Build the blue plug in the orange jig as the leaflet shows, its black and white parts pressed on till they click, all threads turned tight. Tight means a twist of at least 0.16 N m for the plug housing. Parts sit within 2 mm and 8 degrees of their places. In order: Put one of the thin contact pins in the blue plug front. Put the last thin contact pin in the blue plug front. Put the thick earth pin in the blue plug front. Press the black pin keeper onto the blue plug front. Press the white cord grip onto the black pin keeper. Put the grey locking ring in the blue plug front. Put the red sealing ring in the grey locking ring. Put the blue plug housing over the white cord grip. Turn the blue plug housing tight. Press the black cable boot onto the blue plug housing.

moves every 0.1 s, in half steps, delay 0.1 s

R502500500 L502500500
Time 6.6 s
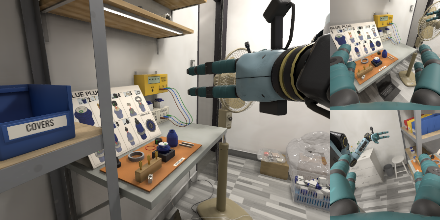C511 R589490447449507414420531551112t519434631i519566631m481566631r481434631e684523485 L530503335477507597597497523111t519566631i519434631m481434631r481566631e613529291

B502502505
B508506517
B515513532
R493500496 L493502496 B521519546
B526524558
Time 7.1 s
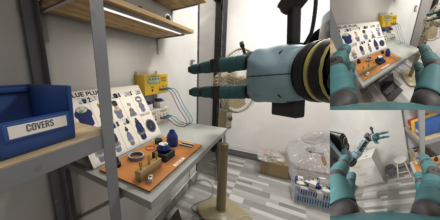C511 R580490442455506411416531545112t519434631i519566631m481566631r481434631e674523486 L529502326470507595595498530111t519566631i519434631m481434631r481566631e613529289

B529527566
B530529569
B529528567
B527525561
B523521552
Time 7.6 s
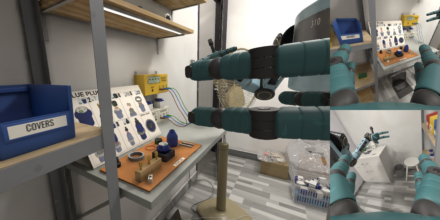C511 R545490415478507403408531523112t519434631i519566631m481566631r481434631e628523482 L524503290448507585585497552111t519566631i519434631m481434631r481566631e616529276

B518516540
B511510524
hold
hold
hold
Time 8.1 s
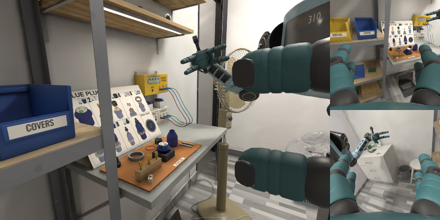C511 R533490402488507401406531514112t519434631i519566631m481566631r481434631e605523475 L525503275440507580580497561111t519566631i519434631m481434631r481566631e618529269

hold
hold
L498502498
hold
hold
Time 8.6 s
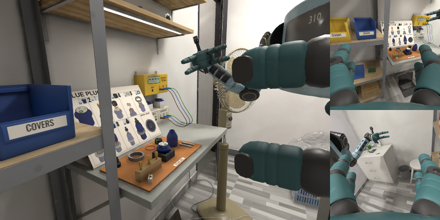C511 R533490402488507401406531514112t519434631i519566631m481566631r481434631e605523476 L525503276440507580580497560111t519566631i519434631m481434631r481566631e618529269

hold
R500500500
R492504500502504500500
R480510500504510503500
R465516499507516506500
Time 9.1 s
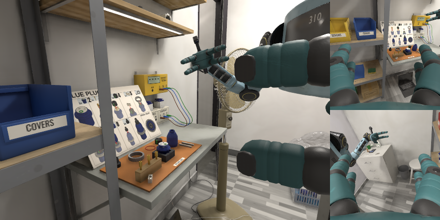C511 R532491402486508401406531515112t519434631i519566631m481566631r481434631e605523476 L525503276440507580580497560111t519566631i519434631m481434631r481566631e618529270

R451522500511522508500e489504496
R434526500514528511500e483506494
R420530503515534515500e481506494
R408532509518540520500e480504496
R399530513523544527500e478504495
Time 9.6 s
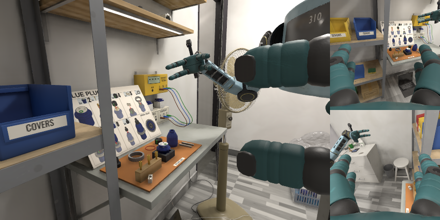C511 R518497402467514407409521535112t519434631i519566631m481566631r481434631e601523475 L525503276440507580580497561111t519566631i519434631m481434631r481566631e618529270

R394526518526548534500
R389518522528550541500
R391508524530550549500e471502494
R397492523533548558500e466500495
R408474517537544569500e467500493
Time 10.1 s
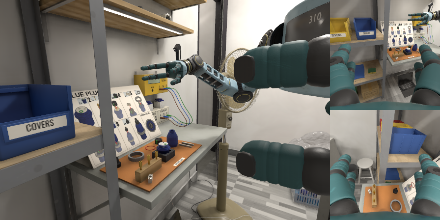C511 R493501406432515428426485566112t519434631i519566631m481566631r481434631e595524473 L525503276440507580580497561111t519566631i519434631m481434631r481566631e618529270

R423456506541538578500e463498492
R443438488547530588500e461498490
R467416471560524605500e458500485
R497392448574518624500e455500482
R528384424587516639500
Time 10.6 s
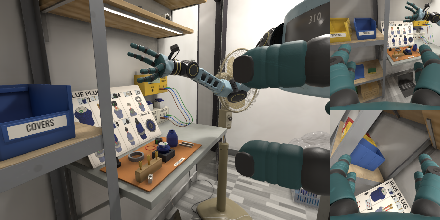C511 R477488405417483447476425562112t519434631i519566631m481566631r481434631e586523472 L525503276440507580580497561111t519566631i519434631m481434631r481566631e618529270

R560394398596512647500
R588422375599506652500e451490481
R607462359603500653500e448486483
R618510349605492651500e449484481
R619560351605486649500e449480481
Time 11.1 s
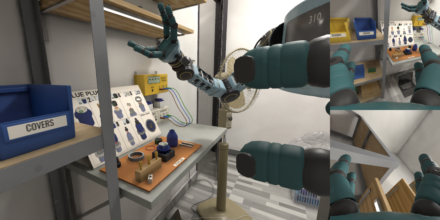C511 R494470379456452424575434499112t519434631i519566631m481566631r481434631e575522467 L525503276440507580580497561111t519566631i519434631m481434631r481566631e618529270

R610604366606480645500e449476481
R592642393607474641500e450474483
R567670424609468633500e450470483
R537684461611466624500e452468484
R507684497611464615500e454468484
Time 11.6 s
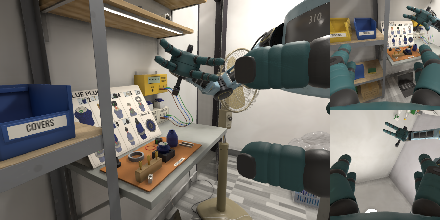C511 R516498353503506400591541505112t519434631i519566631m481566631r481434631e565519462 L525503276440507580580497561111t519566631i519434631m481434631r481566631e618529270

R479672530609464605500e457468483
R459648557605466592500e459468483
R443622576602470581500e463468484
R432592588597474572500e466470485
R429564593591480562500e471472484
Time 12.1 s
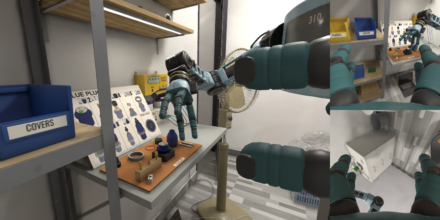C511 R509535363494576436535562571112t519434631i519566631m481566631r481434631e556513459 L525503276440507580580497561111t519566631i519434631m481434631r481566631e618529270

R431540594583484552500e475476484
R436520589574488544500e478478487
R445504578564492536500e482482488
R455494568555496530500e484484488
R466488554544498524500e488488491
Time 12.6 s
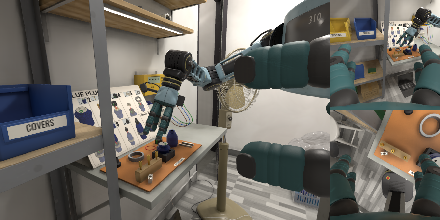C511 R493543384466593485508519598112t519434631i519566631m481566631r481434631e551507456 L525503276440507580580497560111t519566631i519434631m481434631r481566631e618529270

R475488540533498517500e491490494
R486490526520498510500e495494495
R495494513
R501496506504500503500
hold
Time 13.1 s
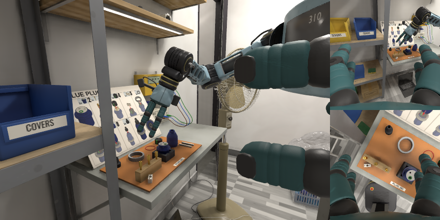C511 R488541391457590502506500600112t519434631i519566631m481566631r481434631e550505455 L525503276440507580580497560111t519566631i519434631m481434631r481566631e618529270

hold
R502500500
hold
hold
hold
R504498503
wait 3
R504516501t500508500i500492500m500492500r500508500
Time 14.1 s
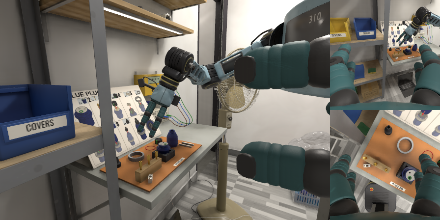C511 R488541391457590503506500600112t519434631i519566631m481566631r481434631e550505455 L525503276440507580580497560111t519566631i519434631m481434631r481566631e618529270

R504534501t500512500i500488500m500488500r500512500
R504554503t500512500i500489500m500488500r500512500
R504564503t500511500i500489500m500489500r500511500
R504562503t500511500i500489500m500489500r500511500
R504550503t500511500i500489500m500489500r500511500
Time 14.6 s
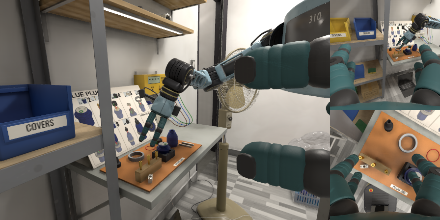C511 R488551391457590503506500600087t519449631i519552631m481552631r481448631e551508455 L525503276440507580580497560111t519566631i519434631m481434631r481566631e618529270

R502528502t500511500i500489500m500489500r500511500
R502512502t500511500i500489500m500489500r500511500
Rt500511500i500489500m500489500r500511500
Rt500512500i500489500m500489500r500511500
Rt500512500i500489500m500489500r500512500
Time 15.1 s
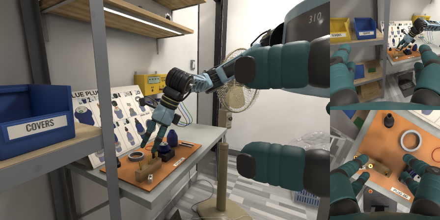C511 R488556391457590503506500600054t519466631i519537632m481537632r481463632e552510455 L525503276440507580580497560111t519566631i519434631m481434631r481566631e618529270

Rt500513500i500488500m500488500r500512500
Rt500506499i500487499m500487499r500513499
R504498503t500506499i500492499m500494499r500506499
R504496503t500504500i500494500m500494500r500506500
Rt500503500i500496499m500496499r500504499
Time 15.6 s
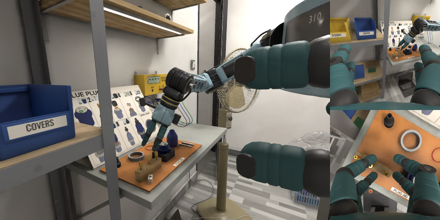C511 R488556391457590503506500600026t519480631i519522631m481522631r481478631e552510455 L525503276440507580580497560111t519566631i519434631m481434631r481566631e618529270

Rt500509497i500484495m500484495r500516495
Rt500503499i500495499m500495499r500505499
Rt500509497i500487496m500488496r500512496
Rt500496502i500506502m500505502r500494502
R502504502r500494502
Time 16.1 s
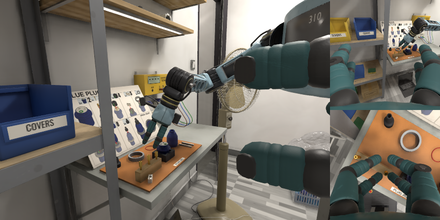C511 R488556391457590503506500600006t519488629i519510628m481511628r481489628e552510455 L525503276440507580580497560111t519566631i519434631m481434631r481566631e618529270

R503512505
R505522505
R505530505500502502500m500502501
R504530503
R502526502
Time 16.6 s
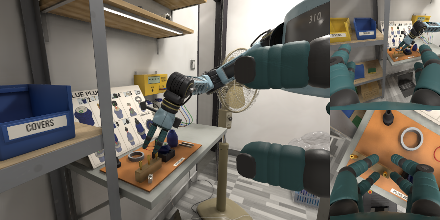C511 R489560392456590503506500600019t519482631i519518631m481517631r481482631e553511455 L525503276440507580580497560111t519566631i519434631m481434631r481566631e618529270

R502518502
hold
hold
hold
Rm500492500r500508501
Rm500485494r500515494
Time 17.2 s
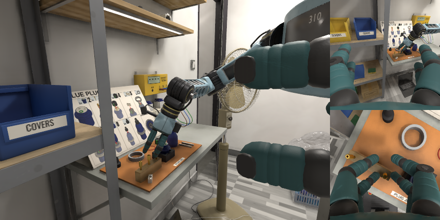C511 R488563392456590503507500600019t519482631i519518631m481518631r481482631e554513455 L525503276440507580580497560111t519566631i519434631m481434631r481566631e618529270

Rm500485494r500515494
Rm500485493r500515493
Rm500485493r500515493
hold
Rr500514493
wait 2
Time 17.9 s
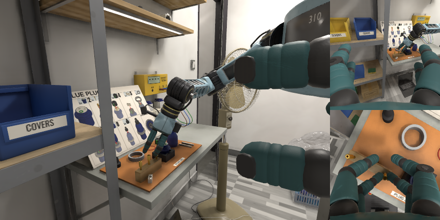C511 R488563392456590503507500600019t519482631i519518631m481510629r481490629e554513455 L525503276440507580580497560111t519566631i519434631m481434631r481566631e618529270

R504488501
R504476501
R502458502
R502444502
R503426507500498500500
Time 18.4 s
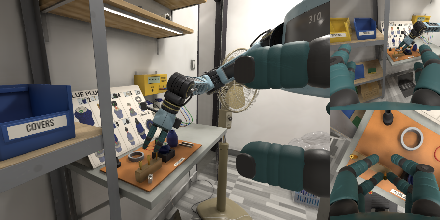C511 R489558392456590503507500600019t519482631i519518631m481510629r481490629e554511455 L525503276440507580580497560111t519566631i519434631m481434631r481566631e618529270

R505420517500494498500
R511438545500486498500
R515466573500478500500
R517488583500476500500
R516500577500478500500
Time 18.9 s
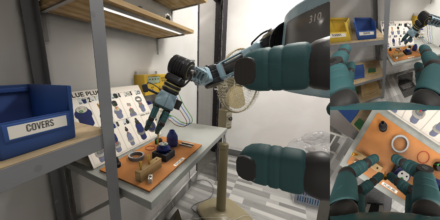C511 R490545400456590499497500600019t519482631i519518631m481510629r481490629e555506463 L525503276440507580580497560111t519566631i519434631m481434631r481566631e618529270

R512508558500484498500
R508512539500488498500
R504510519
hold
R504502503
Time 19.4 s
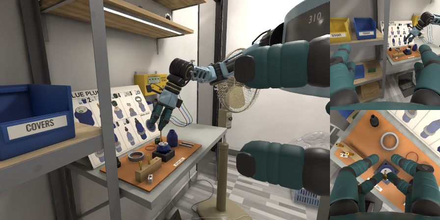C511 R492547410457590494486500599019t519482631i519518631m481510629r481490629e563503473 L525503276440507580580497560111t519566631i519434631m481434631r481566631e618529270

hold
hold
R502504502
R500508502
R500510502
R500508502
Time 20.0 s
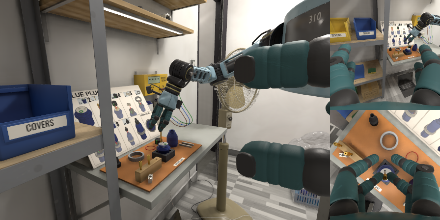C511 R492548410457590494486500599019t519482631i519518631m481510629r481490629e563503473 L525503276440507580580497560111t519566631i519434631m481434631r481566631e618529270

R502508500
R502510500
R502516500
R502522500
R502530500
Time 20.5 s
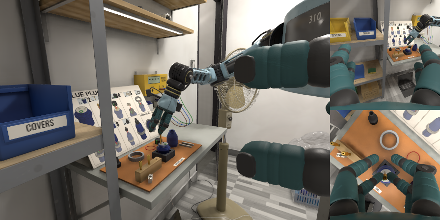C511 R492551410457590494486500599019t519482631i519518631m481510629r481490629e564504473 L525503276440507580580497560111t519566631i519434631m481434631r481566631e618529270

R502536500
R502536500
R502532500
R502522500
R502514500
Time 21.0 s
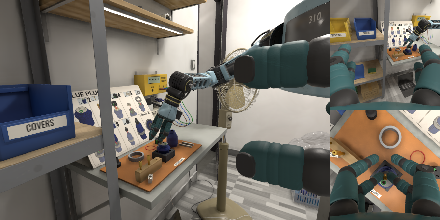C511 R491559410457590494486500599019t519482631i519518631m481510629r481490629e564507472 L525503276440507580580497560111t519566631i519434631m481434631r481566631e618529270

R502506500
R502502500
hold
hold
Rt500501500i500498500m500506502r500493502
Rm500508503r500492503
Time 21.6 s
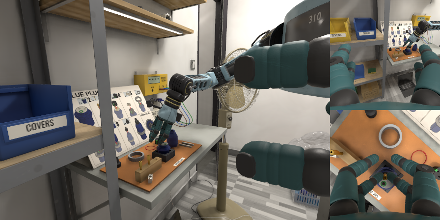C511 R491560410457590494486500599019t519482631i519518631m481510629r481490629e565507472 L525503276440507580580497560111t519566631i519434631m481434631r481566631e618529270

Rm500508503r500492503
Rt500501500m500505501r500496501
R502492500r500499500
R502478500r500501499
R497464485500498502500m500500499
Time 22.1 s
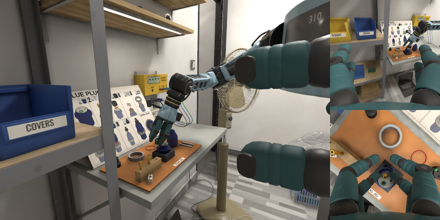C511 R491560410457590494486500599016t519484631i519516631m481517631r481483631e564507472 L525503276440507580580497560111t519566631i519434631m481434631r481566631e618529270

R487462463500492502500m500499500r500501500
R475468433500486502500
R468476411500482502500m500499500
R463486396500480502500
R462494390499478504500
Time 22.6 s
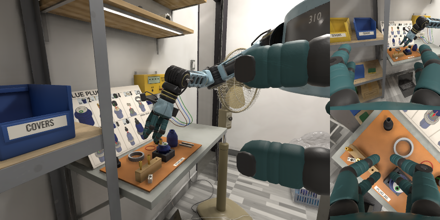C511 R487553398457590490478500598016t519484631i519516631m481517631r481484631e558507465 L525503276440507580580497561111t519566631i519434631m481434631r481566631e618529270

R465502396499480504500
R470508408499482504500
R476514428499484504500
R484518450
R490516471500494502500
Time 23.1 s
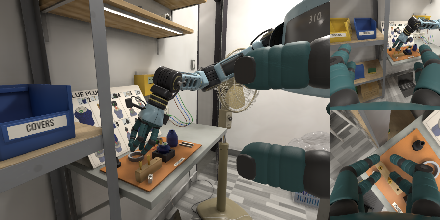C511 R479555376458589484464500593016t519484631i519516631m481517631r481484631e548507448 L525503276440507580580497561111t519566631i519434631m481434631r481566631e618529270

R497510487
hold
hold
hold
hold
R502506502498498500500t500498500i500502501m500501500r500498500
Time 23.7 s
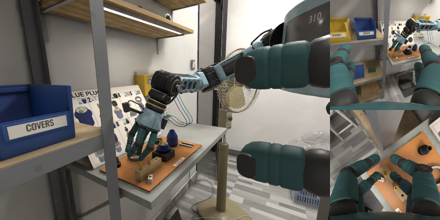C511 R478556373458589484463499593016t519484631i519516631m481517631r481484631e547508444 L525503276440507580580497560111t519566631i519434631m481434631r481566631e618529270

R502514502
R502524502
R502526502i500501500
R502524502
R502518502
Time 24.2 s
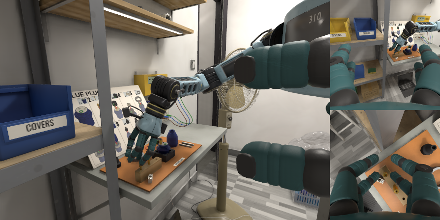C511 R478561374458589483462500593019t519482631i519518631m481517631r481482631e547509444 L525503276440507580580497560111t519566631i519434631m481434631r481566631e618529270

R502510502
R502504502
hold
hold
Rm500492500r500507500
Rm500485494r500515494
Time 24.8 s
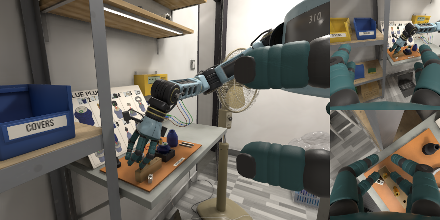C511 R478563374458589482462500593020t519482631i519518631m481517631r481482631e548510444 L525503276440507580580497560111t519566631i519434631m481434631r481566631e618529270

Rm500485494r500515494
Rm500485493r500515493
Rm500485493r500515493
hold
Rm500486493
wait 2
R502488500
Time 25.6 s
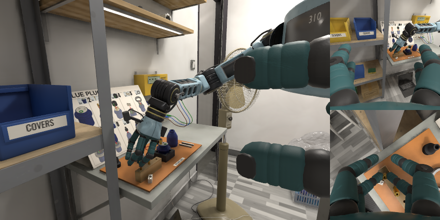C511 R478563374458589482462500593020t519482631i519518631m481510629r481489629e548510444 L525503276440507580580497560111t519566631i519434631m481434631r481566631e618529270

R502474500e500498502
R502454502
R504438503
R504420503
R507408508500498500500
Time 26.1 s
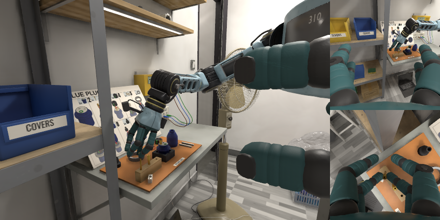C511 R478554374458589482462500592020t519482631i519518631m481510629r481489629e547508445 L525503276440507580580497560111t519566631i519434631m481434631r481566631e618529270

R516412532500488500500
R528426561500476500500
R540448584500466500500
R545464597500462500500
R548482602502458500500
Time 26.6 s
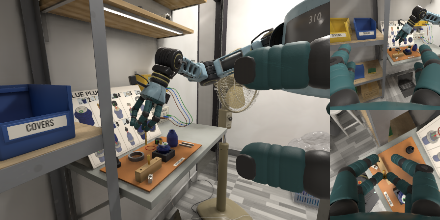C511 R483538384460589476449500586020t519482631i519518631m481510629r481489629e548502456 L525503276440507580580497560111t519566631i519434631m481434631r481566631e618529270

R549496604502458498500
R548512602502458498500
R545524595500462498500
R538536580500468498500
R528542559500476498500
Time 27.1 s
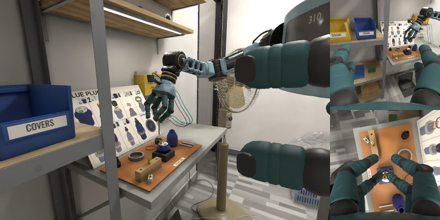C511 R493539406469589466425499566020t519482631i519518631m481510629r481489629e563499475 L525503276440507580580497560111t519566631i519434631m481434631r481566631e618529270

R517544534
R509538516500494500500
R503526505
hold
hold
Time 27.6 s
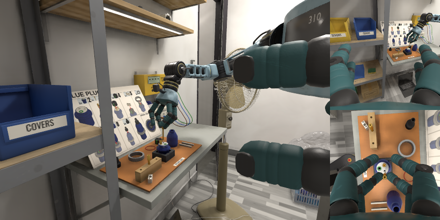C511 R496547412473589463419500559020t519482631i519518631m481510629r481489629e570500480 L525503276440507580580497560111t519566631i519434631m481434631r481566631e618529270

hold
R504500499
R505500497
R503502496
R502504498
R502506500
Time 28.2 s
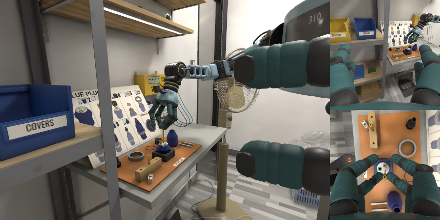C511 R496548411473589463419500559020t519482631i519518631m481510629r481489629e570500480 L525503276440507580580497560111t519566631i519434631m481434631r481566631e618529270

R502508500
R502508500
R502510500
R502516500
R502524500
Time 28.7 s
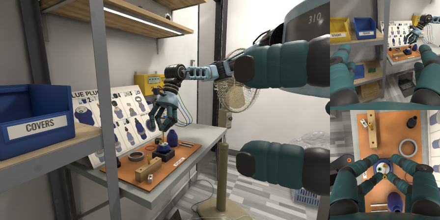C511 R496550411473589463419500559020t519482631i519518631m481510629r481489629e570501479 L525503276440507580580497560111t519566631i519434631m481434631r481566631e618529270

R502530500
R502534500
R502536500
R502534500
R502524500
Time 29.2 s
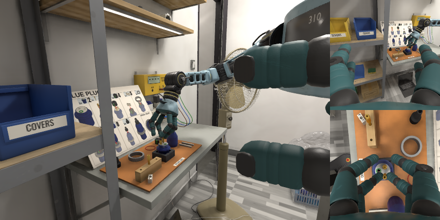C511 R496557411473589463419500559020t519482631i519518631m481510629r481489629e570503479 L525503276440507580580497560111t519566631i519434631m481434631r481566631e618529270

R502514500
R502506500
hold
hold
hold
Rt500502500i500498500m500507502r500494502
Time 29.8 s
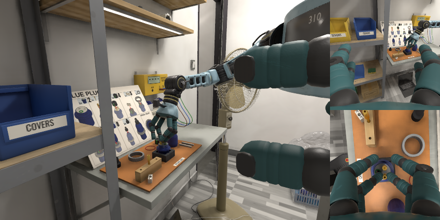C511 R496560411473589463419500559020t519482631i519518631m481510629r481489629e571504478 L525503276440507580580497560111t519566631i519434631m481434631r481566631e618529270

Rm500508502r500493502
Rm500509502r500492502
Rm500505501r500496501
R502492500m500501500r500499500
R501480496500502500500m500499500r500501500
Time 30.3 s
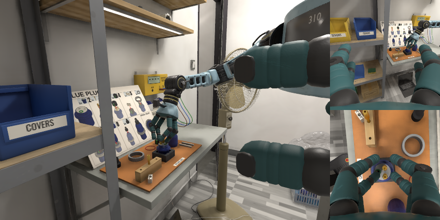C511 R496560411473589463419500559016t519484631i519516631m481518631r481482631e571504478 L525503276440507580580497560111t519566631i519434631m481434631r481566631e618529270

R495468485500510500500
R489462467500520500500
R481464447500530498500m500499500
R473470427500540498500
R467480415500548498500
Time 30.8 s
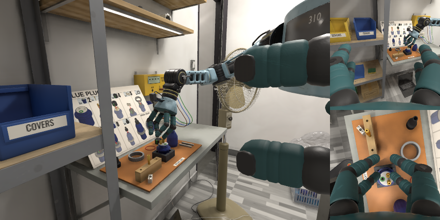C511 R493553404469589468428500570016t519484631i519516631m481517631r481483631e567504476 L525503276440507580580497560111t519566631i519434631m481434631r481566631e618529270

R466490409500552500500
R469500416500550500500
R475508425500544500500
R481514443500534502500
R488518461500524502500
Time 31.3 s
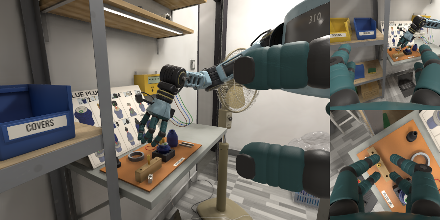C511 R485553386460590481458500591016t519484631i519516631m481516631r481483631e554508459 L525503276440507580580497561111t519566631i519434631m481434631r481566631e618529270

R492516478500514502500
R498510491
hold
hold
R504500501500500500500
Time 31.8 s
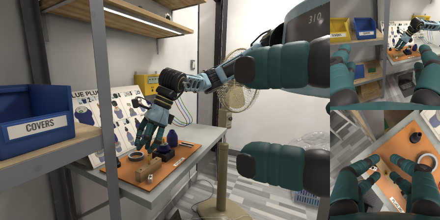C511 R484555382458590485466500594016t519484631i519516631m481516631r481483631e551510452 L525503276440507580580497560111t519566631i519434631m481434631r481566631e618529270

hold
R502504502t500498500i500502500m500502500r500498500
R499512504
R499520504500502500500t500498500i500502500
R500526502
R502528502
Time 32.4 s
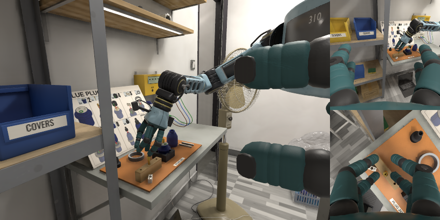C511 R483558382458590485467500594020t519482631i519518631m481518631r481482631e551511452 L525503276440507580580497560111t519566631i519434631m481434631r481566631e618529270

R502524502
R502516502
hold
hold
hold
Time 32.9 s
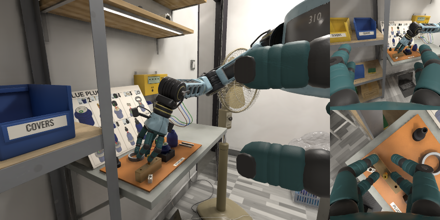C511 R483562382458590485467500594020t519482631i519518631m481518631r481482631e552512451 L525503276440507580580497560111t519566631i519434631m481434631r481566631e618529270

Rm500492500r500507500
Rm500485494r500515494
Rm500485494r500515494
Rm500485494r500515494
Rm500485493r500515493
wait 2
Rm500486493
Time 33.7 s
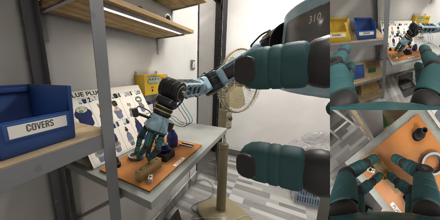C511 R483562382458590485467500594020t519482631i519518631m481510629r481489629e552512451 L525503276440507580580497560111t519566631i519434631m481434631r481566631e618529270

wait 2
R504486503
R504472503
R502452502
R502436502e491486502
R506422511500508500500
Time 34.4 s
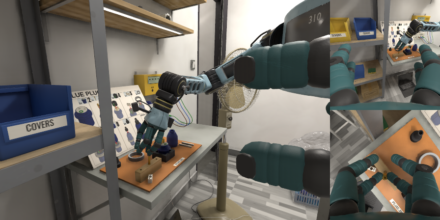C511 R483557382458590485467500594020t519482631i519518631m481510629r481489629e551511452 L525503276440507580580497560111t519566631i519434631m481434631r481566631e618529270

R513418523500520500500
R523434546500540500500
R531456566500556500500
R536480579500566498500
R538492584500570498500
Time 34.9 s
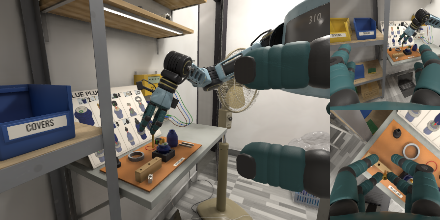C511 R487542391455589496492500600020t519482631i519518631m481510629r481489629e551508456 L525503276440507580580497560111t519566631i519434631m481434631r481566631e618529270

R538500582500572498500e517498526
R536500579502570498500e510480531
R536504571502562498500e506472530
R530510562502552498500e504472528
R522520541500536498500e504478519
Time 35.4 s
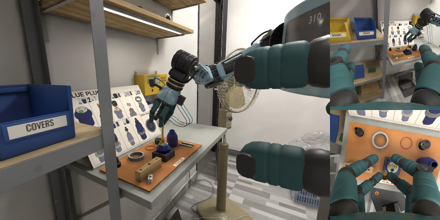C511 R495542408460590519542500591020t519482631i519518631m481510629r481489629e555505463 L525503276440507580580497560111t519566631i519434631m481434631r481566631e618529270

R512528523500520498500e502490509
R506522509
hold
hold
hold
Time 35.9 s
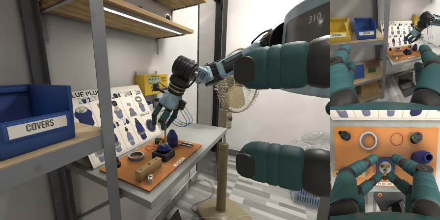C511 R497546412463590524553499585020t519482631i519518631m481510629r481489629e556503465 L525503276440507580580497560111t519566631i519434631m481434631r481566631e618529270

R502504500
R502506500
R502508500
R502508502
R502508502
R502506502
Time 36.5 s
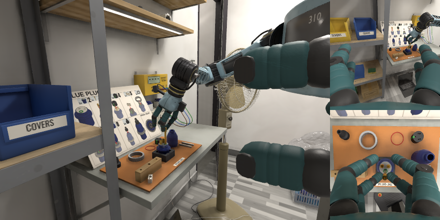C511 R497548412463590524553499585020t519482631i519518631m481510629r481489629e556504465 L525503276440507580580497560111t519566631i519434631m481434631r481566631e618529270

R502504500
hold
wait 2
R502504502
R502510502
R503518505
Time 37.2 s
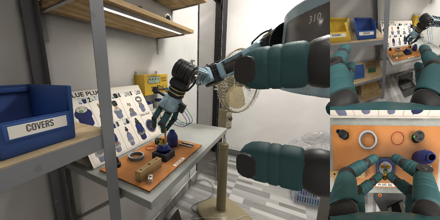C511 R497549412463590524553499585020t519482631i519518631m481510629r481489629e556504465 L525503276440507580580497560111t519566631i519434631m481434631r481566631e618529270

R504524503
R504532503
R502536502
R502536502
R502532502
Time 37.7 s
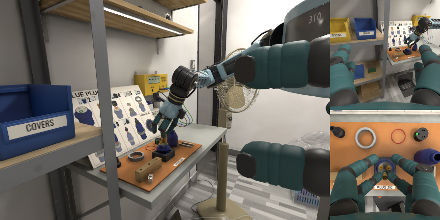C511 R497555413463590524553499585020t519482631i519518631m481510629r481489629e557506465 L525503276440507580580497560111t519566631i519434631m481434631r481566631e618529270

R502524502
R502514502
hold
hold
hold
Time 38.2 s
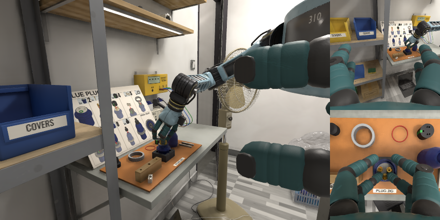C511 R496560413463590524553499585020t519482631i519518631m481510629r481489629e558508464 L525503276440507580580497560111t519566631i519434631m481434631r481566631e618529270

Rm500489495r500511495
Rm500496499r500504499
Rt500499500i500501500m500501500r500499500
Rt500496500i500504500m500503500r500497500
Rt500494500i500506500m500505500r500495500
Rt500488500i500512500m500519501r500481501
Rr500483501
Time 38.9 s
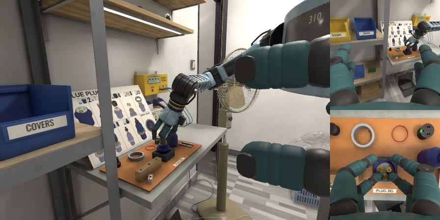C511 R497560413463590524553499585026t519478631i519521631m481513630r481486630e558508464 L525503276440507580580497560111t519566631i519434631m481434631r481566631e618529270

Rm500514501
hold
hold
hold
Rm500501500
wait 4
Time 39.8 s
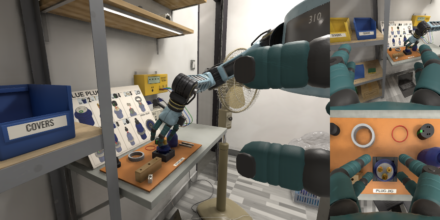C511 R496560413463590524553499585046t519469631i519531631m481531631r481469631e558508464 L525503276440507580580497560111t519566631i519434631m481434631r481566631e618529270

R502496502
R502482502
R502468502500504500500
R501464504498520500500
R498468510496538497500
R495478515495554495500e472486476
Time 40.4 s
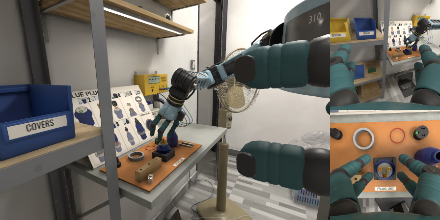C511 R496555413465590526558500581046t519469631i519531631m481531631r481469631e557506464 L525503276440507580580497560111t519566631i519434631m481434631r481566631e618529270

R490486516495564493500e467474475
R490488520493570494500e467472475
R489490522493574494500e468472475
R489490524493574496500e474476478
R486490526492574498500
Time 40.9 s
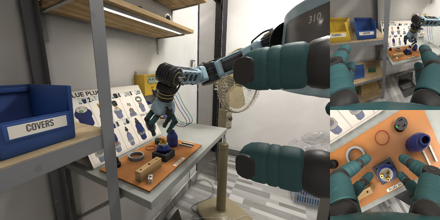C511 R494552418485593535591499541046t519469631i519531631m481531631r481469631e551502459 L525503276440507580580497561111t519566631i519434631m481434631r481566631e618529270

R488492526490572498500e485486485
R488494528490572500500e488486489
R488496530490574500500e491488492
R487496532491574502500
R489496534491572502500
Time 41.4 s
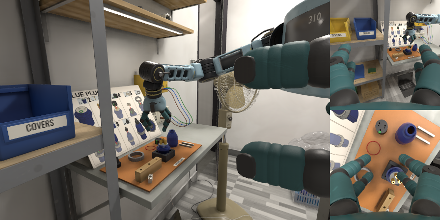C511 R491551423505595531599500485046t519469631i519531631m481531631r481469631e547499456 L525503276440507580580497560111t519566631i519434631m481434631r481566631e618529270

R488496536491572504500
R490498539493572505500
R490498539492574507500
R491498541494572507500
R493500542494572507500
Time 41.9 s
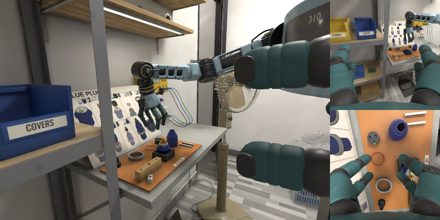C511 R488551431516597518574500433046t519469631i519531631m481531631r481469631e547499456 L525503276440507580580497560111t519566631i519434631m481434631r481566631e618529270

R495512542494572507500
R497524542494574509500
R497536542496574509500
R500542541498572510500
R501544543498572510500
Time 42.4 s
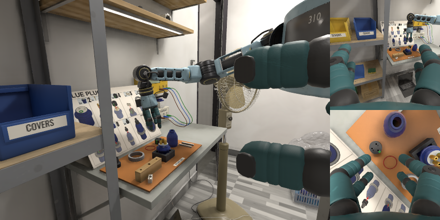C511 R487555440517598505526500403046t519469631i519531631m481531631r481469631e550501460 L525503276440507580580497560111t519566631i519434631m481434631r481566631e618529270

R502542541500570510500
R502538537500564510500
R504534531500556508500
R505532526501542506500
R504528519501530504500
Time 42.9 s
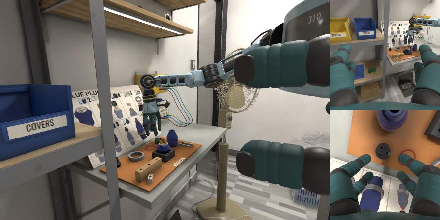C511 R487565448511599497476500403046t519469631i519531631m481531631r481469631e555505464 L525503276440507580580497560111t519566631i519434631m481434631r481566631e618529270

R502518511502516502500
R503508505
hold
hold
hold
R503508496500500502500
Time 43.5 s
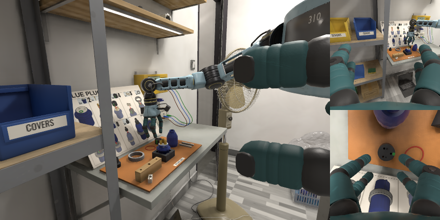C511 R487568450509600497466501406046t519469631i519531631m481531631r481469631e557506465 L525503276440507580580497560111t519566631i519434631m481434631r481566631e618529270

R505518495
R505528495
R505532497
R502530498
R502524498
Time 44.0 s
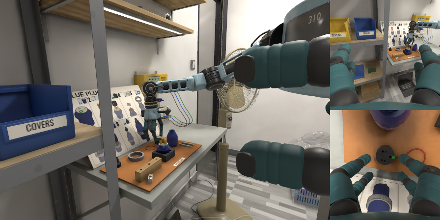C511 R487572449509600497466500406046t519469631i519531631m481531631r481469631e557508464 L525503276440507580580497560111t519566631i519434631m481434631r481566631e618529270

R502512500500500502500
hold
hold
Rt500505500i500495500m500495500r500504500
R502500500
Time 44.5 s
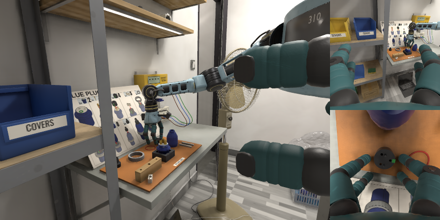C511 R487575449508600497466500406046t519469631i519531631m481531631r481469631e558509463 L525503276440507580580497560111t519566631i519434631m481434631r481566631e618529270

Rt500505500i500495500m500495500r500505500
Rt500505500i500494500m500495500r500504500
Rt500505500i500494500m500495500r500504500
Rt500505500i500494500m500495500r500504500
Rt500501500i500499500m500495500r500504500
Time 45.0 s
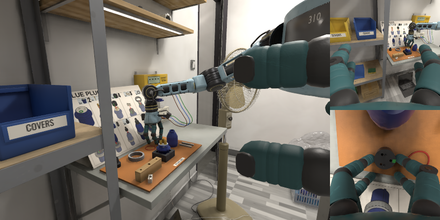C511 R487575449508600497466500406032t519476631i519524631m481524631r481475631e558509463 L525503276440507580580497560111t519566631i519434631m481434631r481566631e618529270

Rm500495500r500504500
Rm500495500r500504500
Rm500495500r500499500
Rm500495500
Rm500495500
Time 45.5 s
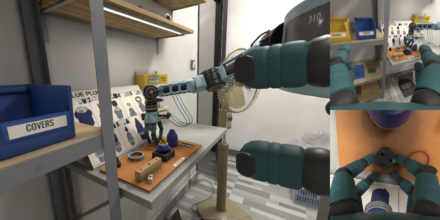C511 R487575449508600497466500406033t519476632i519525632m481518631r481480631e558509463 L525503276440507580580497560111t519566631i519434631m481434631r481566631e618529270

Rm500495500
Rm500495500
Rm500495500
Rm500495500
Rm500495500
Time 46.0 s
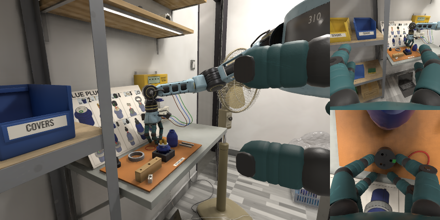C511 R487575449508600497466500406033t519476632i519525632m481511631r481477631e558509463 L525503276440507580580497560111t519566631i519434631m481434631r481566631e618529270

Rm500495500
Rt500507498i500490497m500493497r500508498
Rt500518494i500473490m500479488r500524491
Rt500527488i500460479m500469476r500536481
Rt500528487i500458476m500471476r500533480
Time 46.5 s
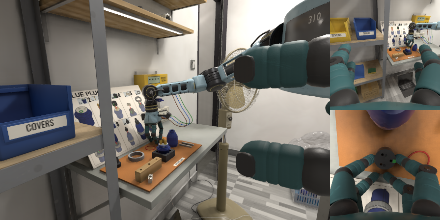C511 R487575449508600497466500406029t519478631i519523631m481501628r481484629e558509463 L525503276440507580580497560111t519566631i519434631m481434631r481566631e618529270

Rt500528487i500457475r500530481
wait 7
R502496500
R502484498500496500500
R504468493500490500500
R505448478500478500500
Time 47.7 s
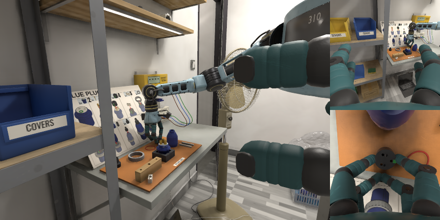C511 R487575448508600497467500406027t519479630i519523631m481497626r481488628e558509464 L525503276440507580580497560111t519566631i519434631m481434631r481566631e618529270

R506434462500464500500
R509420447500450500500
R511414439500440500500
R512430433500432500500
R515454430500430500500
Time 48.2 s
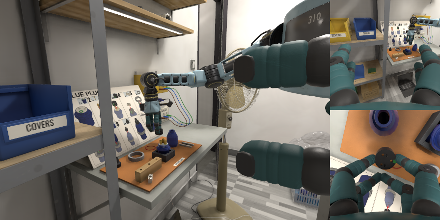C511 R489560440508600500496500400027t519479630i519523631m481497626r481488628e556505465 L525503276440507580580497560111t519566631i519434631m481434631r481566631e618529270

R515478428500428498500
R517490428500430498500
R517496430500430498500
R518498432500430500500
R520498433500430500500
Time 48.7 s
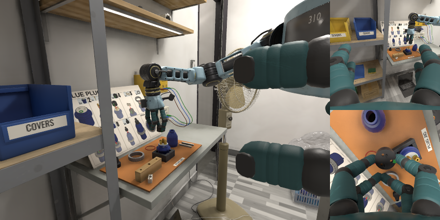C511 R492554424507600505549500413027t519479630i519523631m481497626r481488628e553503462 L525503276440507580580497560111t519566631i519434631m481434631r481566631e618529270

R522500435500432500500
R520500443500440500500
R516500452498450500500
R513506466498462500500
R509512477498472500500
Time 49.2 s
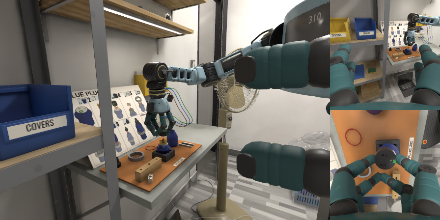C511 R496554410504600508585500447027t519479630i519523631m481497626r481488628e550503457 L525503276440507580580497560111t519566631i519434631m481434631r481566631e618529270

R507512487
hold
hold
hold
R501498506500498500500
R498498510
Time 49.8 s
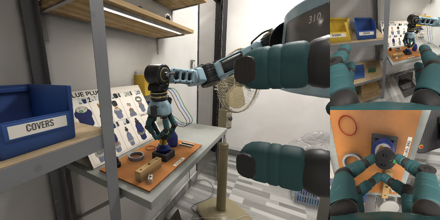C511 R497556407504600507591500458027t519479630i519523631m481497626r481488628e549504456 L525503276440507580580497560111t519566631i519434631m481434631r481566631e618529270

hold
R499500506500498502500
hold
hold
R502498500500500500500
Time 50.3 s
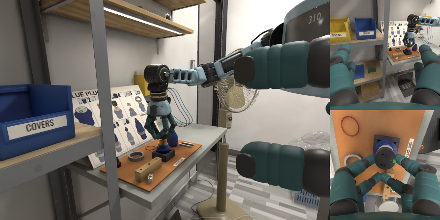C511 R496556408503600508591500459027t519479630i519523631m481497626r481488628e550504456 L525503276440507580580497560111t519566631i519434631m481434631r481566631e618529270

Rt500527488i500457473
R502500500500504500500
R502504500500506500500
R502508500500506500500
R502510500
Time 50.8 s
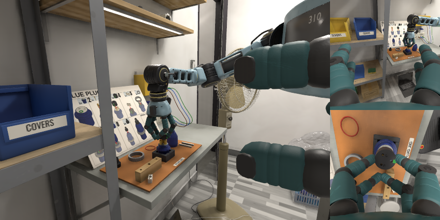C511 R496556408504600508590500457027t519479630i519523631m481497626r481488628e550504456 L525503276440507580580497560111t519566631i519434631m481434631r481566631e618529270

R504512501
R504512501
R502512500
R502512502
R502512502
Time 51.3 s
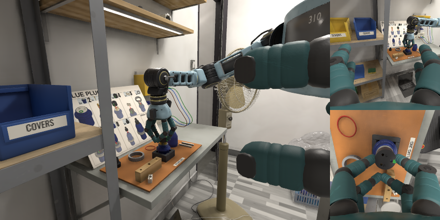C511 R496559408504600508590500456027t519479630i519523631m481497626r481488628e550505456 L525503276440507580580497560111t519566631i519434631m481434631r481566631e618529270

R502512502
R502510502
R502510502
R502510500
R502512500
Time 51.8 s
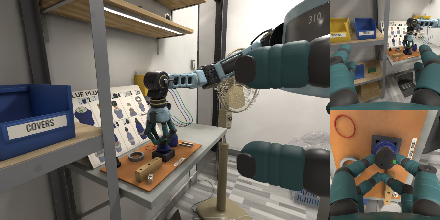C511 R496562408504600508590500456027t519479630i519522631m481497626r481488628e550506455 L525503276440507580580497560111t519566631i519434631m481434631r481566631e618529270

R502516502
R502520502
R502522502
R502526502
R502528502t500528487i500459477
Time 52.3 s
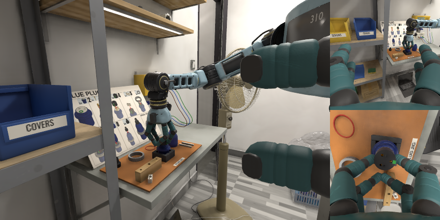C511 R496562408504600508590500456027t519478630i519522630m481497626r481488628e550506455 L526503276440507580580497560111t519566631i519434631m481434631r481566631e618529270

R502532502
R502530502
R502530502
R502530502
R497502504500500500500
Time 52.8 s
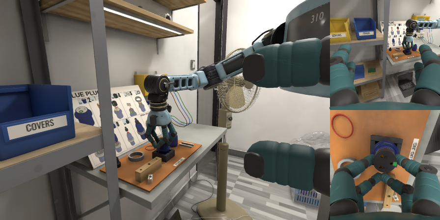C511 R496564407504600509590500457027t519478630i519522630m481497626r481488628e550506454 L526503276440507580580497560111t519566631i519434631m481434631r481566631e618529270

R499502504498500500500
hold
R502504502
hold
hold
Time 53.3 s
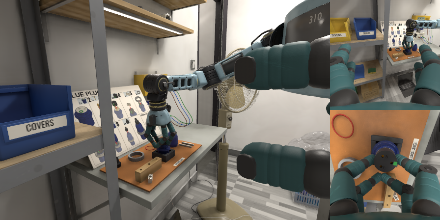C511 R496564408504600509590500457027t519479630i519522631m481497626r481488628e550506454 L525503276440507580580497560111t519566631i519434631m481434631r481566631e618529269

R502500502500500500500
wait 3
R502498502
hold
Rm500475478r500529481
Rm500476478r500528481
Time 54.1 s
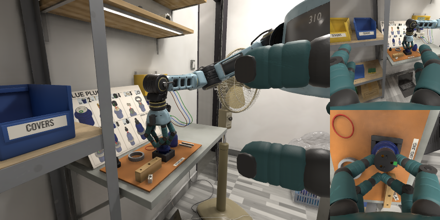C511 R496564408505600509590499456027t519479630i519523631m481497626r481488628e550506454 L525503276440507580580497560111t519566631i519434631m481434631r481566631e618529270

Rt500527488i500457475
R502500500500500500500t500514495i500476491m500489490r500514492
Rt500501500i500501500m500504500r500496500
Rt500498500i500502500m500506501r500493501
Rt500496500i500504500m500507501r500491501
Rt500490500i500508500m500518503r500487502
R504500503t500488501i500509500m500526504r500487502
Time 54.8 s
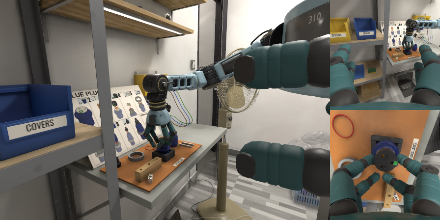C511 R496564408505599509590499456034t519476630i519526631m481504626r481481628e550506454 L525503276440507580580497560111t519566631i519434631m481434631r481566631e618529270

Rt500494501i500505500m500524504r500490502
Rt500501501i500499500m500517502r500494502
R502492500500500502500t500503500
R504480501498500502500i500498500
R503466496498494502500
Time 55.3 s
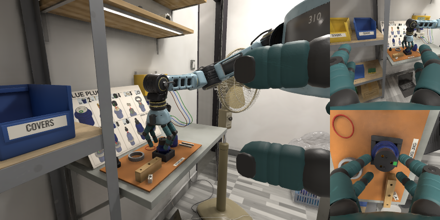C511 R496563408504600509590500457045t519470631i519531631m481530630r481469631e550506454 L525503276440507580580497560111t519566631i519434631m481434631r481566631e618529270

R503458486498484502500
R502462472500466500500
R501476457500448500500m500500501r500501500
R499490447502436500500
R500498443502432500500
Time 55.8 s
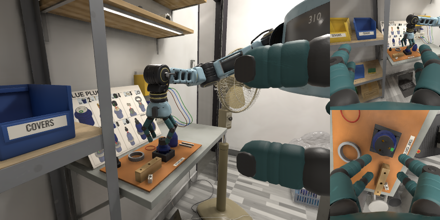C511 R496556402502600508598500479044t519470631i519530631m481531631r481469631e548503453 L525503276440507580580497560111t519566631i519434631m481434631r481566631e618529270

R502500443502430500500
R501498445500428500500
R501498447500428500500
R501498449500428502500
R500504451500430502500
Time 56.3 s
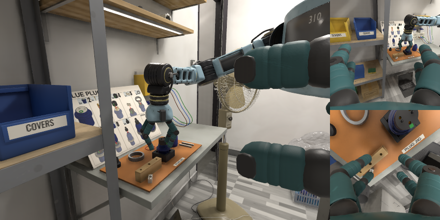C511 R495556389498600509594499534044t519470631i519530631m481531631r481470631e544501445 L525503276440507580580497560111t519566631i519434631m481434631r481566631e618529270

R500508451500430502500
R498520453500430502500
R497538454500430502500
R497548458499434504500
R498548463499442504500
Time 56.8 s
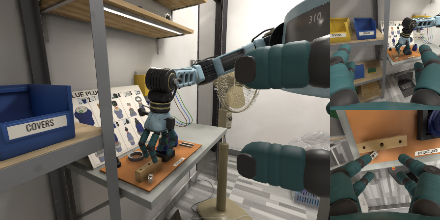C511 R494561378493600507563499578044t519470631i519530631m481531631r481470631e541500438 L525503276440507580580497560111t519566631i519434631m481434631r481566631e618529270

R498542471500454502500
R500536480500466502500
R500526490500478502500
R501514496
hold
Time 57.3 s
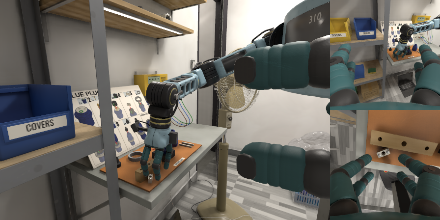C511 R494569372490599504536500593044t519470631i519530631m481531631r481470631e541503433 L525503276440507580580497560111t519566631i519434631m481434631r481566631e618529270

hold
hold
R500506500500502502500i500499500m500498500r500501500
R498514500501504504500t500504500i500492499m500492499r500508499
R498524500t500500501i500499500m500499500r500501500
R500526500t500506499i500491498m500491498r500509498
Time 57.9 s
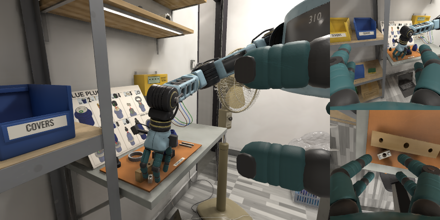C511 R493571372489599504537500593040t519471631i519527631m481527631r481473631e542503432 L525503276440507580580497560111t519566631i519434631m481434631r481566631e618529270

R502524500t500501500i500501500m500502500r500498500
R502518502t500501500
R502512502t500498501
hold
Rt500499500
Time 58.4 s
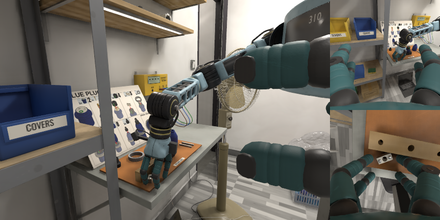C511 R493576372488599505537500593038t519472631i519527631m481527631r481473631e542505431 L525503276440507580580497560111t519566631i519434631m481434631r481566631e618529270

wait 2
Rt500505500i500496500m500496500r500505500
hold
Rt500505500i500496500
Rt500505500i500496500m500496500r500504500
Rt500505500i500496500m500496500r500504500
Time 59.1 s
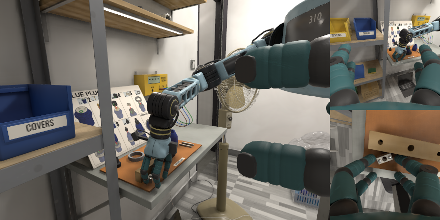C511 R493576372488599505537500593030t519477631i519524631m481525631r481477631e542505430 L525503276440507580580497560111t519566631i519434631m481434631r481566631e618529270

Rt500505500i500496500m500496500r500504500
Rt500500499i500501500m500496500r500504500
Rm500496500r500504500
Rm500496500r500504500
Rt500499500m500501500r500504500
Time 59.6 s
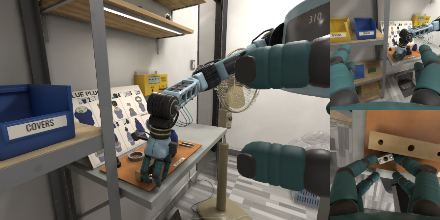C511 R493576372488599505537500593027t519479631i519523631m481522631r481482631e542505430 L525503276440507580580497560111t519566631i519434631m481434631r481566631e618529270

Rr500504500
Rr500504500
Rr500501500
Rt500509497i500485495m500486496r500513494
Rt500520492i500470487m500471487r500527485
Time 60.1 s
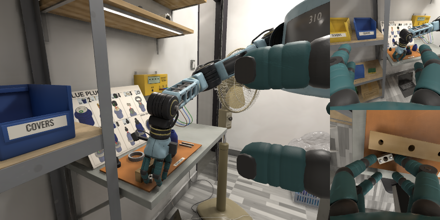C511 R493576372488599505537500593028t519479631i519523631m481521630r481487631e542505430 L525503276440507580580497560111t519566631i519434631m481434631r481566631e618529270

Rt500527487i500461477m500461477r500535475
Rt500525488i500463479m500472482r500526481
Rt500525488i500462478m500473483
Rr500524483
hold
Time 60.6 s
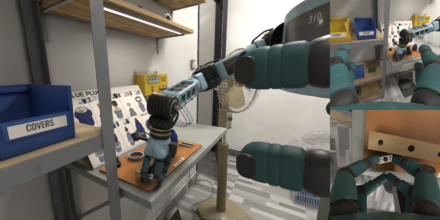C511 R493576372488599505537500593020t519483629i519519630m481508627r481499625e542505431 L525503276440507580580497560111t519566631i519434631m481434631r481566631e618529270

hold
R504498501
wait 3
R502482502
R502464502
R502440502
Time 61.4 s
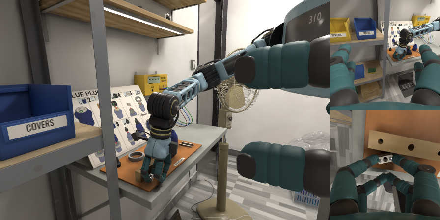C511 R493575372488599505537500593020t519483629i519519630m481508627r481498626e542505431 L525503276440507580580497560111t519566631i519434631m481434631r481566631e618529270

R502424509500502500500
R508414530500510500500
R515416556500518498500
R521430582500526498500
R524448599500532498500
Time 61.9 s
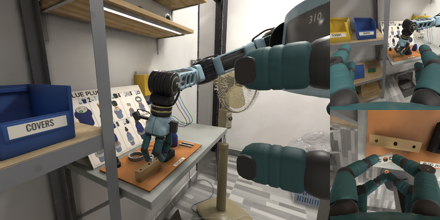C511 R494559376488599505542501591020t519483629i519519630m481508627r481498626e541499438 L525503276440507580580497560111t519566631i519434631m481434631r481566631e618529270

R526470608500536498500e533498587
R526488610500536498500
R524498601500534498500
R522502590500530498500
R517508567500522498500
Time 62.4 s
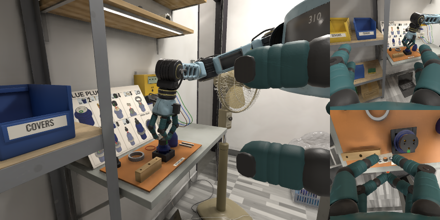C511 R499553398489599507564501577020t519483629i519519630m481508627r481498626e548498458 L525503276440507580580497560111t519566631i519434631m481434631r481566631e618529270

R512514548500514498500
R507512526500508498500
hold
hold
hold
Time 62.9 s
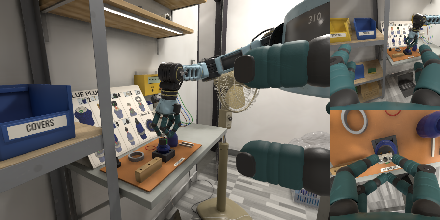C511 R501555408491599508572501569020t519483629i519519630m481508627r481498626e552498464 L525503276440507580580497560111t519566631i519434631m481434631r481566631e618529270

hold
R502502500500502500500
R502504502500504500500
R502506502500504500500
R502508500
R504510501
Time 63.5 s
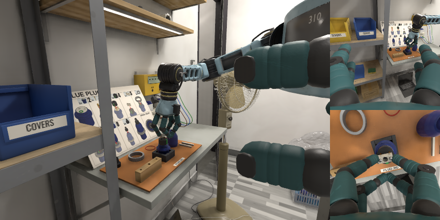C511 R501555408492599509573500568020t519483629i519519630m481508627r481498626e552498464 L525503276440507580580497560111t519566631i519434631m481434631r481566631e618529270

R504510501
R502510502
R502512502
R502512500
R502516500
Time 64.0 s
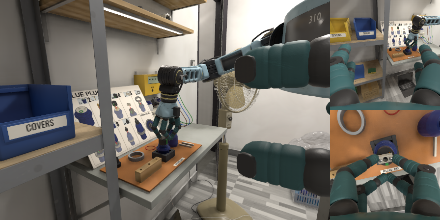C511 R501557408492599509574500568020t519483629i519519630m481508627r481498626e552499464 L525503276440507580580497560111t519566631i519434631m481434631r481566631e618529270

R502520502
R502522502
R502524502
R502528502
R502530502
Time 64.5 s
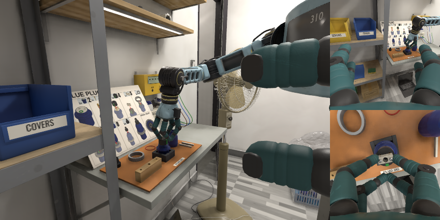C511 R501558408490599510574500568019t519483629i519519630m481508627r481498626e552499463 L526503276440507580580497560111t519566631i519434631m481434631r481566631e618529270

R502532502
R500502502498500498500 L497500504
hold
hold
hold
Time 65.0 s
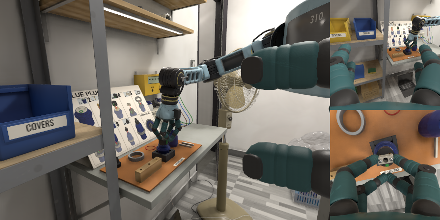C511 R501559408491599510573500568019t519483629i519519630m481508627r481498626e552500463 L526503276440507580580497560111t519566631i519434631m481434631r481566631e618529270

hold
hold
hold
R500500502500500500500
hold
hold
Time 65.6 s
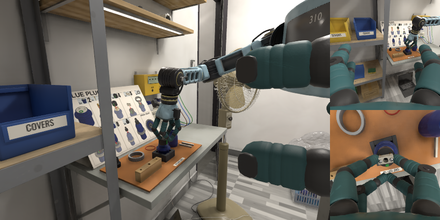C511 R501559408491599510573500568019t519483629i519519630m481508627r481498626e552499463 L525503276440507580580497560111t519566631i519434631m481434631r481566631e618529270

hold
R502500502
Rm500474483
R502500500500500500500m500475483r500523482
Ri500462477r500522482
R502500502m500476482
Rm500477482r500521482
Rr500520482
Rm500478483r500519483
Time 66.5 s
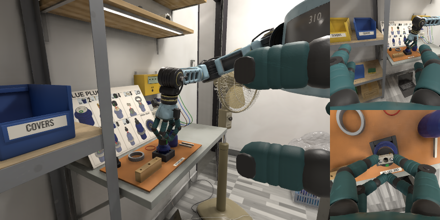C511 R501558408491599511573499568020t519483629i519519630m481508626r481499625e552499463 L525503276440507580580497560111t519566631i519434631m481434631r481566631e618529270

Rt500520491i500466482m500483487r500515486
R502502500498500500500t500509497i500485494m500496496r500503495
R502504500496502499500t500499500i500501500m500508501r500493501
Rt500497500i500503500m500510502r500491502
Rt500495500i500504500m500511502r500490502
Rt500484501i500515500m500521504r500475505
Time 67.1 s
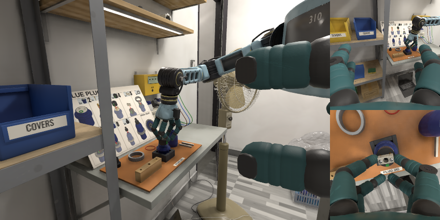C511 R501559408492599509574500567025t519481629i519522630m481514626r481492624e552499463 L525503276440507580580497560111t519566631i519434631m481434631r481566631e618529270

Rt500473502i500529500m500529505r500465506
Rt500479501i500524500m500526504r500468505
Rt500488501i500512501r500479503
hold
hold
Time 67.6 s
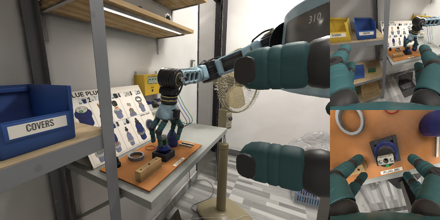C511 R501559408492599509574500567074t519456631i519546631m481544631r481456631e552500463 L525503276440507580580497560111t519566631i519434631m481434631r481566631e618529270

hold
Ri500499500
hold
Rm500499500
Rr500501500
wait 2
R504498503
R504488503
R502474502
R493458503502494502500
R481452502505484505500
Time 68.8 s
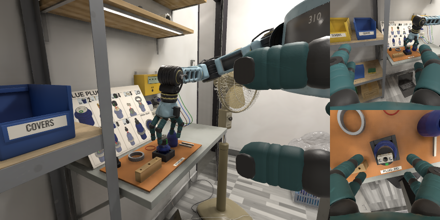C511 R501556408492599509574500568073t519456631i519545631m481545631r481455631e552499464 L525503276440507580580497560111t519566631i519434631m481434631r481566631e618529270

R460462506509468508500
R439478508512454513500
R427490509512444519500
R422494510513440523500
R422500510511438525500
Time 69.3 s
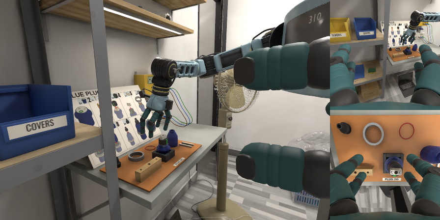C511 R489550409480597512550500587073t519456631i519545631m481545631r481455631e549495462 L525503276440507580580497561111t519566631i519434631m481434631r481566631e618529270

R424510513509438526500
R426528513505440526500
R430546514503442525500
R447562511502456521500
R470570508501474515500
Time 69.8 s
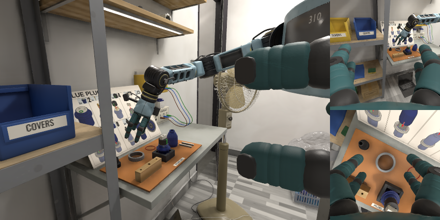C511 R471556411460592502506500600073t519456631i519545631m481545631r481455631e549495461 L525503276440507580580497560111t519566631i519434631m481434631r481566631e618529270

R489562504500488508500
R500550502
R502530500
R504516501
hold
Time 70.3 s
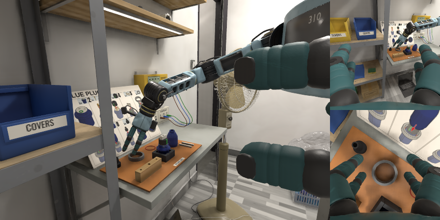C511 R468567411456590499498500600073t519456631i519545631m481545631r481455631e550500460 L525503276440507580580497560111t519566631i519434631m481434631r481566631e618529270

hold
hold
R502506500500500502500
R502514500
R502522500500498502500
R502526500500498502500
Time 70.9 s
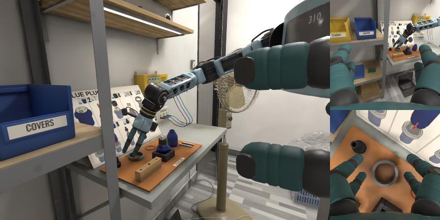C511 R468569411455589499498500600073t519456631i519545631m481545631r481455631e550500459 L525503276440507580580497560111t519566631i519434631m481434631r481566631e618529270

R502524500
R502520500
hold
hold
hold
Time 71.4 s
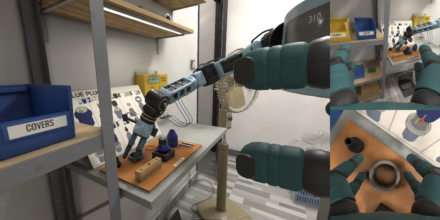C511 R468574411455589498497500600073t519456631i519545631m481545631r481455631e550503458 L525503276440507580580497560111t519566631i519434631m481434631r481566631e618529270

hold
Rt500510500i500490500m500494500r500510500
hold
Rt500504500i500495500r500505500
Rt500503500i500496500m500495500r500504500
Rm500495500
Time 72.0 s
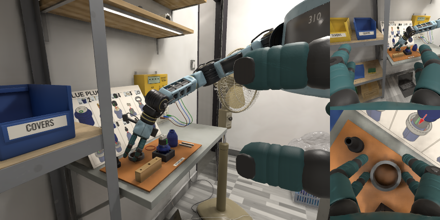C511 R468574411454589498497500600057t519464631i519537631m481539631r481463631e550503458 L525503276440507580580497560111t519566631i519434631m481434631r481566631e618529270

Rt500504499i500495499r500505499
Rt500508498i500488498m500488499r500513498
Rt500512497i500481496m500480497r500520496
R504490501t500498500i500502500m500496500r500501500
R506476501
R512454502t500492502m500496500
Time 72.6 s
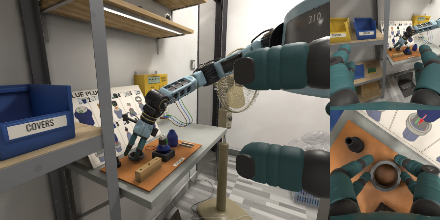C511 R468573411454589498497500600038t519471630i519526630m481537631r481464631e550503458 L525503276440507580580497560111t519566631i519434631m481434631r481566631e618529270

R520434502i500506501m500495500r500503500
R528414502500498500500
R535398501500496500500m500495500r500504500
R549402502500494500500m500495500r500505500
R571422503500494500500m500494500
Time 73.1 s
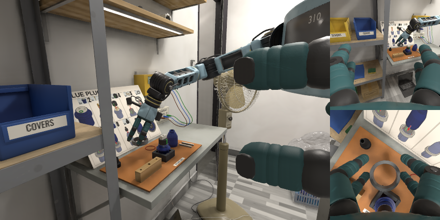C511 R473556411454589497495500600053t519465631i519534631m481536631r481463631e552497465 L525503276440507580580497560111t519566631i519434631m481434631r481566631e618529270

R589452503500492498500r500506500
R594476501500492498500
R582496501500492498500m500494500r500507500
R561510501500494498500
R537514500m500493499r500508500
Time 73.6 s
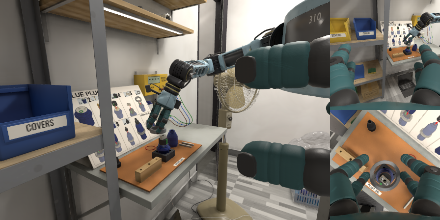C511 R491548411454588495490500599053t519465631i519534631m481536632r481463631e560492475 L525503276440507580580497560111t519566631i519434631m481434631r481566631e618529270

R518510500
R508504500m500492499r500508499
Rr500509499
Rm500492499
hold
R502502502m500491499r500510499
R502508502
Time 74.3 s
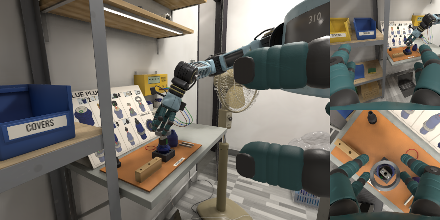C511 R494549411454589495489500599053t519465631i519534631m481536631r481463632e562493477 L525503276440507580580497560111t519566631i519434631m481434631r481566631e618529270

R502520502r500510498
R504532503m500490498
R504540501r500511498
R504544501
R502540500
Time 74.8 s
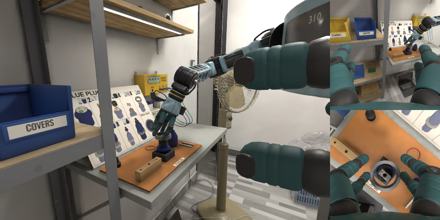C511 R494555412455589495489500599053t519465631i519534631m481536631r481464631e563495476 L525503276440507580580497560111t519566631i519434631m481434631r481566631e618529270

R502534500m500489499r500511498
R502524500
R502518502m500488499r500512498
R502512500
R502508500
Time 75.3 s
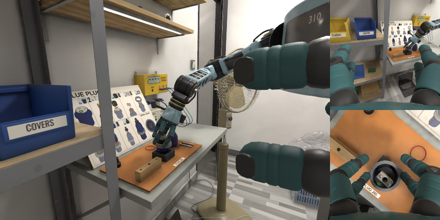C511 R494562412455589495489500599053t519465631i519534631m481537631r481464631e563498475 L525503276440507580580497560111t519566631i519434631m481434631r481566631e618529270

R502506500m500487499r500512499
hold
Rm500486499r500513499
Rm500486498
hold
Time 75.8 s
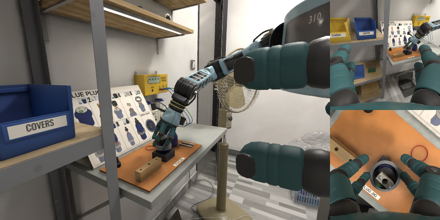C511 R494563412454589495488500599053t519465631i519534631m481536631r481464631e563498475 L525503276440507580580497560111t519566631i519434631m481434631r481566631e618529270

hold
Rt500498500i500502500m500501500r500500501
Rt500491502i500510502m500508502r500492502
Rt500481502i500521502m500519502r500481502
Rt500474500i500527500m500526500r500475500
Ri500524498m500523498r500477498
Rt500486498
hold
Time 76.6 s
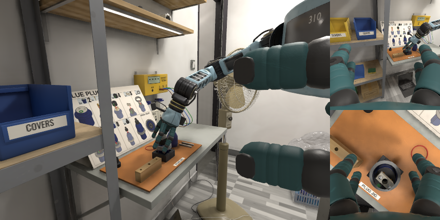C511 R494563412454589495489500599102t519440632i519559633m481559633r481441633e563498475 L525503276440507580580497560111t519566631i519434631m481434631r481566631e618529270

hold
Ri500501500
R502490500t500512500i500488500m500488500r500512500
R502474500r500512500e497482505
R502450502i500489500m500488500r500511500
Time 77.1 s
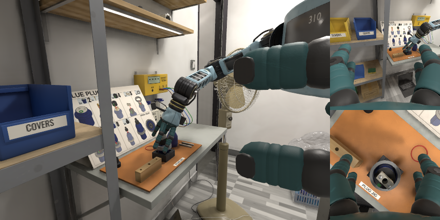C511 R494563411455589495489500599105t519440632i519561632m481561631r481439632e563498475 L525503276440507580580497560111t519566631i519434631m481434631r481566631e618529270

R502428502t500510499i500490499m500489499r500510499
R492424521500504490500t500511500i500489500m500489498r500510500
R475440550502512470500t500511496i500489496m500488493r500511496
R459470577504518454500t500512488i500488489m500486486r500511489
R451506588501522445500t500516482i500485484m500484483r500514484
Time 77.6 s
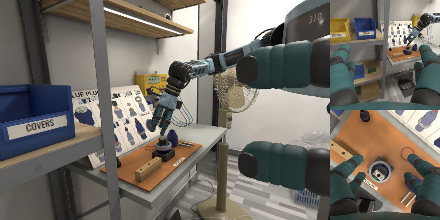C511 R492549417463593497493500600071t519457630i519544630m481543628r481456630e562492477 L525503276440507580580497560111t519566631i519434631m481434631r481566631e618529270

R457542579500520451500t500514485i500485484m500487486r500515484
R471580559500514463500t500510488i500488487m500490489r500512487
R483598541499510475500t500508494i500491491m500492494r500509491
R489598530499508484500t500501499i500499499m500498499r500502499
R491584523501506488500t500506497i500490495m500490495r500511495
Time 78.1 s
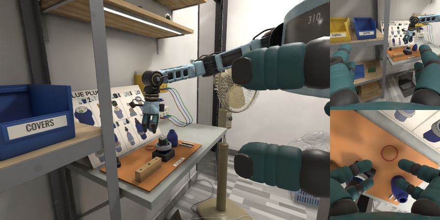C511 R484563431495600500505501600034t519475610i519526611m481525610r481474611e554493468 L525503276440507580580497561111t519566631i519434631m481434631r481566631e618529270

R495566515t500502499i500497498m500498499r500503498
R498544510501502496500i500499498r500501498
R501522504i500501500r500499500
hold
hold
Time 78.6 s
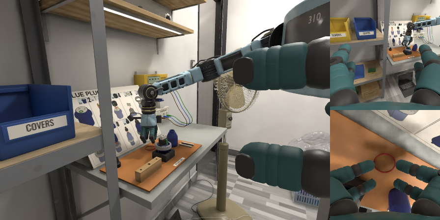C511 R483574434501600499508501600029t519478609i519523609m481522609r481477609e551498462 L525503276440507580580497560111t519566631i519434631m481434631r481566631e618529270

hold
R502510500502498502500
R502520500
R502530500
R502534498
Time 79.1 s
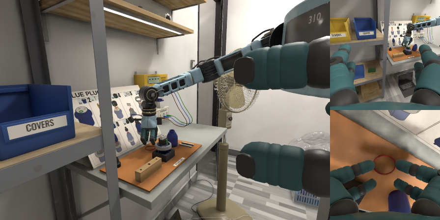C511 R483577434500600500507500600029t519478609i519523609m481522609r481478609e551499462 L525503276440507580580497560111t519566631i519434631m481434631r481566631e618529270

R502532498
R502524500
R502514500
hold
hold
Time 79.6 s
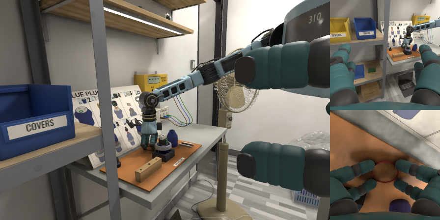C511 R483582433500600500507500600029t519478609i519523609m481522609r481478609e551502460 L525503276440507580580497560111t519566631i519434631m481434631r481566631e618529270

hold
Rt500505500i500495500m500495500r500505500
hold
Rt500505500i500495500
Rt500501500i500499500m500500501r500500501
Rm500501500r500500499
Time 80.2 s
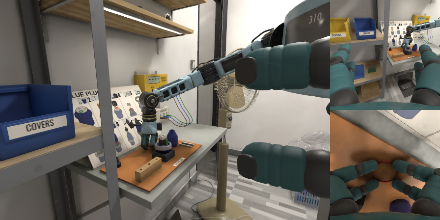C511 R483582433500600500507500600019t519483609i519518609m481519608r481482609e551502460 L525503276440507580580497560111t519566631i519434631m481434631r481566631e618529270

Rt500501500i500499500m500499500r500501500
hold
Rt500501500
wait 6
R502498502
R502490502
R502482502
R504474503
R504478501
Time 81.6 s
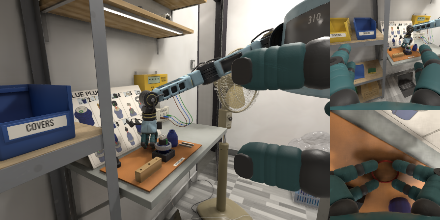C511 R483580433500600500507500600020t519483609i519518609m481519609r481482609e551501460 L525503276440507580580497560111t519566631i519434631m481434631r481566631e618529270

hold
hold
hold
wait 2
R502490500
R502478500
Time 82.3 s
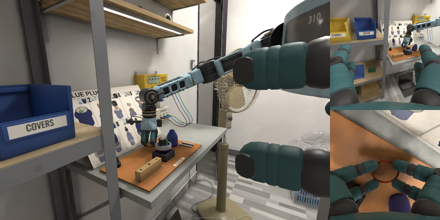C511 R483578433499600500507500600020t519482609i519519609m481519609r481482609e551500461 L525503276440507580580497560111t519566631i519434631m481434631r481566631e618529270

R502464500
R502454500
R505442497500496500500
R509436494500488500500
R516432481500472500500
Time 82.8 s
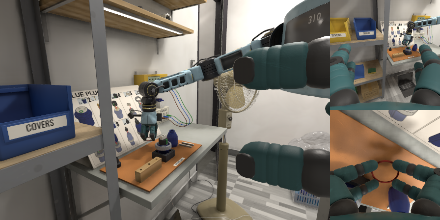C511 R483570433499600500506500600020t519482609i519519609m481519609r481482609e551497464 L525503276440507580580497560111t519566631i519434631m481434631r481566631e618529270

R523436470500458500500
R526446463500448498500
R529460461500446498500
R529476459500444498500
R529488459500446500500
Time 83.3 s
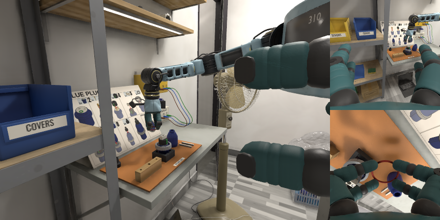C511 R488557427499600500475499597020t519482609i519519610m481519609r481482609e552492467 L525503276440507580580497560111t519566631i519434631m481434631r481566631e618529270

R529496459500446500500
R529498459500446500500
R529500461500448498500
R528500465500452498500
R523500470500458500500
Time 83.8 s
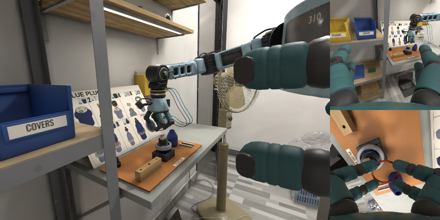C511 R494556418499600500438499578020t519482609i519519610m481519609r481482609e552491467 L525503276440507580580497560111t519566631i519434631m481434631r481566631e618529270

R519502475498464500500
R516508483498474500500
R513512488498482500500
R508510493500490500500
hold
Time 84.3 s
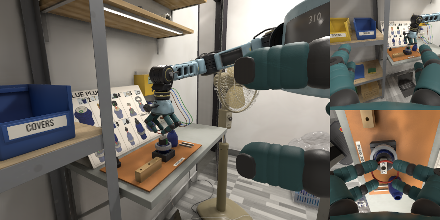C511 R498557412499600500420500559020t519482610i519519610m481519609r481482609e552492466 L525503276440507580580497560111t519566631i519434631m481434631r481566631e618529270

R502502500500498500500
hold
hold
R502504500
R502510500
R502518500
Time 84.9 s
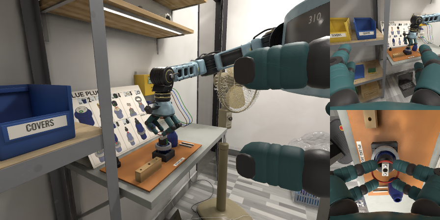C511 R498558412499600500418500558020t519482610i519519610m481519609r481482609e551492466 L525503276440507580580497560111t519566631i519434631m481434631r481566631e618529270

R502522500
R502520500
R502518500
R502520502
R502522502
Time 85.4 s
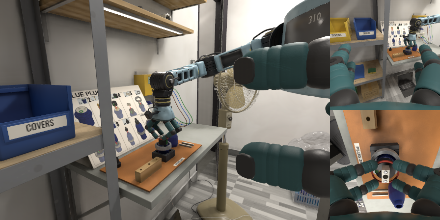C511 R498563411500600500418500558020t519482610i519519610m481519609r481482609e551494465 L525503276440507580580497560111t519566631i519434631m481434631r481566631e618529270

R502520502
R502518500
R502512500
R502508500
hold
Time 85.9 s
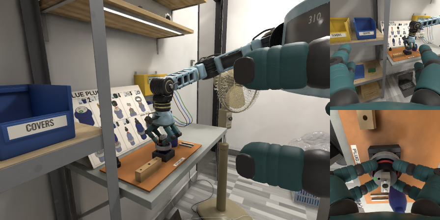C511 R498567411500600500418500558020t519482610i519519610m481519609r481482609e551496464 L525503276440507580580497560111t519566631i519434631m481434631r481566631e618529270

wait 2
Ri500498499
Rt500500499i500500499m500500499r500500499
Rt500496500i500503500m500503500r500497500
Rt500494500i500505500m500505500r500494500
Rt500493500i500506500
Rt500495500i500505500m500505501r500495501
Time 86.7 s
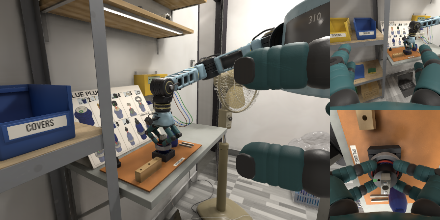C511 R498567411499600500418500558024t519480609i519520609m481521609r481480609e551496464 L525503276440507580580497560111t519566631i519434631m481434631r481566631e618529270

Rt500498500m500502501
Ri500501500m500501500r500499500
Rt500501500
Ri500499500
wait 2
R502502502t500505500i500495500m500495500r500505500
hold
Rm500495500r500505500
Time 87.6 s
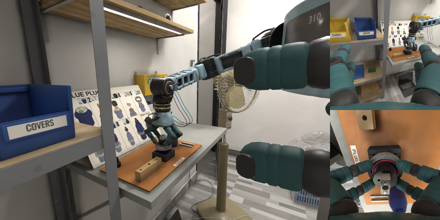C511 R498568411499600500418500558030t519477609i519524609m481524609r481476609e551496464 L525503276440507580580497560111t519566631i519434631m481434631r481566631e618529270

R504500501t500503499i500495498m500495498r500505498
Rt500504498i500494497m500494497r500506497
hold
Rt500503498m500495497r500504498
Ri500495497
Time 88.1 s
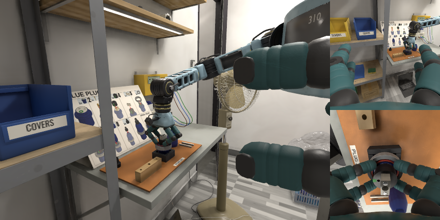C511 R498568412499600500418500558023t519480609i519520609m481521609r481480609e551496464 L525503276440507580580497560111t519566631i519434631m481434631r481566631e618529270

Rr500503498
Rt500502499i500496498m500497498r500502499
Rt500501500i500499500m500499500r500501500
Rt500499500i500501500m500501500r500499500
Rt500497500i500504500m500504500r500497500
Rt500496500i500504500r500496500
hold
Rt500498500m500501500
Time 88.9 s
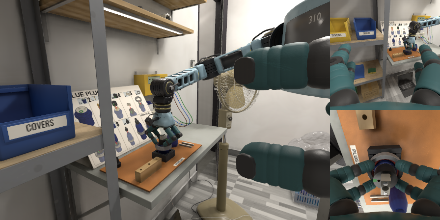C511 R498568411499600500418500558030t519477609i519523610m481524609r481478609e551496464 L525503276440507580580497560111t519566631i519434631m481434631r481566631e618529270

hold
Rr500499500
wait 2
Rt500505500i500495500m500495500r500505500
hold
Rt500502500i500498500m500498500r500502500
Rt500503498i500495497m500495498r500505498
Rt500501500i500499500m500498500r500501500
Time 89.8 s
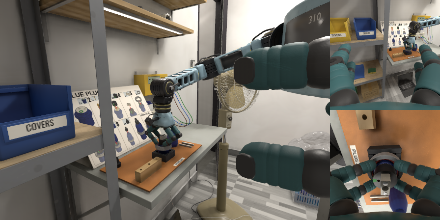C511 R498568412499600500418500558024t519480609i519520610m481521609r481480609e551496464 L525503276440507580580497560111t519566631i519434631m481434631r481566631e618529270

Ri500499500
hold
hold
Rr500501501
hold
Rm500499499
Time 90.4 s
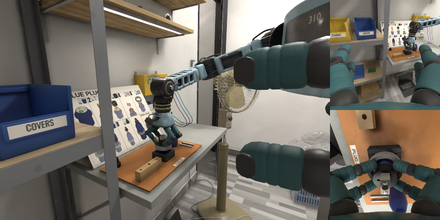C511 R498568412499600500418500558022t519481609i519519609m481520609r481481609e551496464 L525503276440507580580497560111t519566631i519434631m481434631r481566631e618529270

R500500498m500498499
Rr500501500
hold
hold
Rt500495500i500505500m500503499r500495499
Rm500504499
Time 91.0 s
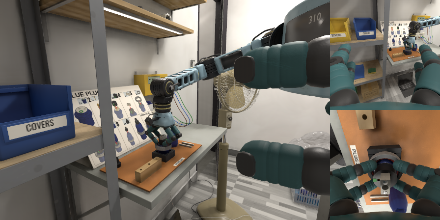C511 R498568412500600500418500558022t519481609i519519609m481520609r481481610e551496464 L525503276440507580580497560111t519566631i519434631m481434631r481566631e618529270

Rm500505499r500494499
R502500500m500503500r500497500
Rr500499500
hold
hold
hold
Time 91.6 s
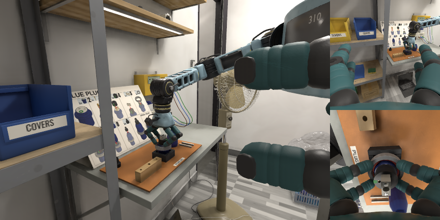C511 R498568411499600500418500558032t519476609i519524609m481524609r481475609e551496464 L525503276440507580580497560111t519566631i519434631m481434631r481566631e618529270

R502484502
R504468503
R506450509500502500500
R510438522500504500500
R516438548500510500500
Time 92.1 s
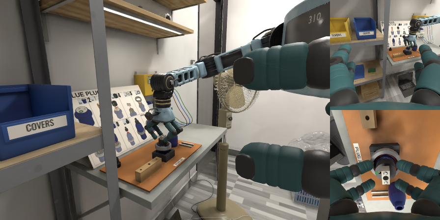C511 R498562412499600500419500558032t519476609i519524609m481524609r481475609e552495465 L525503276440507580580497560111t519566631i519434631m481434631r481566631e618529270

R525448575500514498500
R533468595500518498500
R536488602500520498500
R533504595500520498500
R528514580500518498500
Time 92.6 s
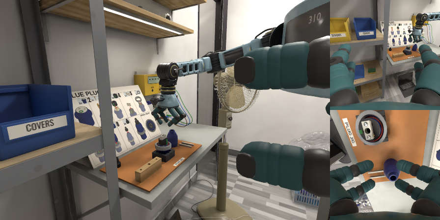C511 R504554430499600500426500567032t519476609i519524609m481524609r481475609e561489477 L525503276440507580580497560111t519566631i519434631m481434631r481566631e618529270

R521518557502512498500
R514520540502508500500
R508514520
R504506509
hold
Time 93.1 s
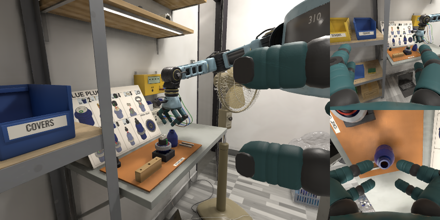C511 R507557440499600500432500573032t519476609i519524609m481524609r481475609e569489483 L525503276440507580580497560111t519566631i519434631m481434631r481566631e618529270

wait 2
Rt500498503i500502503m500502503r500499503
Rt500489513i500511513m500510513r500490513
Rt500476520i500526521m500526521r500475521
Rt500464518i500534519m500534519r500466519
Rt500469510i500531511m500531512r500469512
Ri500518504m500518504r500482504
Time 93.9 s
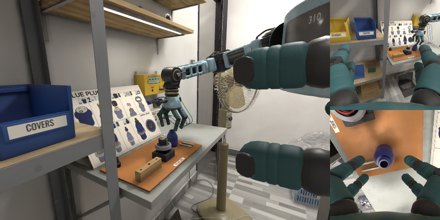C511 R507557440499600500432499573076t519453629i519545628m481545628r481455628e569489483 L525503276440507580580497560111t519566631i519434631m481434631r481566631e618529270

Ri500510500m500510500r500489500
hold
hold
R504510499t500512500i500489500m500488500r500512500
R504522499500500498500r500512500
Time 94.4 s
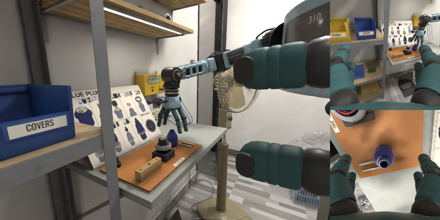C511 R507557440499600500432499573112t519434632i519565631m481565631r481434631e569489483 L525503276440507580580497560111t519566631i519434631m481434631r481566631e618529270

R504534499t500510499i500489500m500488500r500511500
R502542498t500509499i500490499m500490499r500510499
R502546498t500510500i500490500m500489500r500511500
R502544500t500511500i500490500m500489500r500511500
R502536500t500512500i500489500m500488500r500511500e495506495
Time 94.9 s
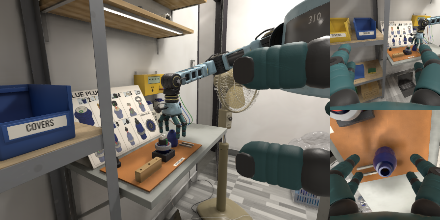C511 R507565440501600501432500573082t519451631i519549631m481548631r481450631e568492481 L525503276440507580580497560111t519566631i519434631m481434631r481566631e618529270

R502526500t500510500i500489500m500495500r500510500
R502514500t500504500i500496500m500496500r500504500
R502506500t500503500i500496500m500497500r500505500
Rt500503500i500496500m500494500r500504500
Rt500508499i500489499m500487499r500512499
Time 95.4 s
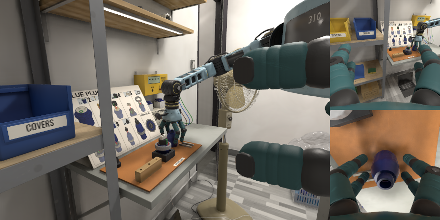C511 R508571440501600501432500573059t519463631i519538632m481539631r481461631e568493481 L525503276440507580580497560111t519566631i519434631m481434631r481566631e618529270

Rt500503499i500496499m500496499r500504499
Rt500505500i500496500m500496500r500505500
Rt500512500i500488500m500489500r500512500
hold
Rt500501500i500497500m500497500r500503500
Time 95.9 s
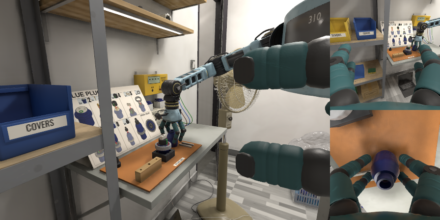C511 R507571440500600501432500573042t519471631i519530631m481529631r481471631e568493481 L525503276440507580580497560111t519566631i519434631m481434631r481566631e618529270

Rt500505498i500490497m500490497r500510497
Rt500512496i500481493m500480493r500519493
Rt500517494i500475490m500474490r500526490
hold
hold
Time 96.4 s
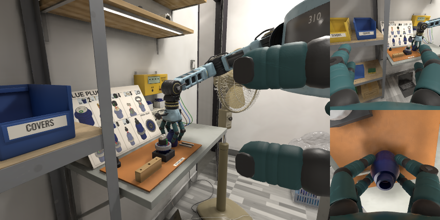C511 R507571440500600501432500573030t519477630i519524630m481524630r481476631e568493481 L525503276440507580580497560111t519566631i519434631m481434631r481566631e618529270

hold
R502498500
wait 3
R502496500
R500482498498498500500
R499464494498496500500
R497442485500488500500
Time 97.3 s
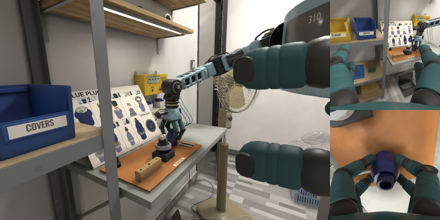C511 R507569440500600500431500573030t519478630i519523630m481523630r481477631e568493481 L525503276440507580580497560111t519566631i519434631m481434631r481566631e618529270

R497424477500478500500
R492406468500470500500
R488398461500462500500
R484412448500452500500
R481438435500440500500
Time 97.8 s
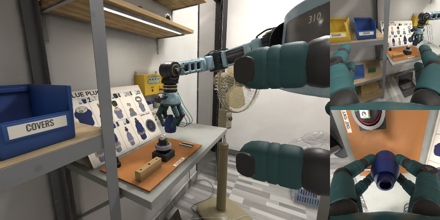C511 R505550433500600500418500557030t519478630i519523630m481523630r481477631e566488481 L525503276440507580580497560111t519566631i519434631m481434631r481566631e618529270

R477468426500432500500
R475486423500430500500
R478496430500436500500
R482500439500444502500
R487506454498458502500
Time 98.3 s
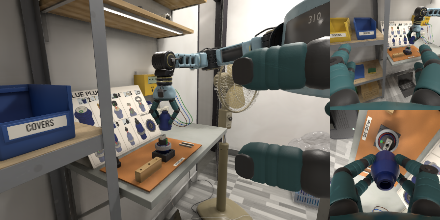C511 R500545417501600500400501509030t519478630i519523630m481523630r481477631e555486472 L525503276440507580580497561111t519566631i519434631m481434631r481566631e618529270

R492512468498470502500
R497510483500484500500
hold
R502500500500498502500
hold
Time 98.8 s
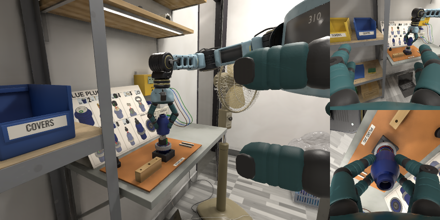C511 R498546411501600500400501492030t519478630i519523630m481523630r481477631e551487466 L525503276440507580580497560111t519566631i519434631m481434631r481566631e618529270

hold
R504504503
R503510505
R503518505
R502524502
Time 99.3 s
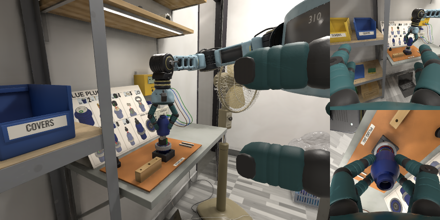C511 R498548412500600499400500491030t519478630i519523630m481523630r481477631e551488467 L525503276440507580580497560111t519566631i519434631m481434631r481566631e618529270

R502526500
R502524500
R502522500500500500500
R502522502
R504522503
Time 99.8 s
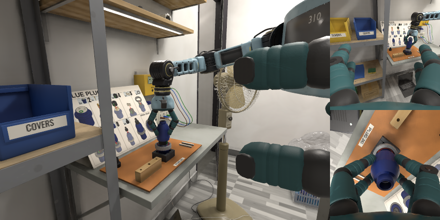C511 R498553412500600499400500491030t519478630i519523630m481523630r481477631e551490466 L525503276440507580580497560111t519566631i519434631m481434631r481566631e618529270

R504518501
R502512500
R502508500
R502506500t499513496i501477491m501476490r501524490
R502508500
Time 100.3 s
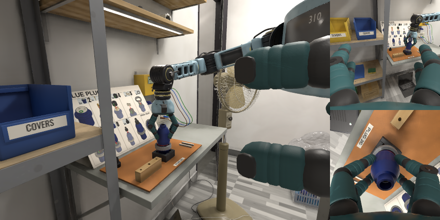C511 R498556412500600500400500491030t519478630i519524630m481523630r481477630e551491466 L525503276440507580580497560111t519566631i519434631m481434631r481566631e618529270

hold
R502506502
hold
hold
R502506502498528500500
R502506502498556500500
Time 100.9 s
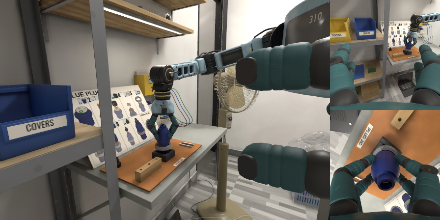C511 R498557411500600500400500492030t519478630i519524630m481523630r481477630e551491466 L525503276440507580580497560111t519566631i519434631m481434631r481566631e618529270

R502506502498574500500
R502500500500574500500
R504498501500552500500
R504498501500526500500
R502498500
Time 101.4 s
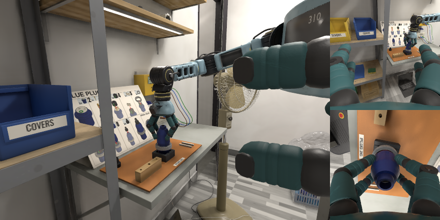C511 R498557412500600500408500539030t519477630i519524630m481524630r481477630e551493466 L525503276440507580580497560111t519566631i519434631m481434631r481566631e618529270

hold
hold
hold
R502498500500528500500e498494500
R502498500498558500500
R502500500498590500500
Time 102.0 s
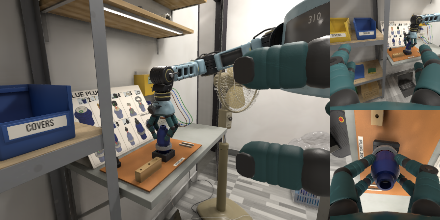C511 R498557412500600500412500548030t519477630i519524630m481524630r481477630e551492466 L525503276440507580580497560111t519566631i519434631m481434631r481566631e618529270

R502500500498608500500
R502500500500618500500
R502500500500622500500
R502500500498622500500
R502500500498622498500i501477491m501475490r501524491
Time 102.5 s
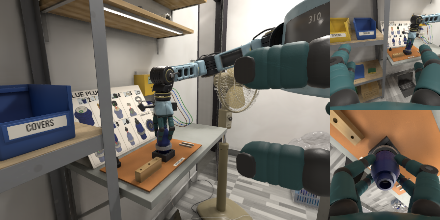C511 R498558412500600500479500598030t519477630i519524630m481524630r481477630e552494466 L525503276440507580580497560111t519566631i519434631m481434631r481566631e618529270

R502498500498622498500i501477491m501475490r501524491
R502500500500622500500i501477491m501476490r501524491
R502500500500622500500i501477492m501476491r501524491
R502500500498622500500i501477492m501476491r501524491
R502500500498622500500i501477492m501476491r501524491
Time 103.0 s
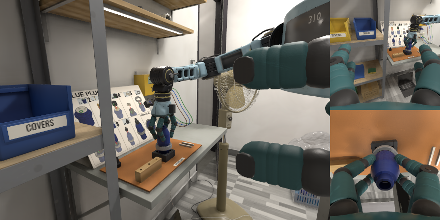C511 R498558412500600500568499574030t519477630i519523630m481523630r481477630e552496465 L525503276440507580580497560111t519566631i519434631m481434631r481566631e618529270

R502500500498622500500i501477491m501476490r501524491
R502500500500622498500i501477492m501476491r501524491
R502500500500622498500i501477492m501476491r501524491
R502500500500622500500i501477492m501476491r501524491
R502500500498622500500i501477492m501476491r501524491
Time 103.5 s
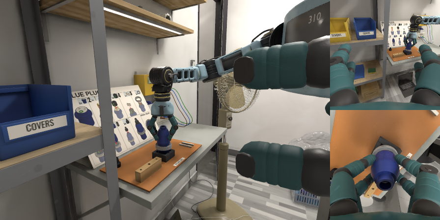C511 R498558412501600500599499487030t519477630i519523630m481523630r481477630e553499464 L525503276440507580580497560111t519566631i519434631m481434631r481566631e618529270

R502500500498622500500i501477491m501476490r501524491
R502500500498622500500i501477491m501476490r501524491
R502500500500622500500i501477491m501476490r501524491
R502500498500622498500i501477492m501476491r501524491e501508496
R502500500498622498500i501477492m501476491r501524491
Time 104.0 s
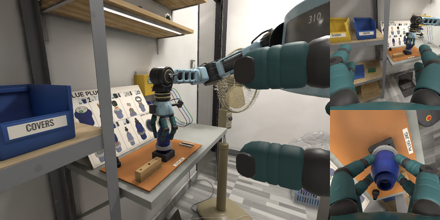C511 R498558412501600500547500412030t519477630i519523630m481523630r481477630e554502464 L525503276440507580580497560111t519566631i519434631m481434631r481566631e618529270

R502500500498620500500i501477492m501476491r501524491
R502500500498608500500i501477491m501476490r501524491
R502500500500590500500i501477491m501476490r501524491
R502500500500556500500i501477491m501476490r501524491
R502500500500526500500i501477492m501476491r501524491
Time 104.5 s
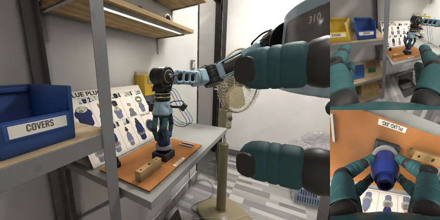C511 R498558412501600500467500406030t519477630i519523630m481523630r481477630e555505463 L525503276440507580580497560111t519566631i519434631m481434631r481566631e618529270

Ri501477492m501476491r501524491
Ri501477491m501476490r501524491
Ri501477491m501476490r501524491
Rt500510497i501482494m501481494r501518494
Rt500503499i500494498m500494498r500506498
Rt500499500i500501500m500501500r500499500
Rt500497500i500503500m500503500r500497500
Rt500496500i500505500m500505500r500496500
Rt500493500i500507500m500507500r500494500
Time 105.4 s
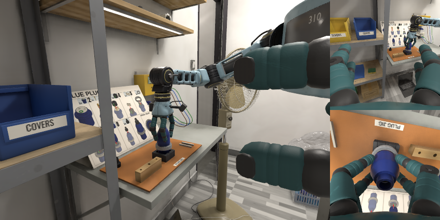C511 R498558412501600500461500408034t519475630i519525630m481525630r481474630e555505463 L525503276440507580580497560111t519566631i519434631m481434631r481566631e618529270

Rt500493501m500507501r500493501
Rt500496501m500504501r500496501
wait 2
Ri500500501
hold
R502498500500496500500
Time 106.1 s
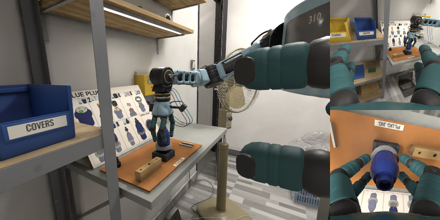C511 R498558412501600500461500408047t519468631i519532631m481532631r481468631e555505463 L525503276440507580580497560111t519566631i519434631m481434631r481566631e618529270

R502498500500472500500
R502498500500444500500
R502498502500412502500
R502498502500390502500
R502500502500378502500
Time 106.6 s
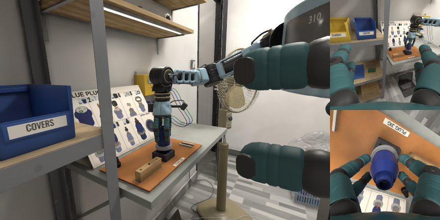C511 R498558412501600500499500400047t519468631i519532631m481532631r481468631e554504463 L525503276440507580580497560111t519566631i519434631m481434631r481566631e618529270

R502498500500374502500
R502500500500374500500
R502498500500374500500
R502500500500374502500
R504498501500374502500
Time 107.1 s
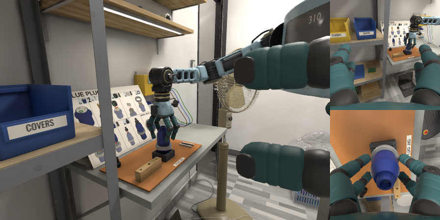C511 R498558412501600500582499443047t519468631i519532631m481532631r481468631e553501464 L525503276440507580580497560111t519566631i519434631m481434631r481566631e618529270

R504498501500374502500
R502498502500372502500
R502498502500372502500
R502500502500374502500
R504500501500374502500
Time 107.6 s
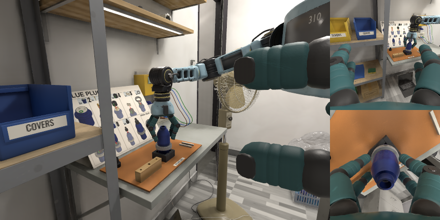C511 R498558412501600500593499538047t519468631i519532631m481532631r481468631e553498465 L525503276440507580580497560111t519566631i519434631m481434631r481566631e618529270

R502498500500374502500
R502498500500374502500
R502498500500374502500
R502500502500374502500
R502500502500372502500
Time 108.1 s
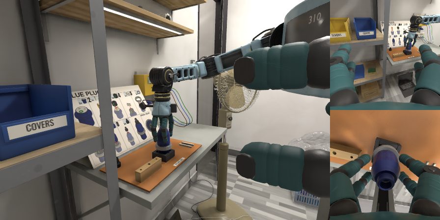C511 R498558411501600500520500598047t519468631i519532631m481532631r481468631e552496465 L525503276440507580580497560111t519566631i519434631m481434631r481566631e618529270

R502500502500372502500
R502498500500374502500
R502498500500374502500
R504500501500374500500
R502498502500374500500
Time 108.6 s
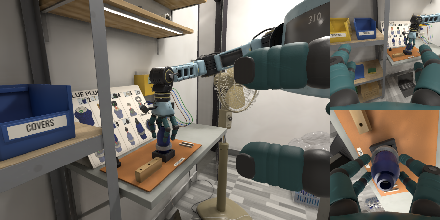C511 R498558412500600500428500570047t519468631i519532631m481532631r481468631e551493466 L525503276440507580580497560111t519566631i519434631m481434631r481566631e618529270

R502498502500374502500
R502498500500374502500
R504500501500376502500
R502500500500388500500
R502500502500408500500
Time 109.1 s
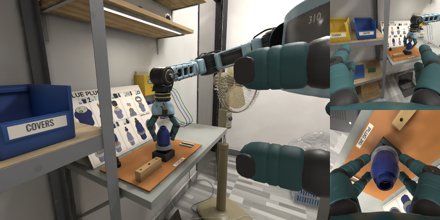C511 R498558412500600499402500480047t519468631i519532631m481532631r481468631e551491466 L525503276440507580580497560111t519566631i519434631m481434631r481566631e618529270

R502498502500444500500
R502498500500474500500
hold
hold
hold
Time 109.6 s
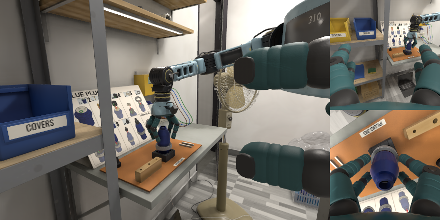C511 R498558412501600500414501449047t519468631i519532631m481532631r481468631e551491466 L525503276440507580580497560111t519566631i519434631m481434631r481566631e618529270

Rt500512500i500488500m500488500r500512500
hold
Rt500503500i500498500m500497500r500502500
Rt500503498i500492497m500492497r500509497
Rt500509497i500483494m500482494r500518494
Rt500511497i500482494m500481494r500520494
Ri500484495
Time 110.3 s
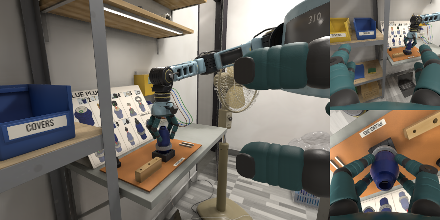C511 R498558412501600500414501449031t519476630i519523631m481525631r481474631e551491466 L525503276440507580580497560111t519566631i519434631m481434631r481566631e618529270

Rt499509497i500485495m500484495r500518494
R502498502500516502500
R502498502500542500500
R502498500500574500500
R502498500500600500500
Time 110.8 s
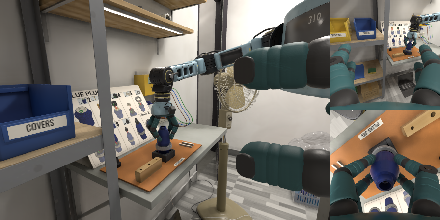C511 R498558412501600500407501463029t519477630i519523631m481524631r481475631e551491466 L525503276440507580580497560111t519566631i519434631m481434631r481566631e618529270

R502498500500616500500t500510497i500482494m500481494r500520493
R504498501500624498500t500512496i500480492m500478492r500523491
R504498501500626498500t500514495i500477491m500476491r500525490e498502498
R502500500500628500500
R502498500500628500500t499513496
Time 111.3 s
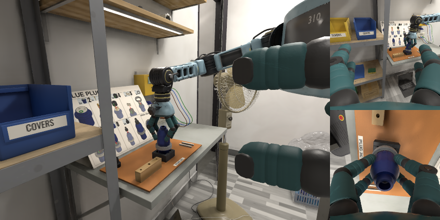C511 R498558412501600500414501551028t519478630i519522630m481524631r481476631e551493465 L525503276440507580580497560111t519566631i519434631m481434631r481566631e618529270

R504498501498628500500
R504498501498626498500
R504498501498626498500
R504498501500626498500
R502498498500626498500
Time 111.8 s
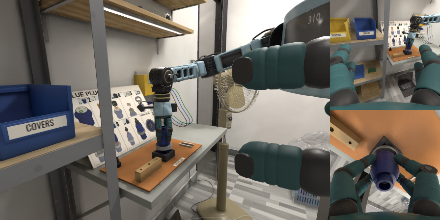C511 R498558412501600500495500600028t519478630i519522630m481524631r481476631e552494465 L525503276440507580580497560111t519566631i519434631m481434631r481566631e618529270

R502498498500626500500
R502500498500628500500
R504500501500628500500
R502500500498628498500
R502498500498626498500
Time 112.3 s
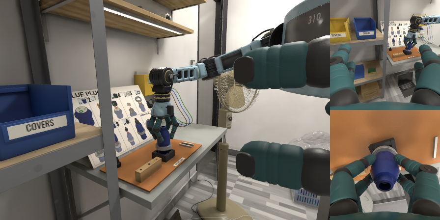C511 R498558412501600500581499558028t519478630i519522630m481524631r481476631e552497465 L525503276440507580580497560111t519566631i519434631m481434631r481566631e618529270

R502498498498626498500
R502498498500626500500
R502498500500626500500
R502498500500628500500
R502500500498628498500
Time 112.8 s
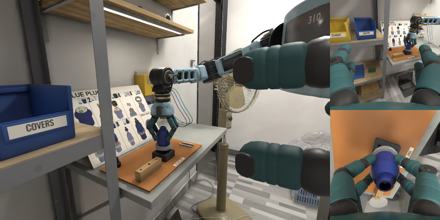C511 R498559412501600500594499465028t519478630i519522630m481524631r481476631e553500464 L525503276440507580580497560111t519566631i519434631m481434631r481566631e618529270

R502500500498628498500
R502500500500626498500
R502498500500626500500
R502498500500626500500e503508496
R502498500500618500500
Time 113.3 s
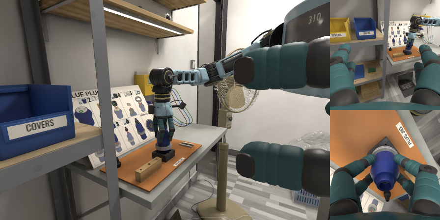C511 R498559412501600500521499402028t519478630i519522630m481524631r481476631e554503464 L525503276440507580580497560111t519566631i519434631m481434631r481566631e618529270

R502498500498602500500
R502498500498574500500
R502498500500540500500
R502498500500516500500
Rt499507498i500485495m500483494r500517494
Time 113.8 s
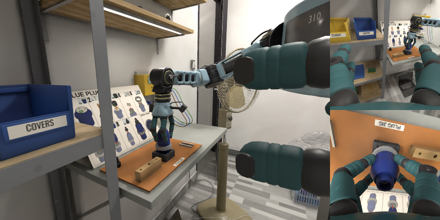C511 R498559412501600500461500408028t519478630i519522630m481524631r481476630e555505463 L525503276440507580580497560111t519566631i519434631m481434631r481566631e618529270

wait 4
R502498502
hold
hold
Ri500486496m500484495r500517495
Rt500504499i500493498m500492498r500508498
Rt500499500i500501500m500501500r500499500
Rt500498500i500502500m500502500r500498500
Rt500496500i500504500m500504500r500496500
Rt500494500i500507500m500506500r500495500
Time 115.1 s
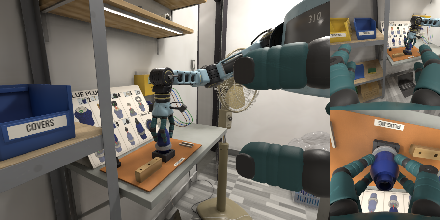C511 R498559412501600499461500408032t519476630i519524631m481526631r481473631e555505463 L525503276440507580580497560111t519566631i519434631m481434631r481566631e618529270

Rt499492501i500509500m500506500r500494500
R502498500t499495501i500506500m500504500r500497500
Ri500503500
hold
hold
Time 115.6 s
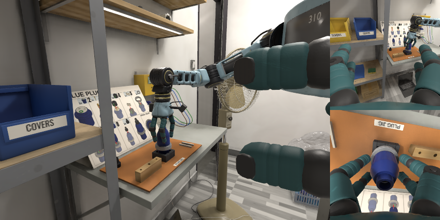C511 R498558412501600499461500408048t518468631i519532631m481532631r481468631e555505463 L525503276440507580580497560111t519566631i519434631m481434631r481566631e618529270

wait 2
R502498502500482500500
R502498502500456500500
R502498502500424502500
R502500500500398502500
R504500501500382502500
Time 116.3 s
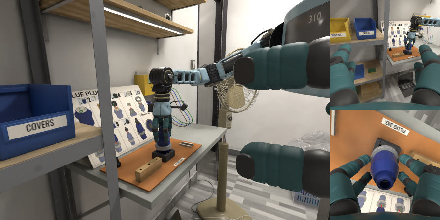C511 R498558412501600499491499400048t518468631i519532631m481532631r481468631e555504463 L525503276440507580580497560111t519566631i519434631m481434631r481566631e618529270

R504500501500374502500
R502498500502372502500
R502498500502374502500
R502498500500374502500
R502500502500374502500
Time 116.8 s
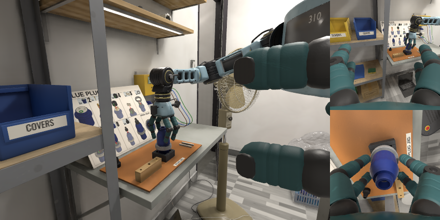C511 R498558412500600499577499437048t518468631i519532631m481532631r481468631e554501464 L525503276440507580580497560111t519566631i519434631m481434631r481566631e618529270

R502500502500374502500
R502498502500374502500
R504498503502374502500
R502498500502372502500
R502500500500372502500
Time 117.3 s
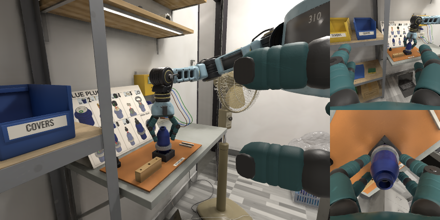C511 R498558412501600500595499530048t518468631i519532631m481532631r481468631e553498465 L525503276440507580580497560111t519566631i519434631m481434631r481566631e618529270

R502498500500374502500
R502498502500374502500
R504498501500374502500
R504500501500374502500
R502498500500374502500
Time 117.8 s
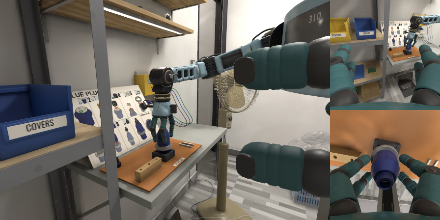C511 R498558412501600500527500596048t518468631i519532631m481532631r481468631e552496465 L525503276440507580580497560111t519566631i519434631m481434631r481566631e618529270

R502500502500374502500
R502500502500372502500
R502498502500372502500
R502498500500374502500
R502498500500374502500
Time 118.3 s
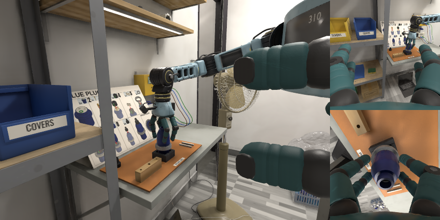C511 R498558412501600499434501575048t518468631i519532631m481532631r481468631e552493466 L525503276440507580580497560111t519566631i519434631m481434631r481566631e618529270

R502498500500374502500
R502500502500374502500
R502500502500374502500
R502500500500384502500
R502498500500398502500
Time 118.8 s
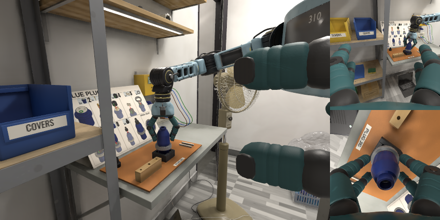C511 R498558412500600499401500487048t518468631i519532631m481532631r481468631e551492466 L525503276440507580580497560111t519566631i519434631m481434631r481566631e618529270

R502498500502430500500
R502498502502462500500
hold
hold
hold
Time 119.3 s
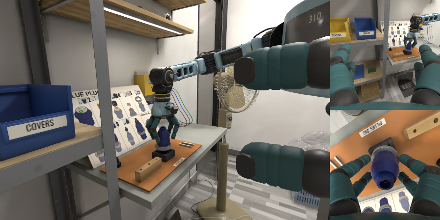C511 R498558412501600500414500448048t518468631i519532631m481532631r481468631e551491466 L525503276440507580580497560111t519566631i519434631m481434631r481566631e618529270

Rt500507500i500493500m500493500r500507500
Rt500512500i500488500m500488500r500512500
hold
Rt500503499i500495499m500495499r500505499
Rt500506498i500490497m500488497r500511497
R502500500t500510496i500483494m500481494r500518494
Rt500511497m500481494
Rt500511497r500518494
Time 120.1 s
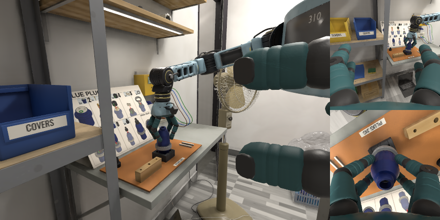C511 R498558412501600500414500449030t518476630i519523630m481524631r481476631e551491466 L525503276440507580580497560111t519566631i519434631m481434631r481566631e618529270

R504498501498506500500i500484495r500518494
R502500500498530500500i500483494m500481493r500519493
R502500500500560500500t500511496m500480493
R502500500500592500500i500482494r500520493
R502498500500612500500t500512496i500480493m500479492r500521492
R502498500498622500500t500514496i500478492m500476491r500524491
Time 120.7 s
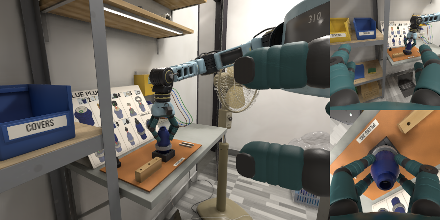C511 R498559412500600500402500478030t519477630i519523630m481524631r481476630e551491466 L525503276440507580580497560111t519566631i519434631m481434631r481566631e618529270

R504500501498624498500
R504500501498626498500e500502500
R504500501500626500500
R502498500500626500500
R502498500500626500500
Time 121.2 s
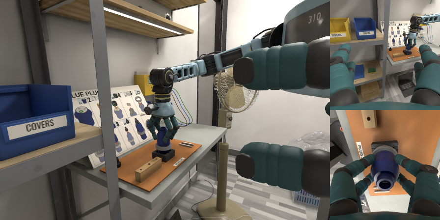C511 R498559412500600500426500568029t519477630i519523630m481524631r481477630e551493466 L525503276440507580580497560111t519566631i519434631m481434631r481566631e618529270

R502500500498626500500
R502500500498626500500
R504500501498626498500
R502500500500626498500
R502500500500624500500
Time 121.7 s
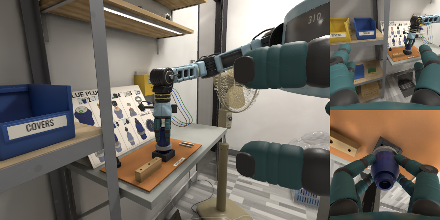C511 R498559412500600500516500599029t519477630i519523630m481524631r481476630e552495465 L525503276440507580580497560111t519566631i519434631m481434631r481566631e618529270

R502500500500624500500
R504500501498626500500
R502500500498626500500
R502500500500626500500
R502500500500626498500
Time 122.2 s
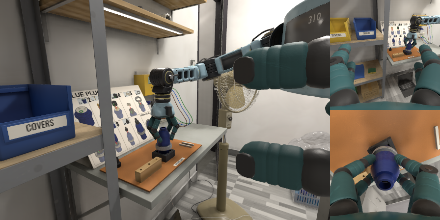C511 R498559412501600500591499542029t519477630i519523630m481524631r481477630e553498465 L525503276440507580580497560111t519566631i519434631m481434631r481566631e618529270

R502500500500626498500
R502500500500622500500
R502500500500608500500
R502500500498592500500
R502500500498576500500
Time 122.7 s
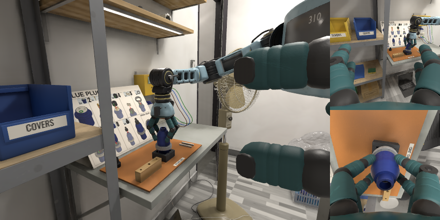C511 R498559412501600500587499451029t519477630i519523630m481524631r481476630e553501464 L525503276440507580580497560111t519566631i519434631m481434631r481566631e618529270

R502500500500562500500
R502498500500552500500i501478492m501476490r501524491
R502498500500542500500
R502498500500534500500
R502498500500528500500
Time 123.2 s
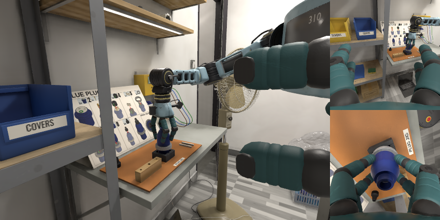C511 R498559412501600500554499416029t519477630i519523630m481524631r481477630e554502464 L525503276440507580580497560111t519566631i519434631m481434631r481566631e618529270

R502498500500526500500
R502498500500526500500
R502498500500526500500
R502498500500526500500
R502498500500520500500
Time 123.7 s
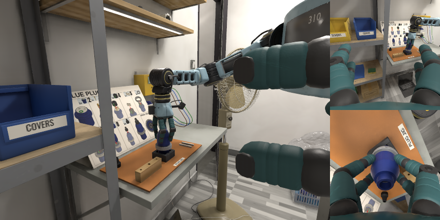C511 R498559412501600500535500406029t519477630i519523630m481524631r481477630e554503463 L525503276440507580580497560111t519566631i519434631m481434631r481566631e618529270

R502498500500516500500i501478492m501476490r501524491
R502498500500500500500i501478492m501476490r501524491
Ri501478492m501476490r501524491
Ri501478492m501476491r501524491
Ri501478492m501476491r501524491
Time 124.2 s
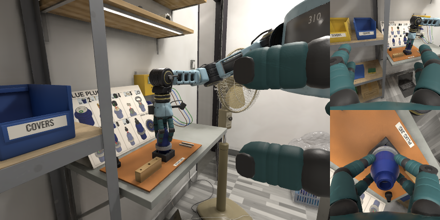C511 R498559412501600500529500404029t519477630i519523630m481524630r481476630e554503463 L525503276440507580580497560111t519566631i519434631m481434631r481566631e618529270

Ri501478492m501476491r501524491
Rt499513496i502478492m502476491r502524491
R502498500500504500500i502478492m502476491r502524491
R502498500500510500500i502478492m502476491r502524491
R502498500500516500500i502478492m502476491r502524491
R502498500500518500500i502478492m502476490r502524491
R502498500500514500500i502479492m502476490r502524491
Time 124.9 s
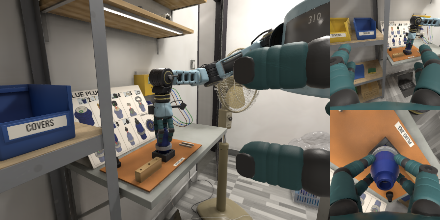C511 R498559412502600500525500403029t518477630i519522630m481524631r481476630e554504463 L525503276440507580580497560111t519566631i519434631m481434631r481566631e618529270

Ri502479492m502476490r502524491
Ri502479492m502476490r502524491
Ri502479492m502476490r502524491
Ri502479492m502476490r502524491
Rt500512496i502481493m502478491r502522492
Rt500506498i501491497m501490497r501510497
Rt500499500i500501500m500501500r500499500
Rt500498500i500503500m500503500r500497500
Rt500496500i500504500m500504500r500496500
Rt500494500i500507500m500506500r500494500
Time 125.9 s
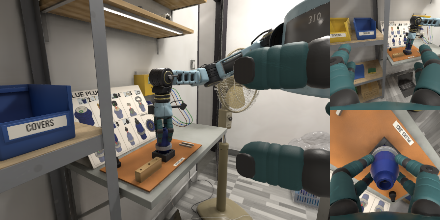C511 R498559412502600500519500402034t518474630i519525630m481526631r481474631e554504463 L525503276440507580580497560111t519566631i519434631m481434631r481566631e618529270

Rt500493500i500508500r500494500
Rt500496501i500505501
Rr500498501
hold
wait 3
R502494502500490502500
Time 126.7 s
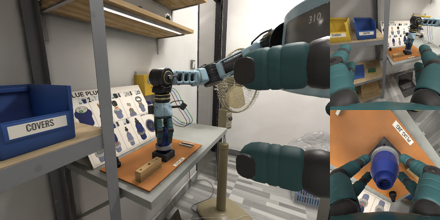C511 R498559412502600500519500402048t518468631i519532631m481532631r481468631e554504463 L525503276440507580580497560111t519566631i519434631m481434631r481566631e618529270

R502486502500476502500
R502474502500456500500
R504464501498438500500
R504454501498420500500
R502444500500406500500
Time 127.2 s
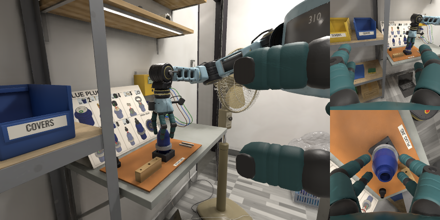C511 R498554412501600500547499412048t518468631i519532631m481532631r481468631e554502464 L525503276440507580580497560111t519566631i519434631m481434631r481566631e618529270

R496444499500396500500
R488448498502392498500
R468462489509392496500
R443478480517392495500
R424492472525394499500
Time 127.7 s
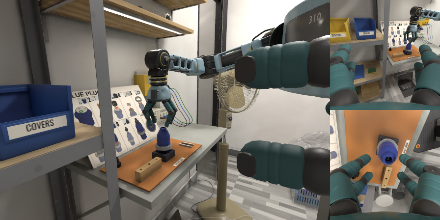C511 R495543411503600504596498473048t518468631i519532631m481532631r481468631e550495462 L525503276440507580580497561111t519566631i519434631m481434631r481566631e618529270

R417498468528394504500
R417498468527394510500
R418498470525394516500
R418504472523394519500
R418514474522394523500
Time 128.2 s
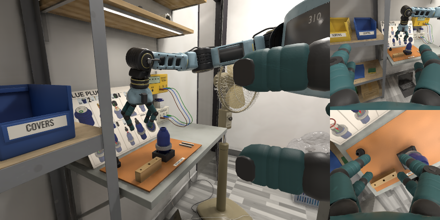C511 R475543404489597520585499553048t518468631i519532631m481532631r481468631e540488445 L525503276440507580580497561111t519566631i519434631m481434631r481566631e618529270

R421538475517400524500
R429564477513410525500
R441578481507422524500
R450578485504434521500
R463564490503450517500
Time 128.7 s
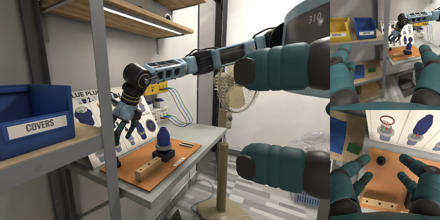C511 R458555398462591513530500595048t518468631i519532631m481532631r481468631e538491438 L525503276440507580580497561111t519566631i519434631m481434631r481566631e618529270

R477550493501466513500
R488532498498480508500
hold
hold
R504500503500500502500
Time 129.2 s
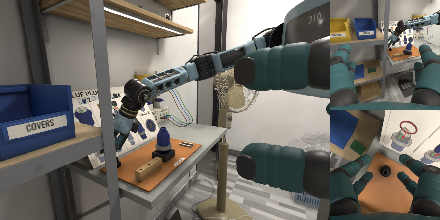C511 R453563396454589504510500600048t518468631i519532631m481532631r481468631e539495437 L525503276440507580580497560111t519566631i519434631m481434631r481566631e618529270

hold
R502500500
hold
hold
R502508502t500503500i500497500m500498501r500503500
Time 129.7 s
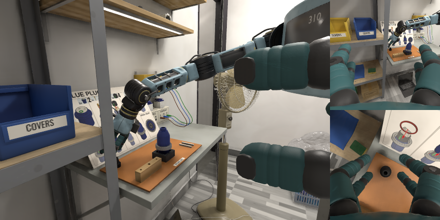C511 R453563396454588504510500600048t518468631i519532631m481532631r481468631e539496437 L525503276440507580580497560111t519566631i519434631m481434631r481566631e618529270

R499518504500498502500t500505500i500495500m500495501r500506500
R499526504t500505500i500495500
R499530504t500502499i500497499m500497499r500504499
R502528502t500508498i500488497m500489497r500512497
R502524500t500501500i500498500m500499500r500501500
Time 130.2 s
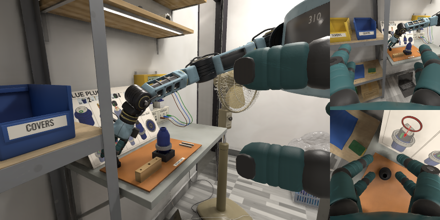C511 R453568397453588504509500600038t518473631i519527631m481527631r481474631e540498436 L525503276440507580580497560111t519566631i519434631m481434631r481566631e618529270

hold
Ri500504501
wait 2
Rm500496501r500504501
Rm500490498r500510498
hold
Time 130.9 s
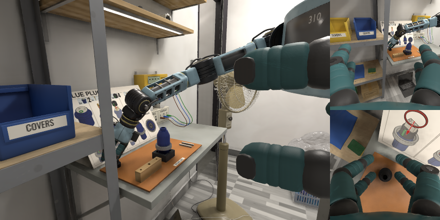C511 R453571396453588504509500600036t518474631i519526631m481526631r481475632e540499434 L525503276440507580580497560111t519566631i519434631m481434631r481566631e618529270

Rm500490497r500510497
Rm500490497r500510497
Rm500491497r500509497
Rm500491496r500509496
Rm500491496r500509496
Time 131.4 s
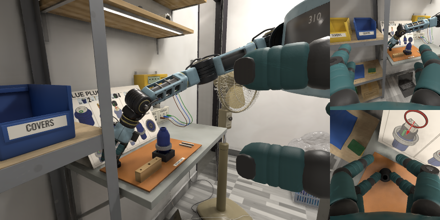C511 R453571396453588504509500600036t518474631i519526631m481515629r481485629e540499434 L525503276440507580580497560111t519566631i519434631m481434631r481566631e618529270

hold
Rm500491497r500509497
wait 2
R505486503
R507472504500498500500
R515450507
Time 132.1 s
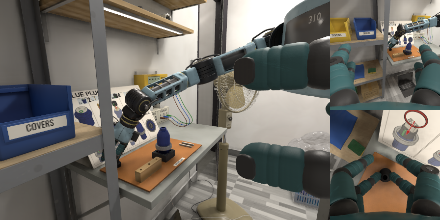C511 R453570396453588504509500600036t518474631i519526631m481515629r481485629e540499435 L525503276440507580580497560111t519566631i519434631m481434631r481566631e618529270

R525434509500496500500
R534414513500496500500
R541400517500494500500
R547390518500494498500
R553392521500492498500
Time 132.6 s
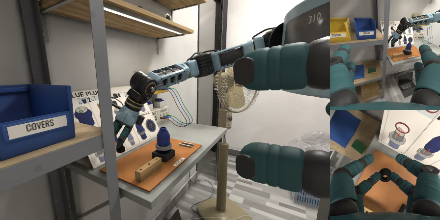C511 R458555398452588503506500600036t518474631i519526631m481515629r481485629e541492447 L525503276440507580580497560111t519566631i519434631m481434631r481566631e618529270

R570414527500490498500
R589444533500488498500
R606472541500486498500
R612488542500484498500
R606498539501484496500
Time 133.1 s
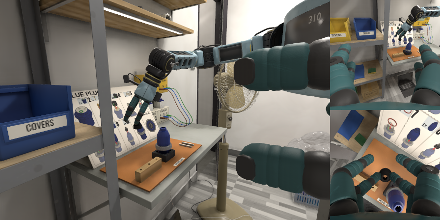C511 R474538404452588499498500600036t518474631i519526631m481515629r481485629e549484465 L525503276440507580580497560111t519566631i519434631m481434631r481566631e618529270

R593502534501486496500
R570510525501490496500
R547516518500494498500
R527514510
R511506504500498498500
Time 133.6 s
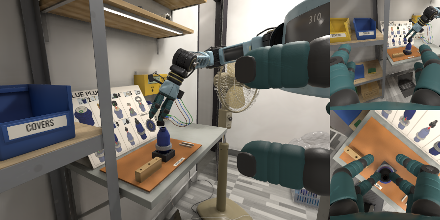C511 R493539411453588495488500599036t518474631i519526631m481515629r481485629e561484478 L525503276440507580580497560111t519566631i519434631m481434631r481566631e618529270

hold
hold
hold
R504500501
R504502499
R505504497
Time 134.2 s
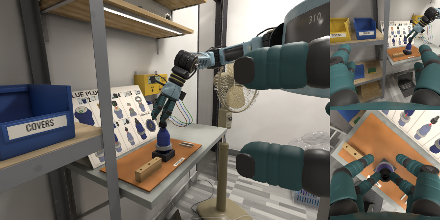C511 R494540412454588494487500599036t518474631i519526631m481515629r481485629e562484478 L525503276440507580580497560111t519566631i519434631m481434631r481566631e618529270

R505506497
R504508499
R502510500
R502512502
R502512502
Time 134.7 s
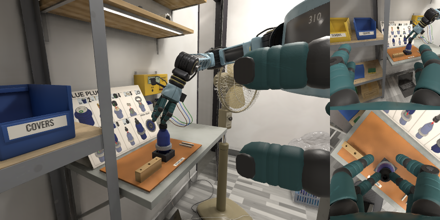C511 R494541411453588494487500599036t518474631i519526631m481515629r481485629e561485478 L525503276440507580580497560111t519566631i519434631m481434631r481566631e618529270

R504512503
R504512503
R502512502
R502512500
R502516500
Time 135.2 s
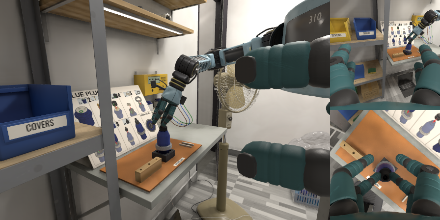C511 R495544411453588494487499599036t518474631i519526631m481515629r481486629e562486478 L525503276440507580580497560111t519566631i519434631m481434631r481566631e618529270

R502520502m500493498r500507498
R502522502
R502518502
R502522502
R500526502
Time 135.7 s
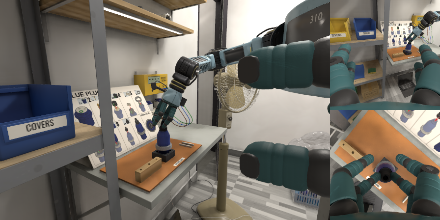C511 R495545411453588494487499599036t518474631i519526631m481516629r481485629e562487478 L526503276440507580580497560111t519566631i519434631m481434631r481566631e618529270

R502528502m500495499r500505499
R502532502
R501534504
R497500504
hold
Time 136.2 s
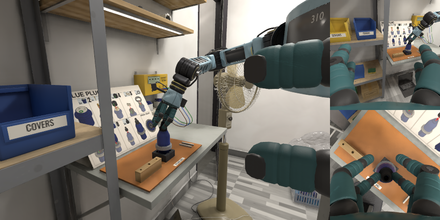C511 R495546411453588495487499599036t518474631i519526631m481520629r481484629e561487477 L526503276440507580580497560111t519566631i519434631m481434631r481566631e618529270

R497500504
hold
hold
Rr500507498
hold
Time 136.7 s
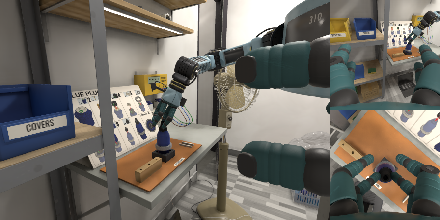C511 R495545411454588494487499599036t518474631i519526631m481518630r481484630e561487478 L525503276440507580580497560111t519566631i519434631m481434631r481566631e618529270

Rm500497499r500504499
R502504502m500499500r500501500
Rt500498500i500502500m500502500r500498500
Rt500495500i500505500m500504500r500496500
Rt500491500i500510500m500513501r500485501
Rt500484500i500517500m500526500r500471500
Rt500488500i500513500m500524500r500470500
Rm500514500r500484500
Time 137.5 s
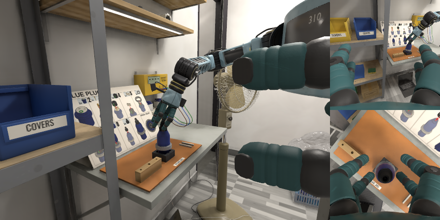C511 R494546411454588494487500599059t518462631i519537631m481534631r481466631e562487478 L525503276440507580580497560111t519566631i519434631m481434631r481566631e618529270

Rr500496500
Rt500499500
hold
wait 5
R502492500
R502476500
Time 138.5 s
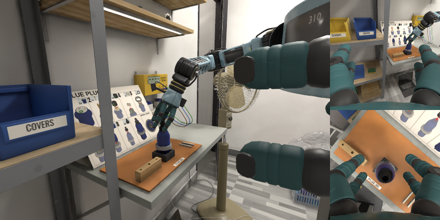C511 R494546411454588494487500599069t518457631i519543631m481543631r481457631e562487478 L525503276440507580580497560111t519566631i519434631m481434631r481566631e618529270

R506454501
R516434503
R534420505
R558412508
R574414509
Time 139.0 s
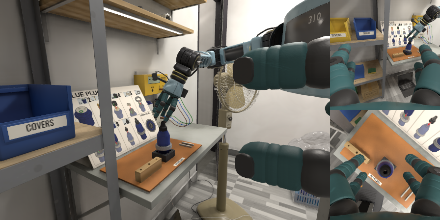C511 R497535412453588494487500599069t518457631i519543631m481543631r481457631e563483479 L525503276440507580580497560111t519566631i519434631m481434631r481566631e618529270

R576424510
R566438508
R550454506
R532468505
R518484502
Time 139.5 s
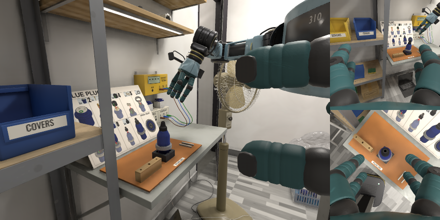C511 R511519413453588494487500599069t518457631i519543631m481543631r481457631e571478485 L525503276440507580580497560111t519566631i519434631m481434631r481566631e618529270

hold
R504498501
hold
hold
hold
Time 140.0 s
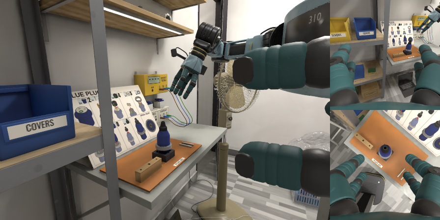C511 R513517414453588494487500599069t518457631i519543631m481543631r481457631e571477485 L525503276440507580580497560111t519566631i519434631m481434631r481566631e618529270

hold
hold
hold
hold
hold
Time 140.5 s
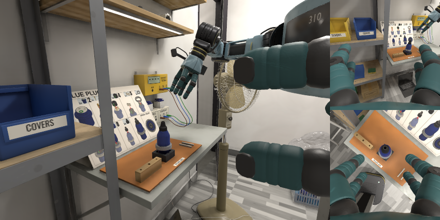C511 R513517414454588494487500599069t518457631i519543631m481543631r481457631e571477485 L525503276440507580580497560111t519566631i519434631m481434631r481566631e618529270

done
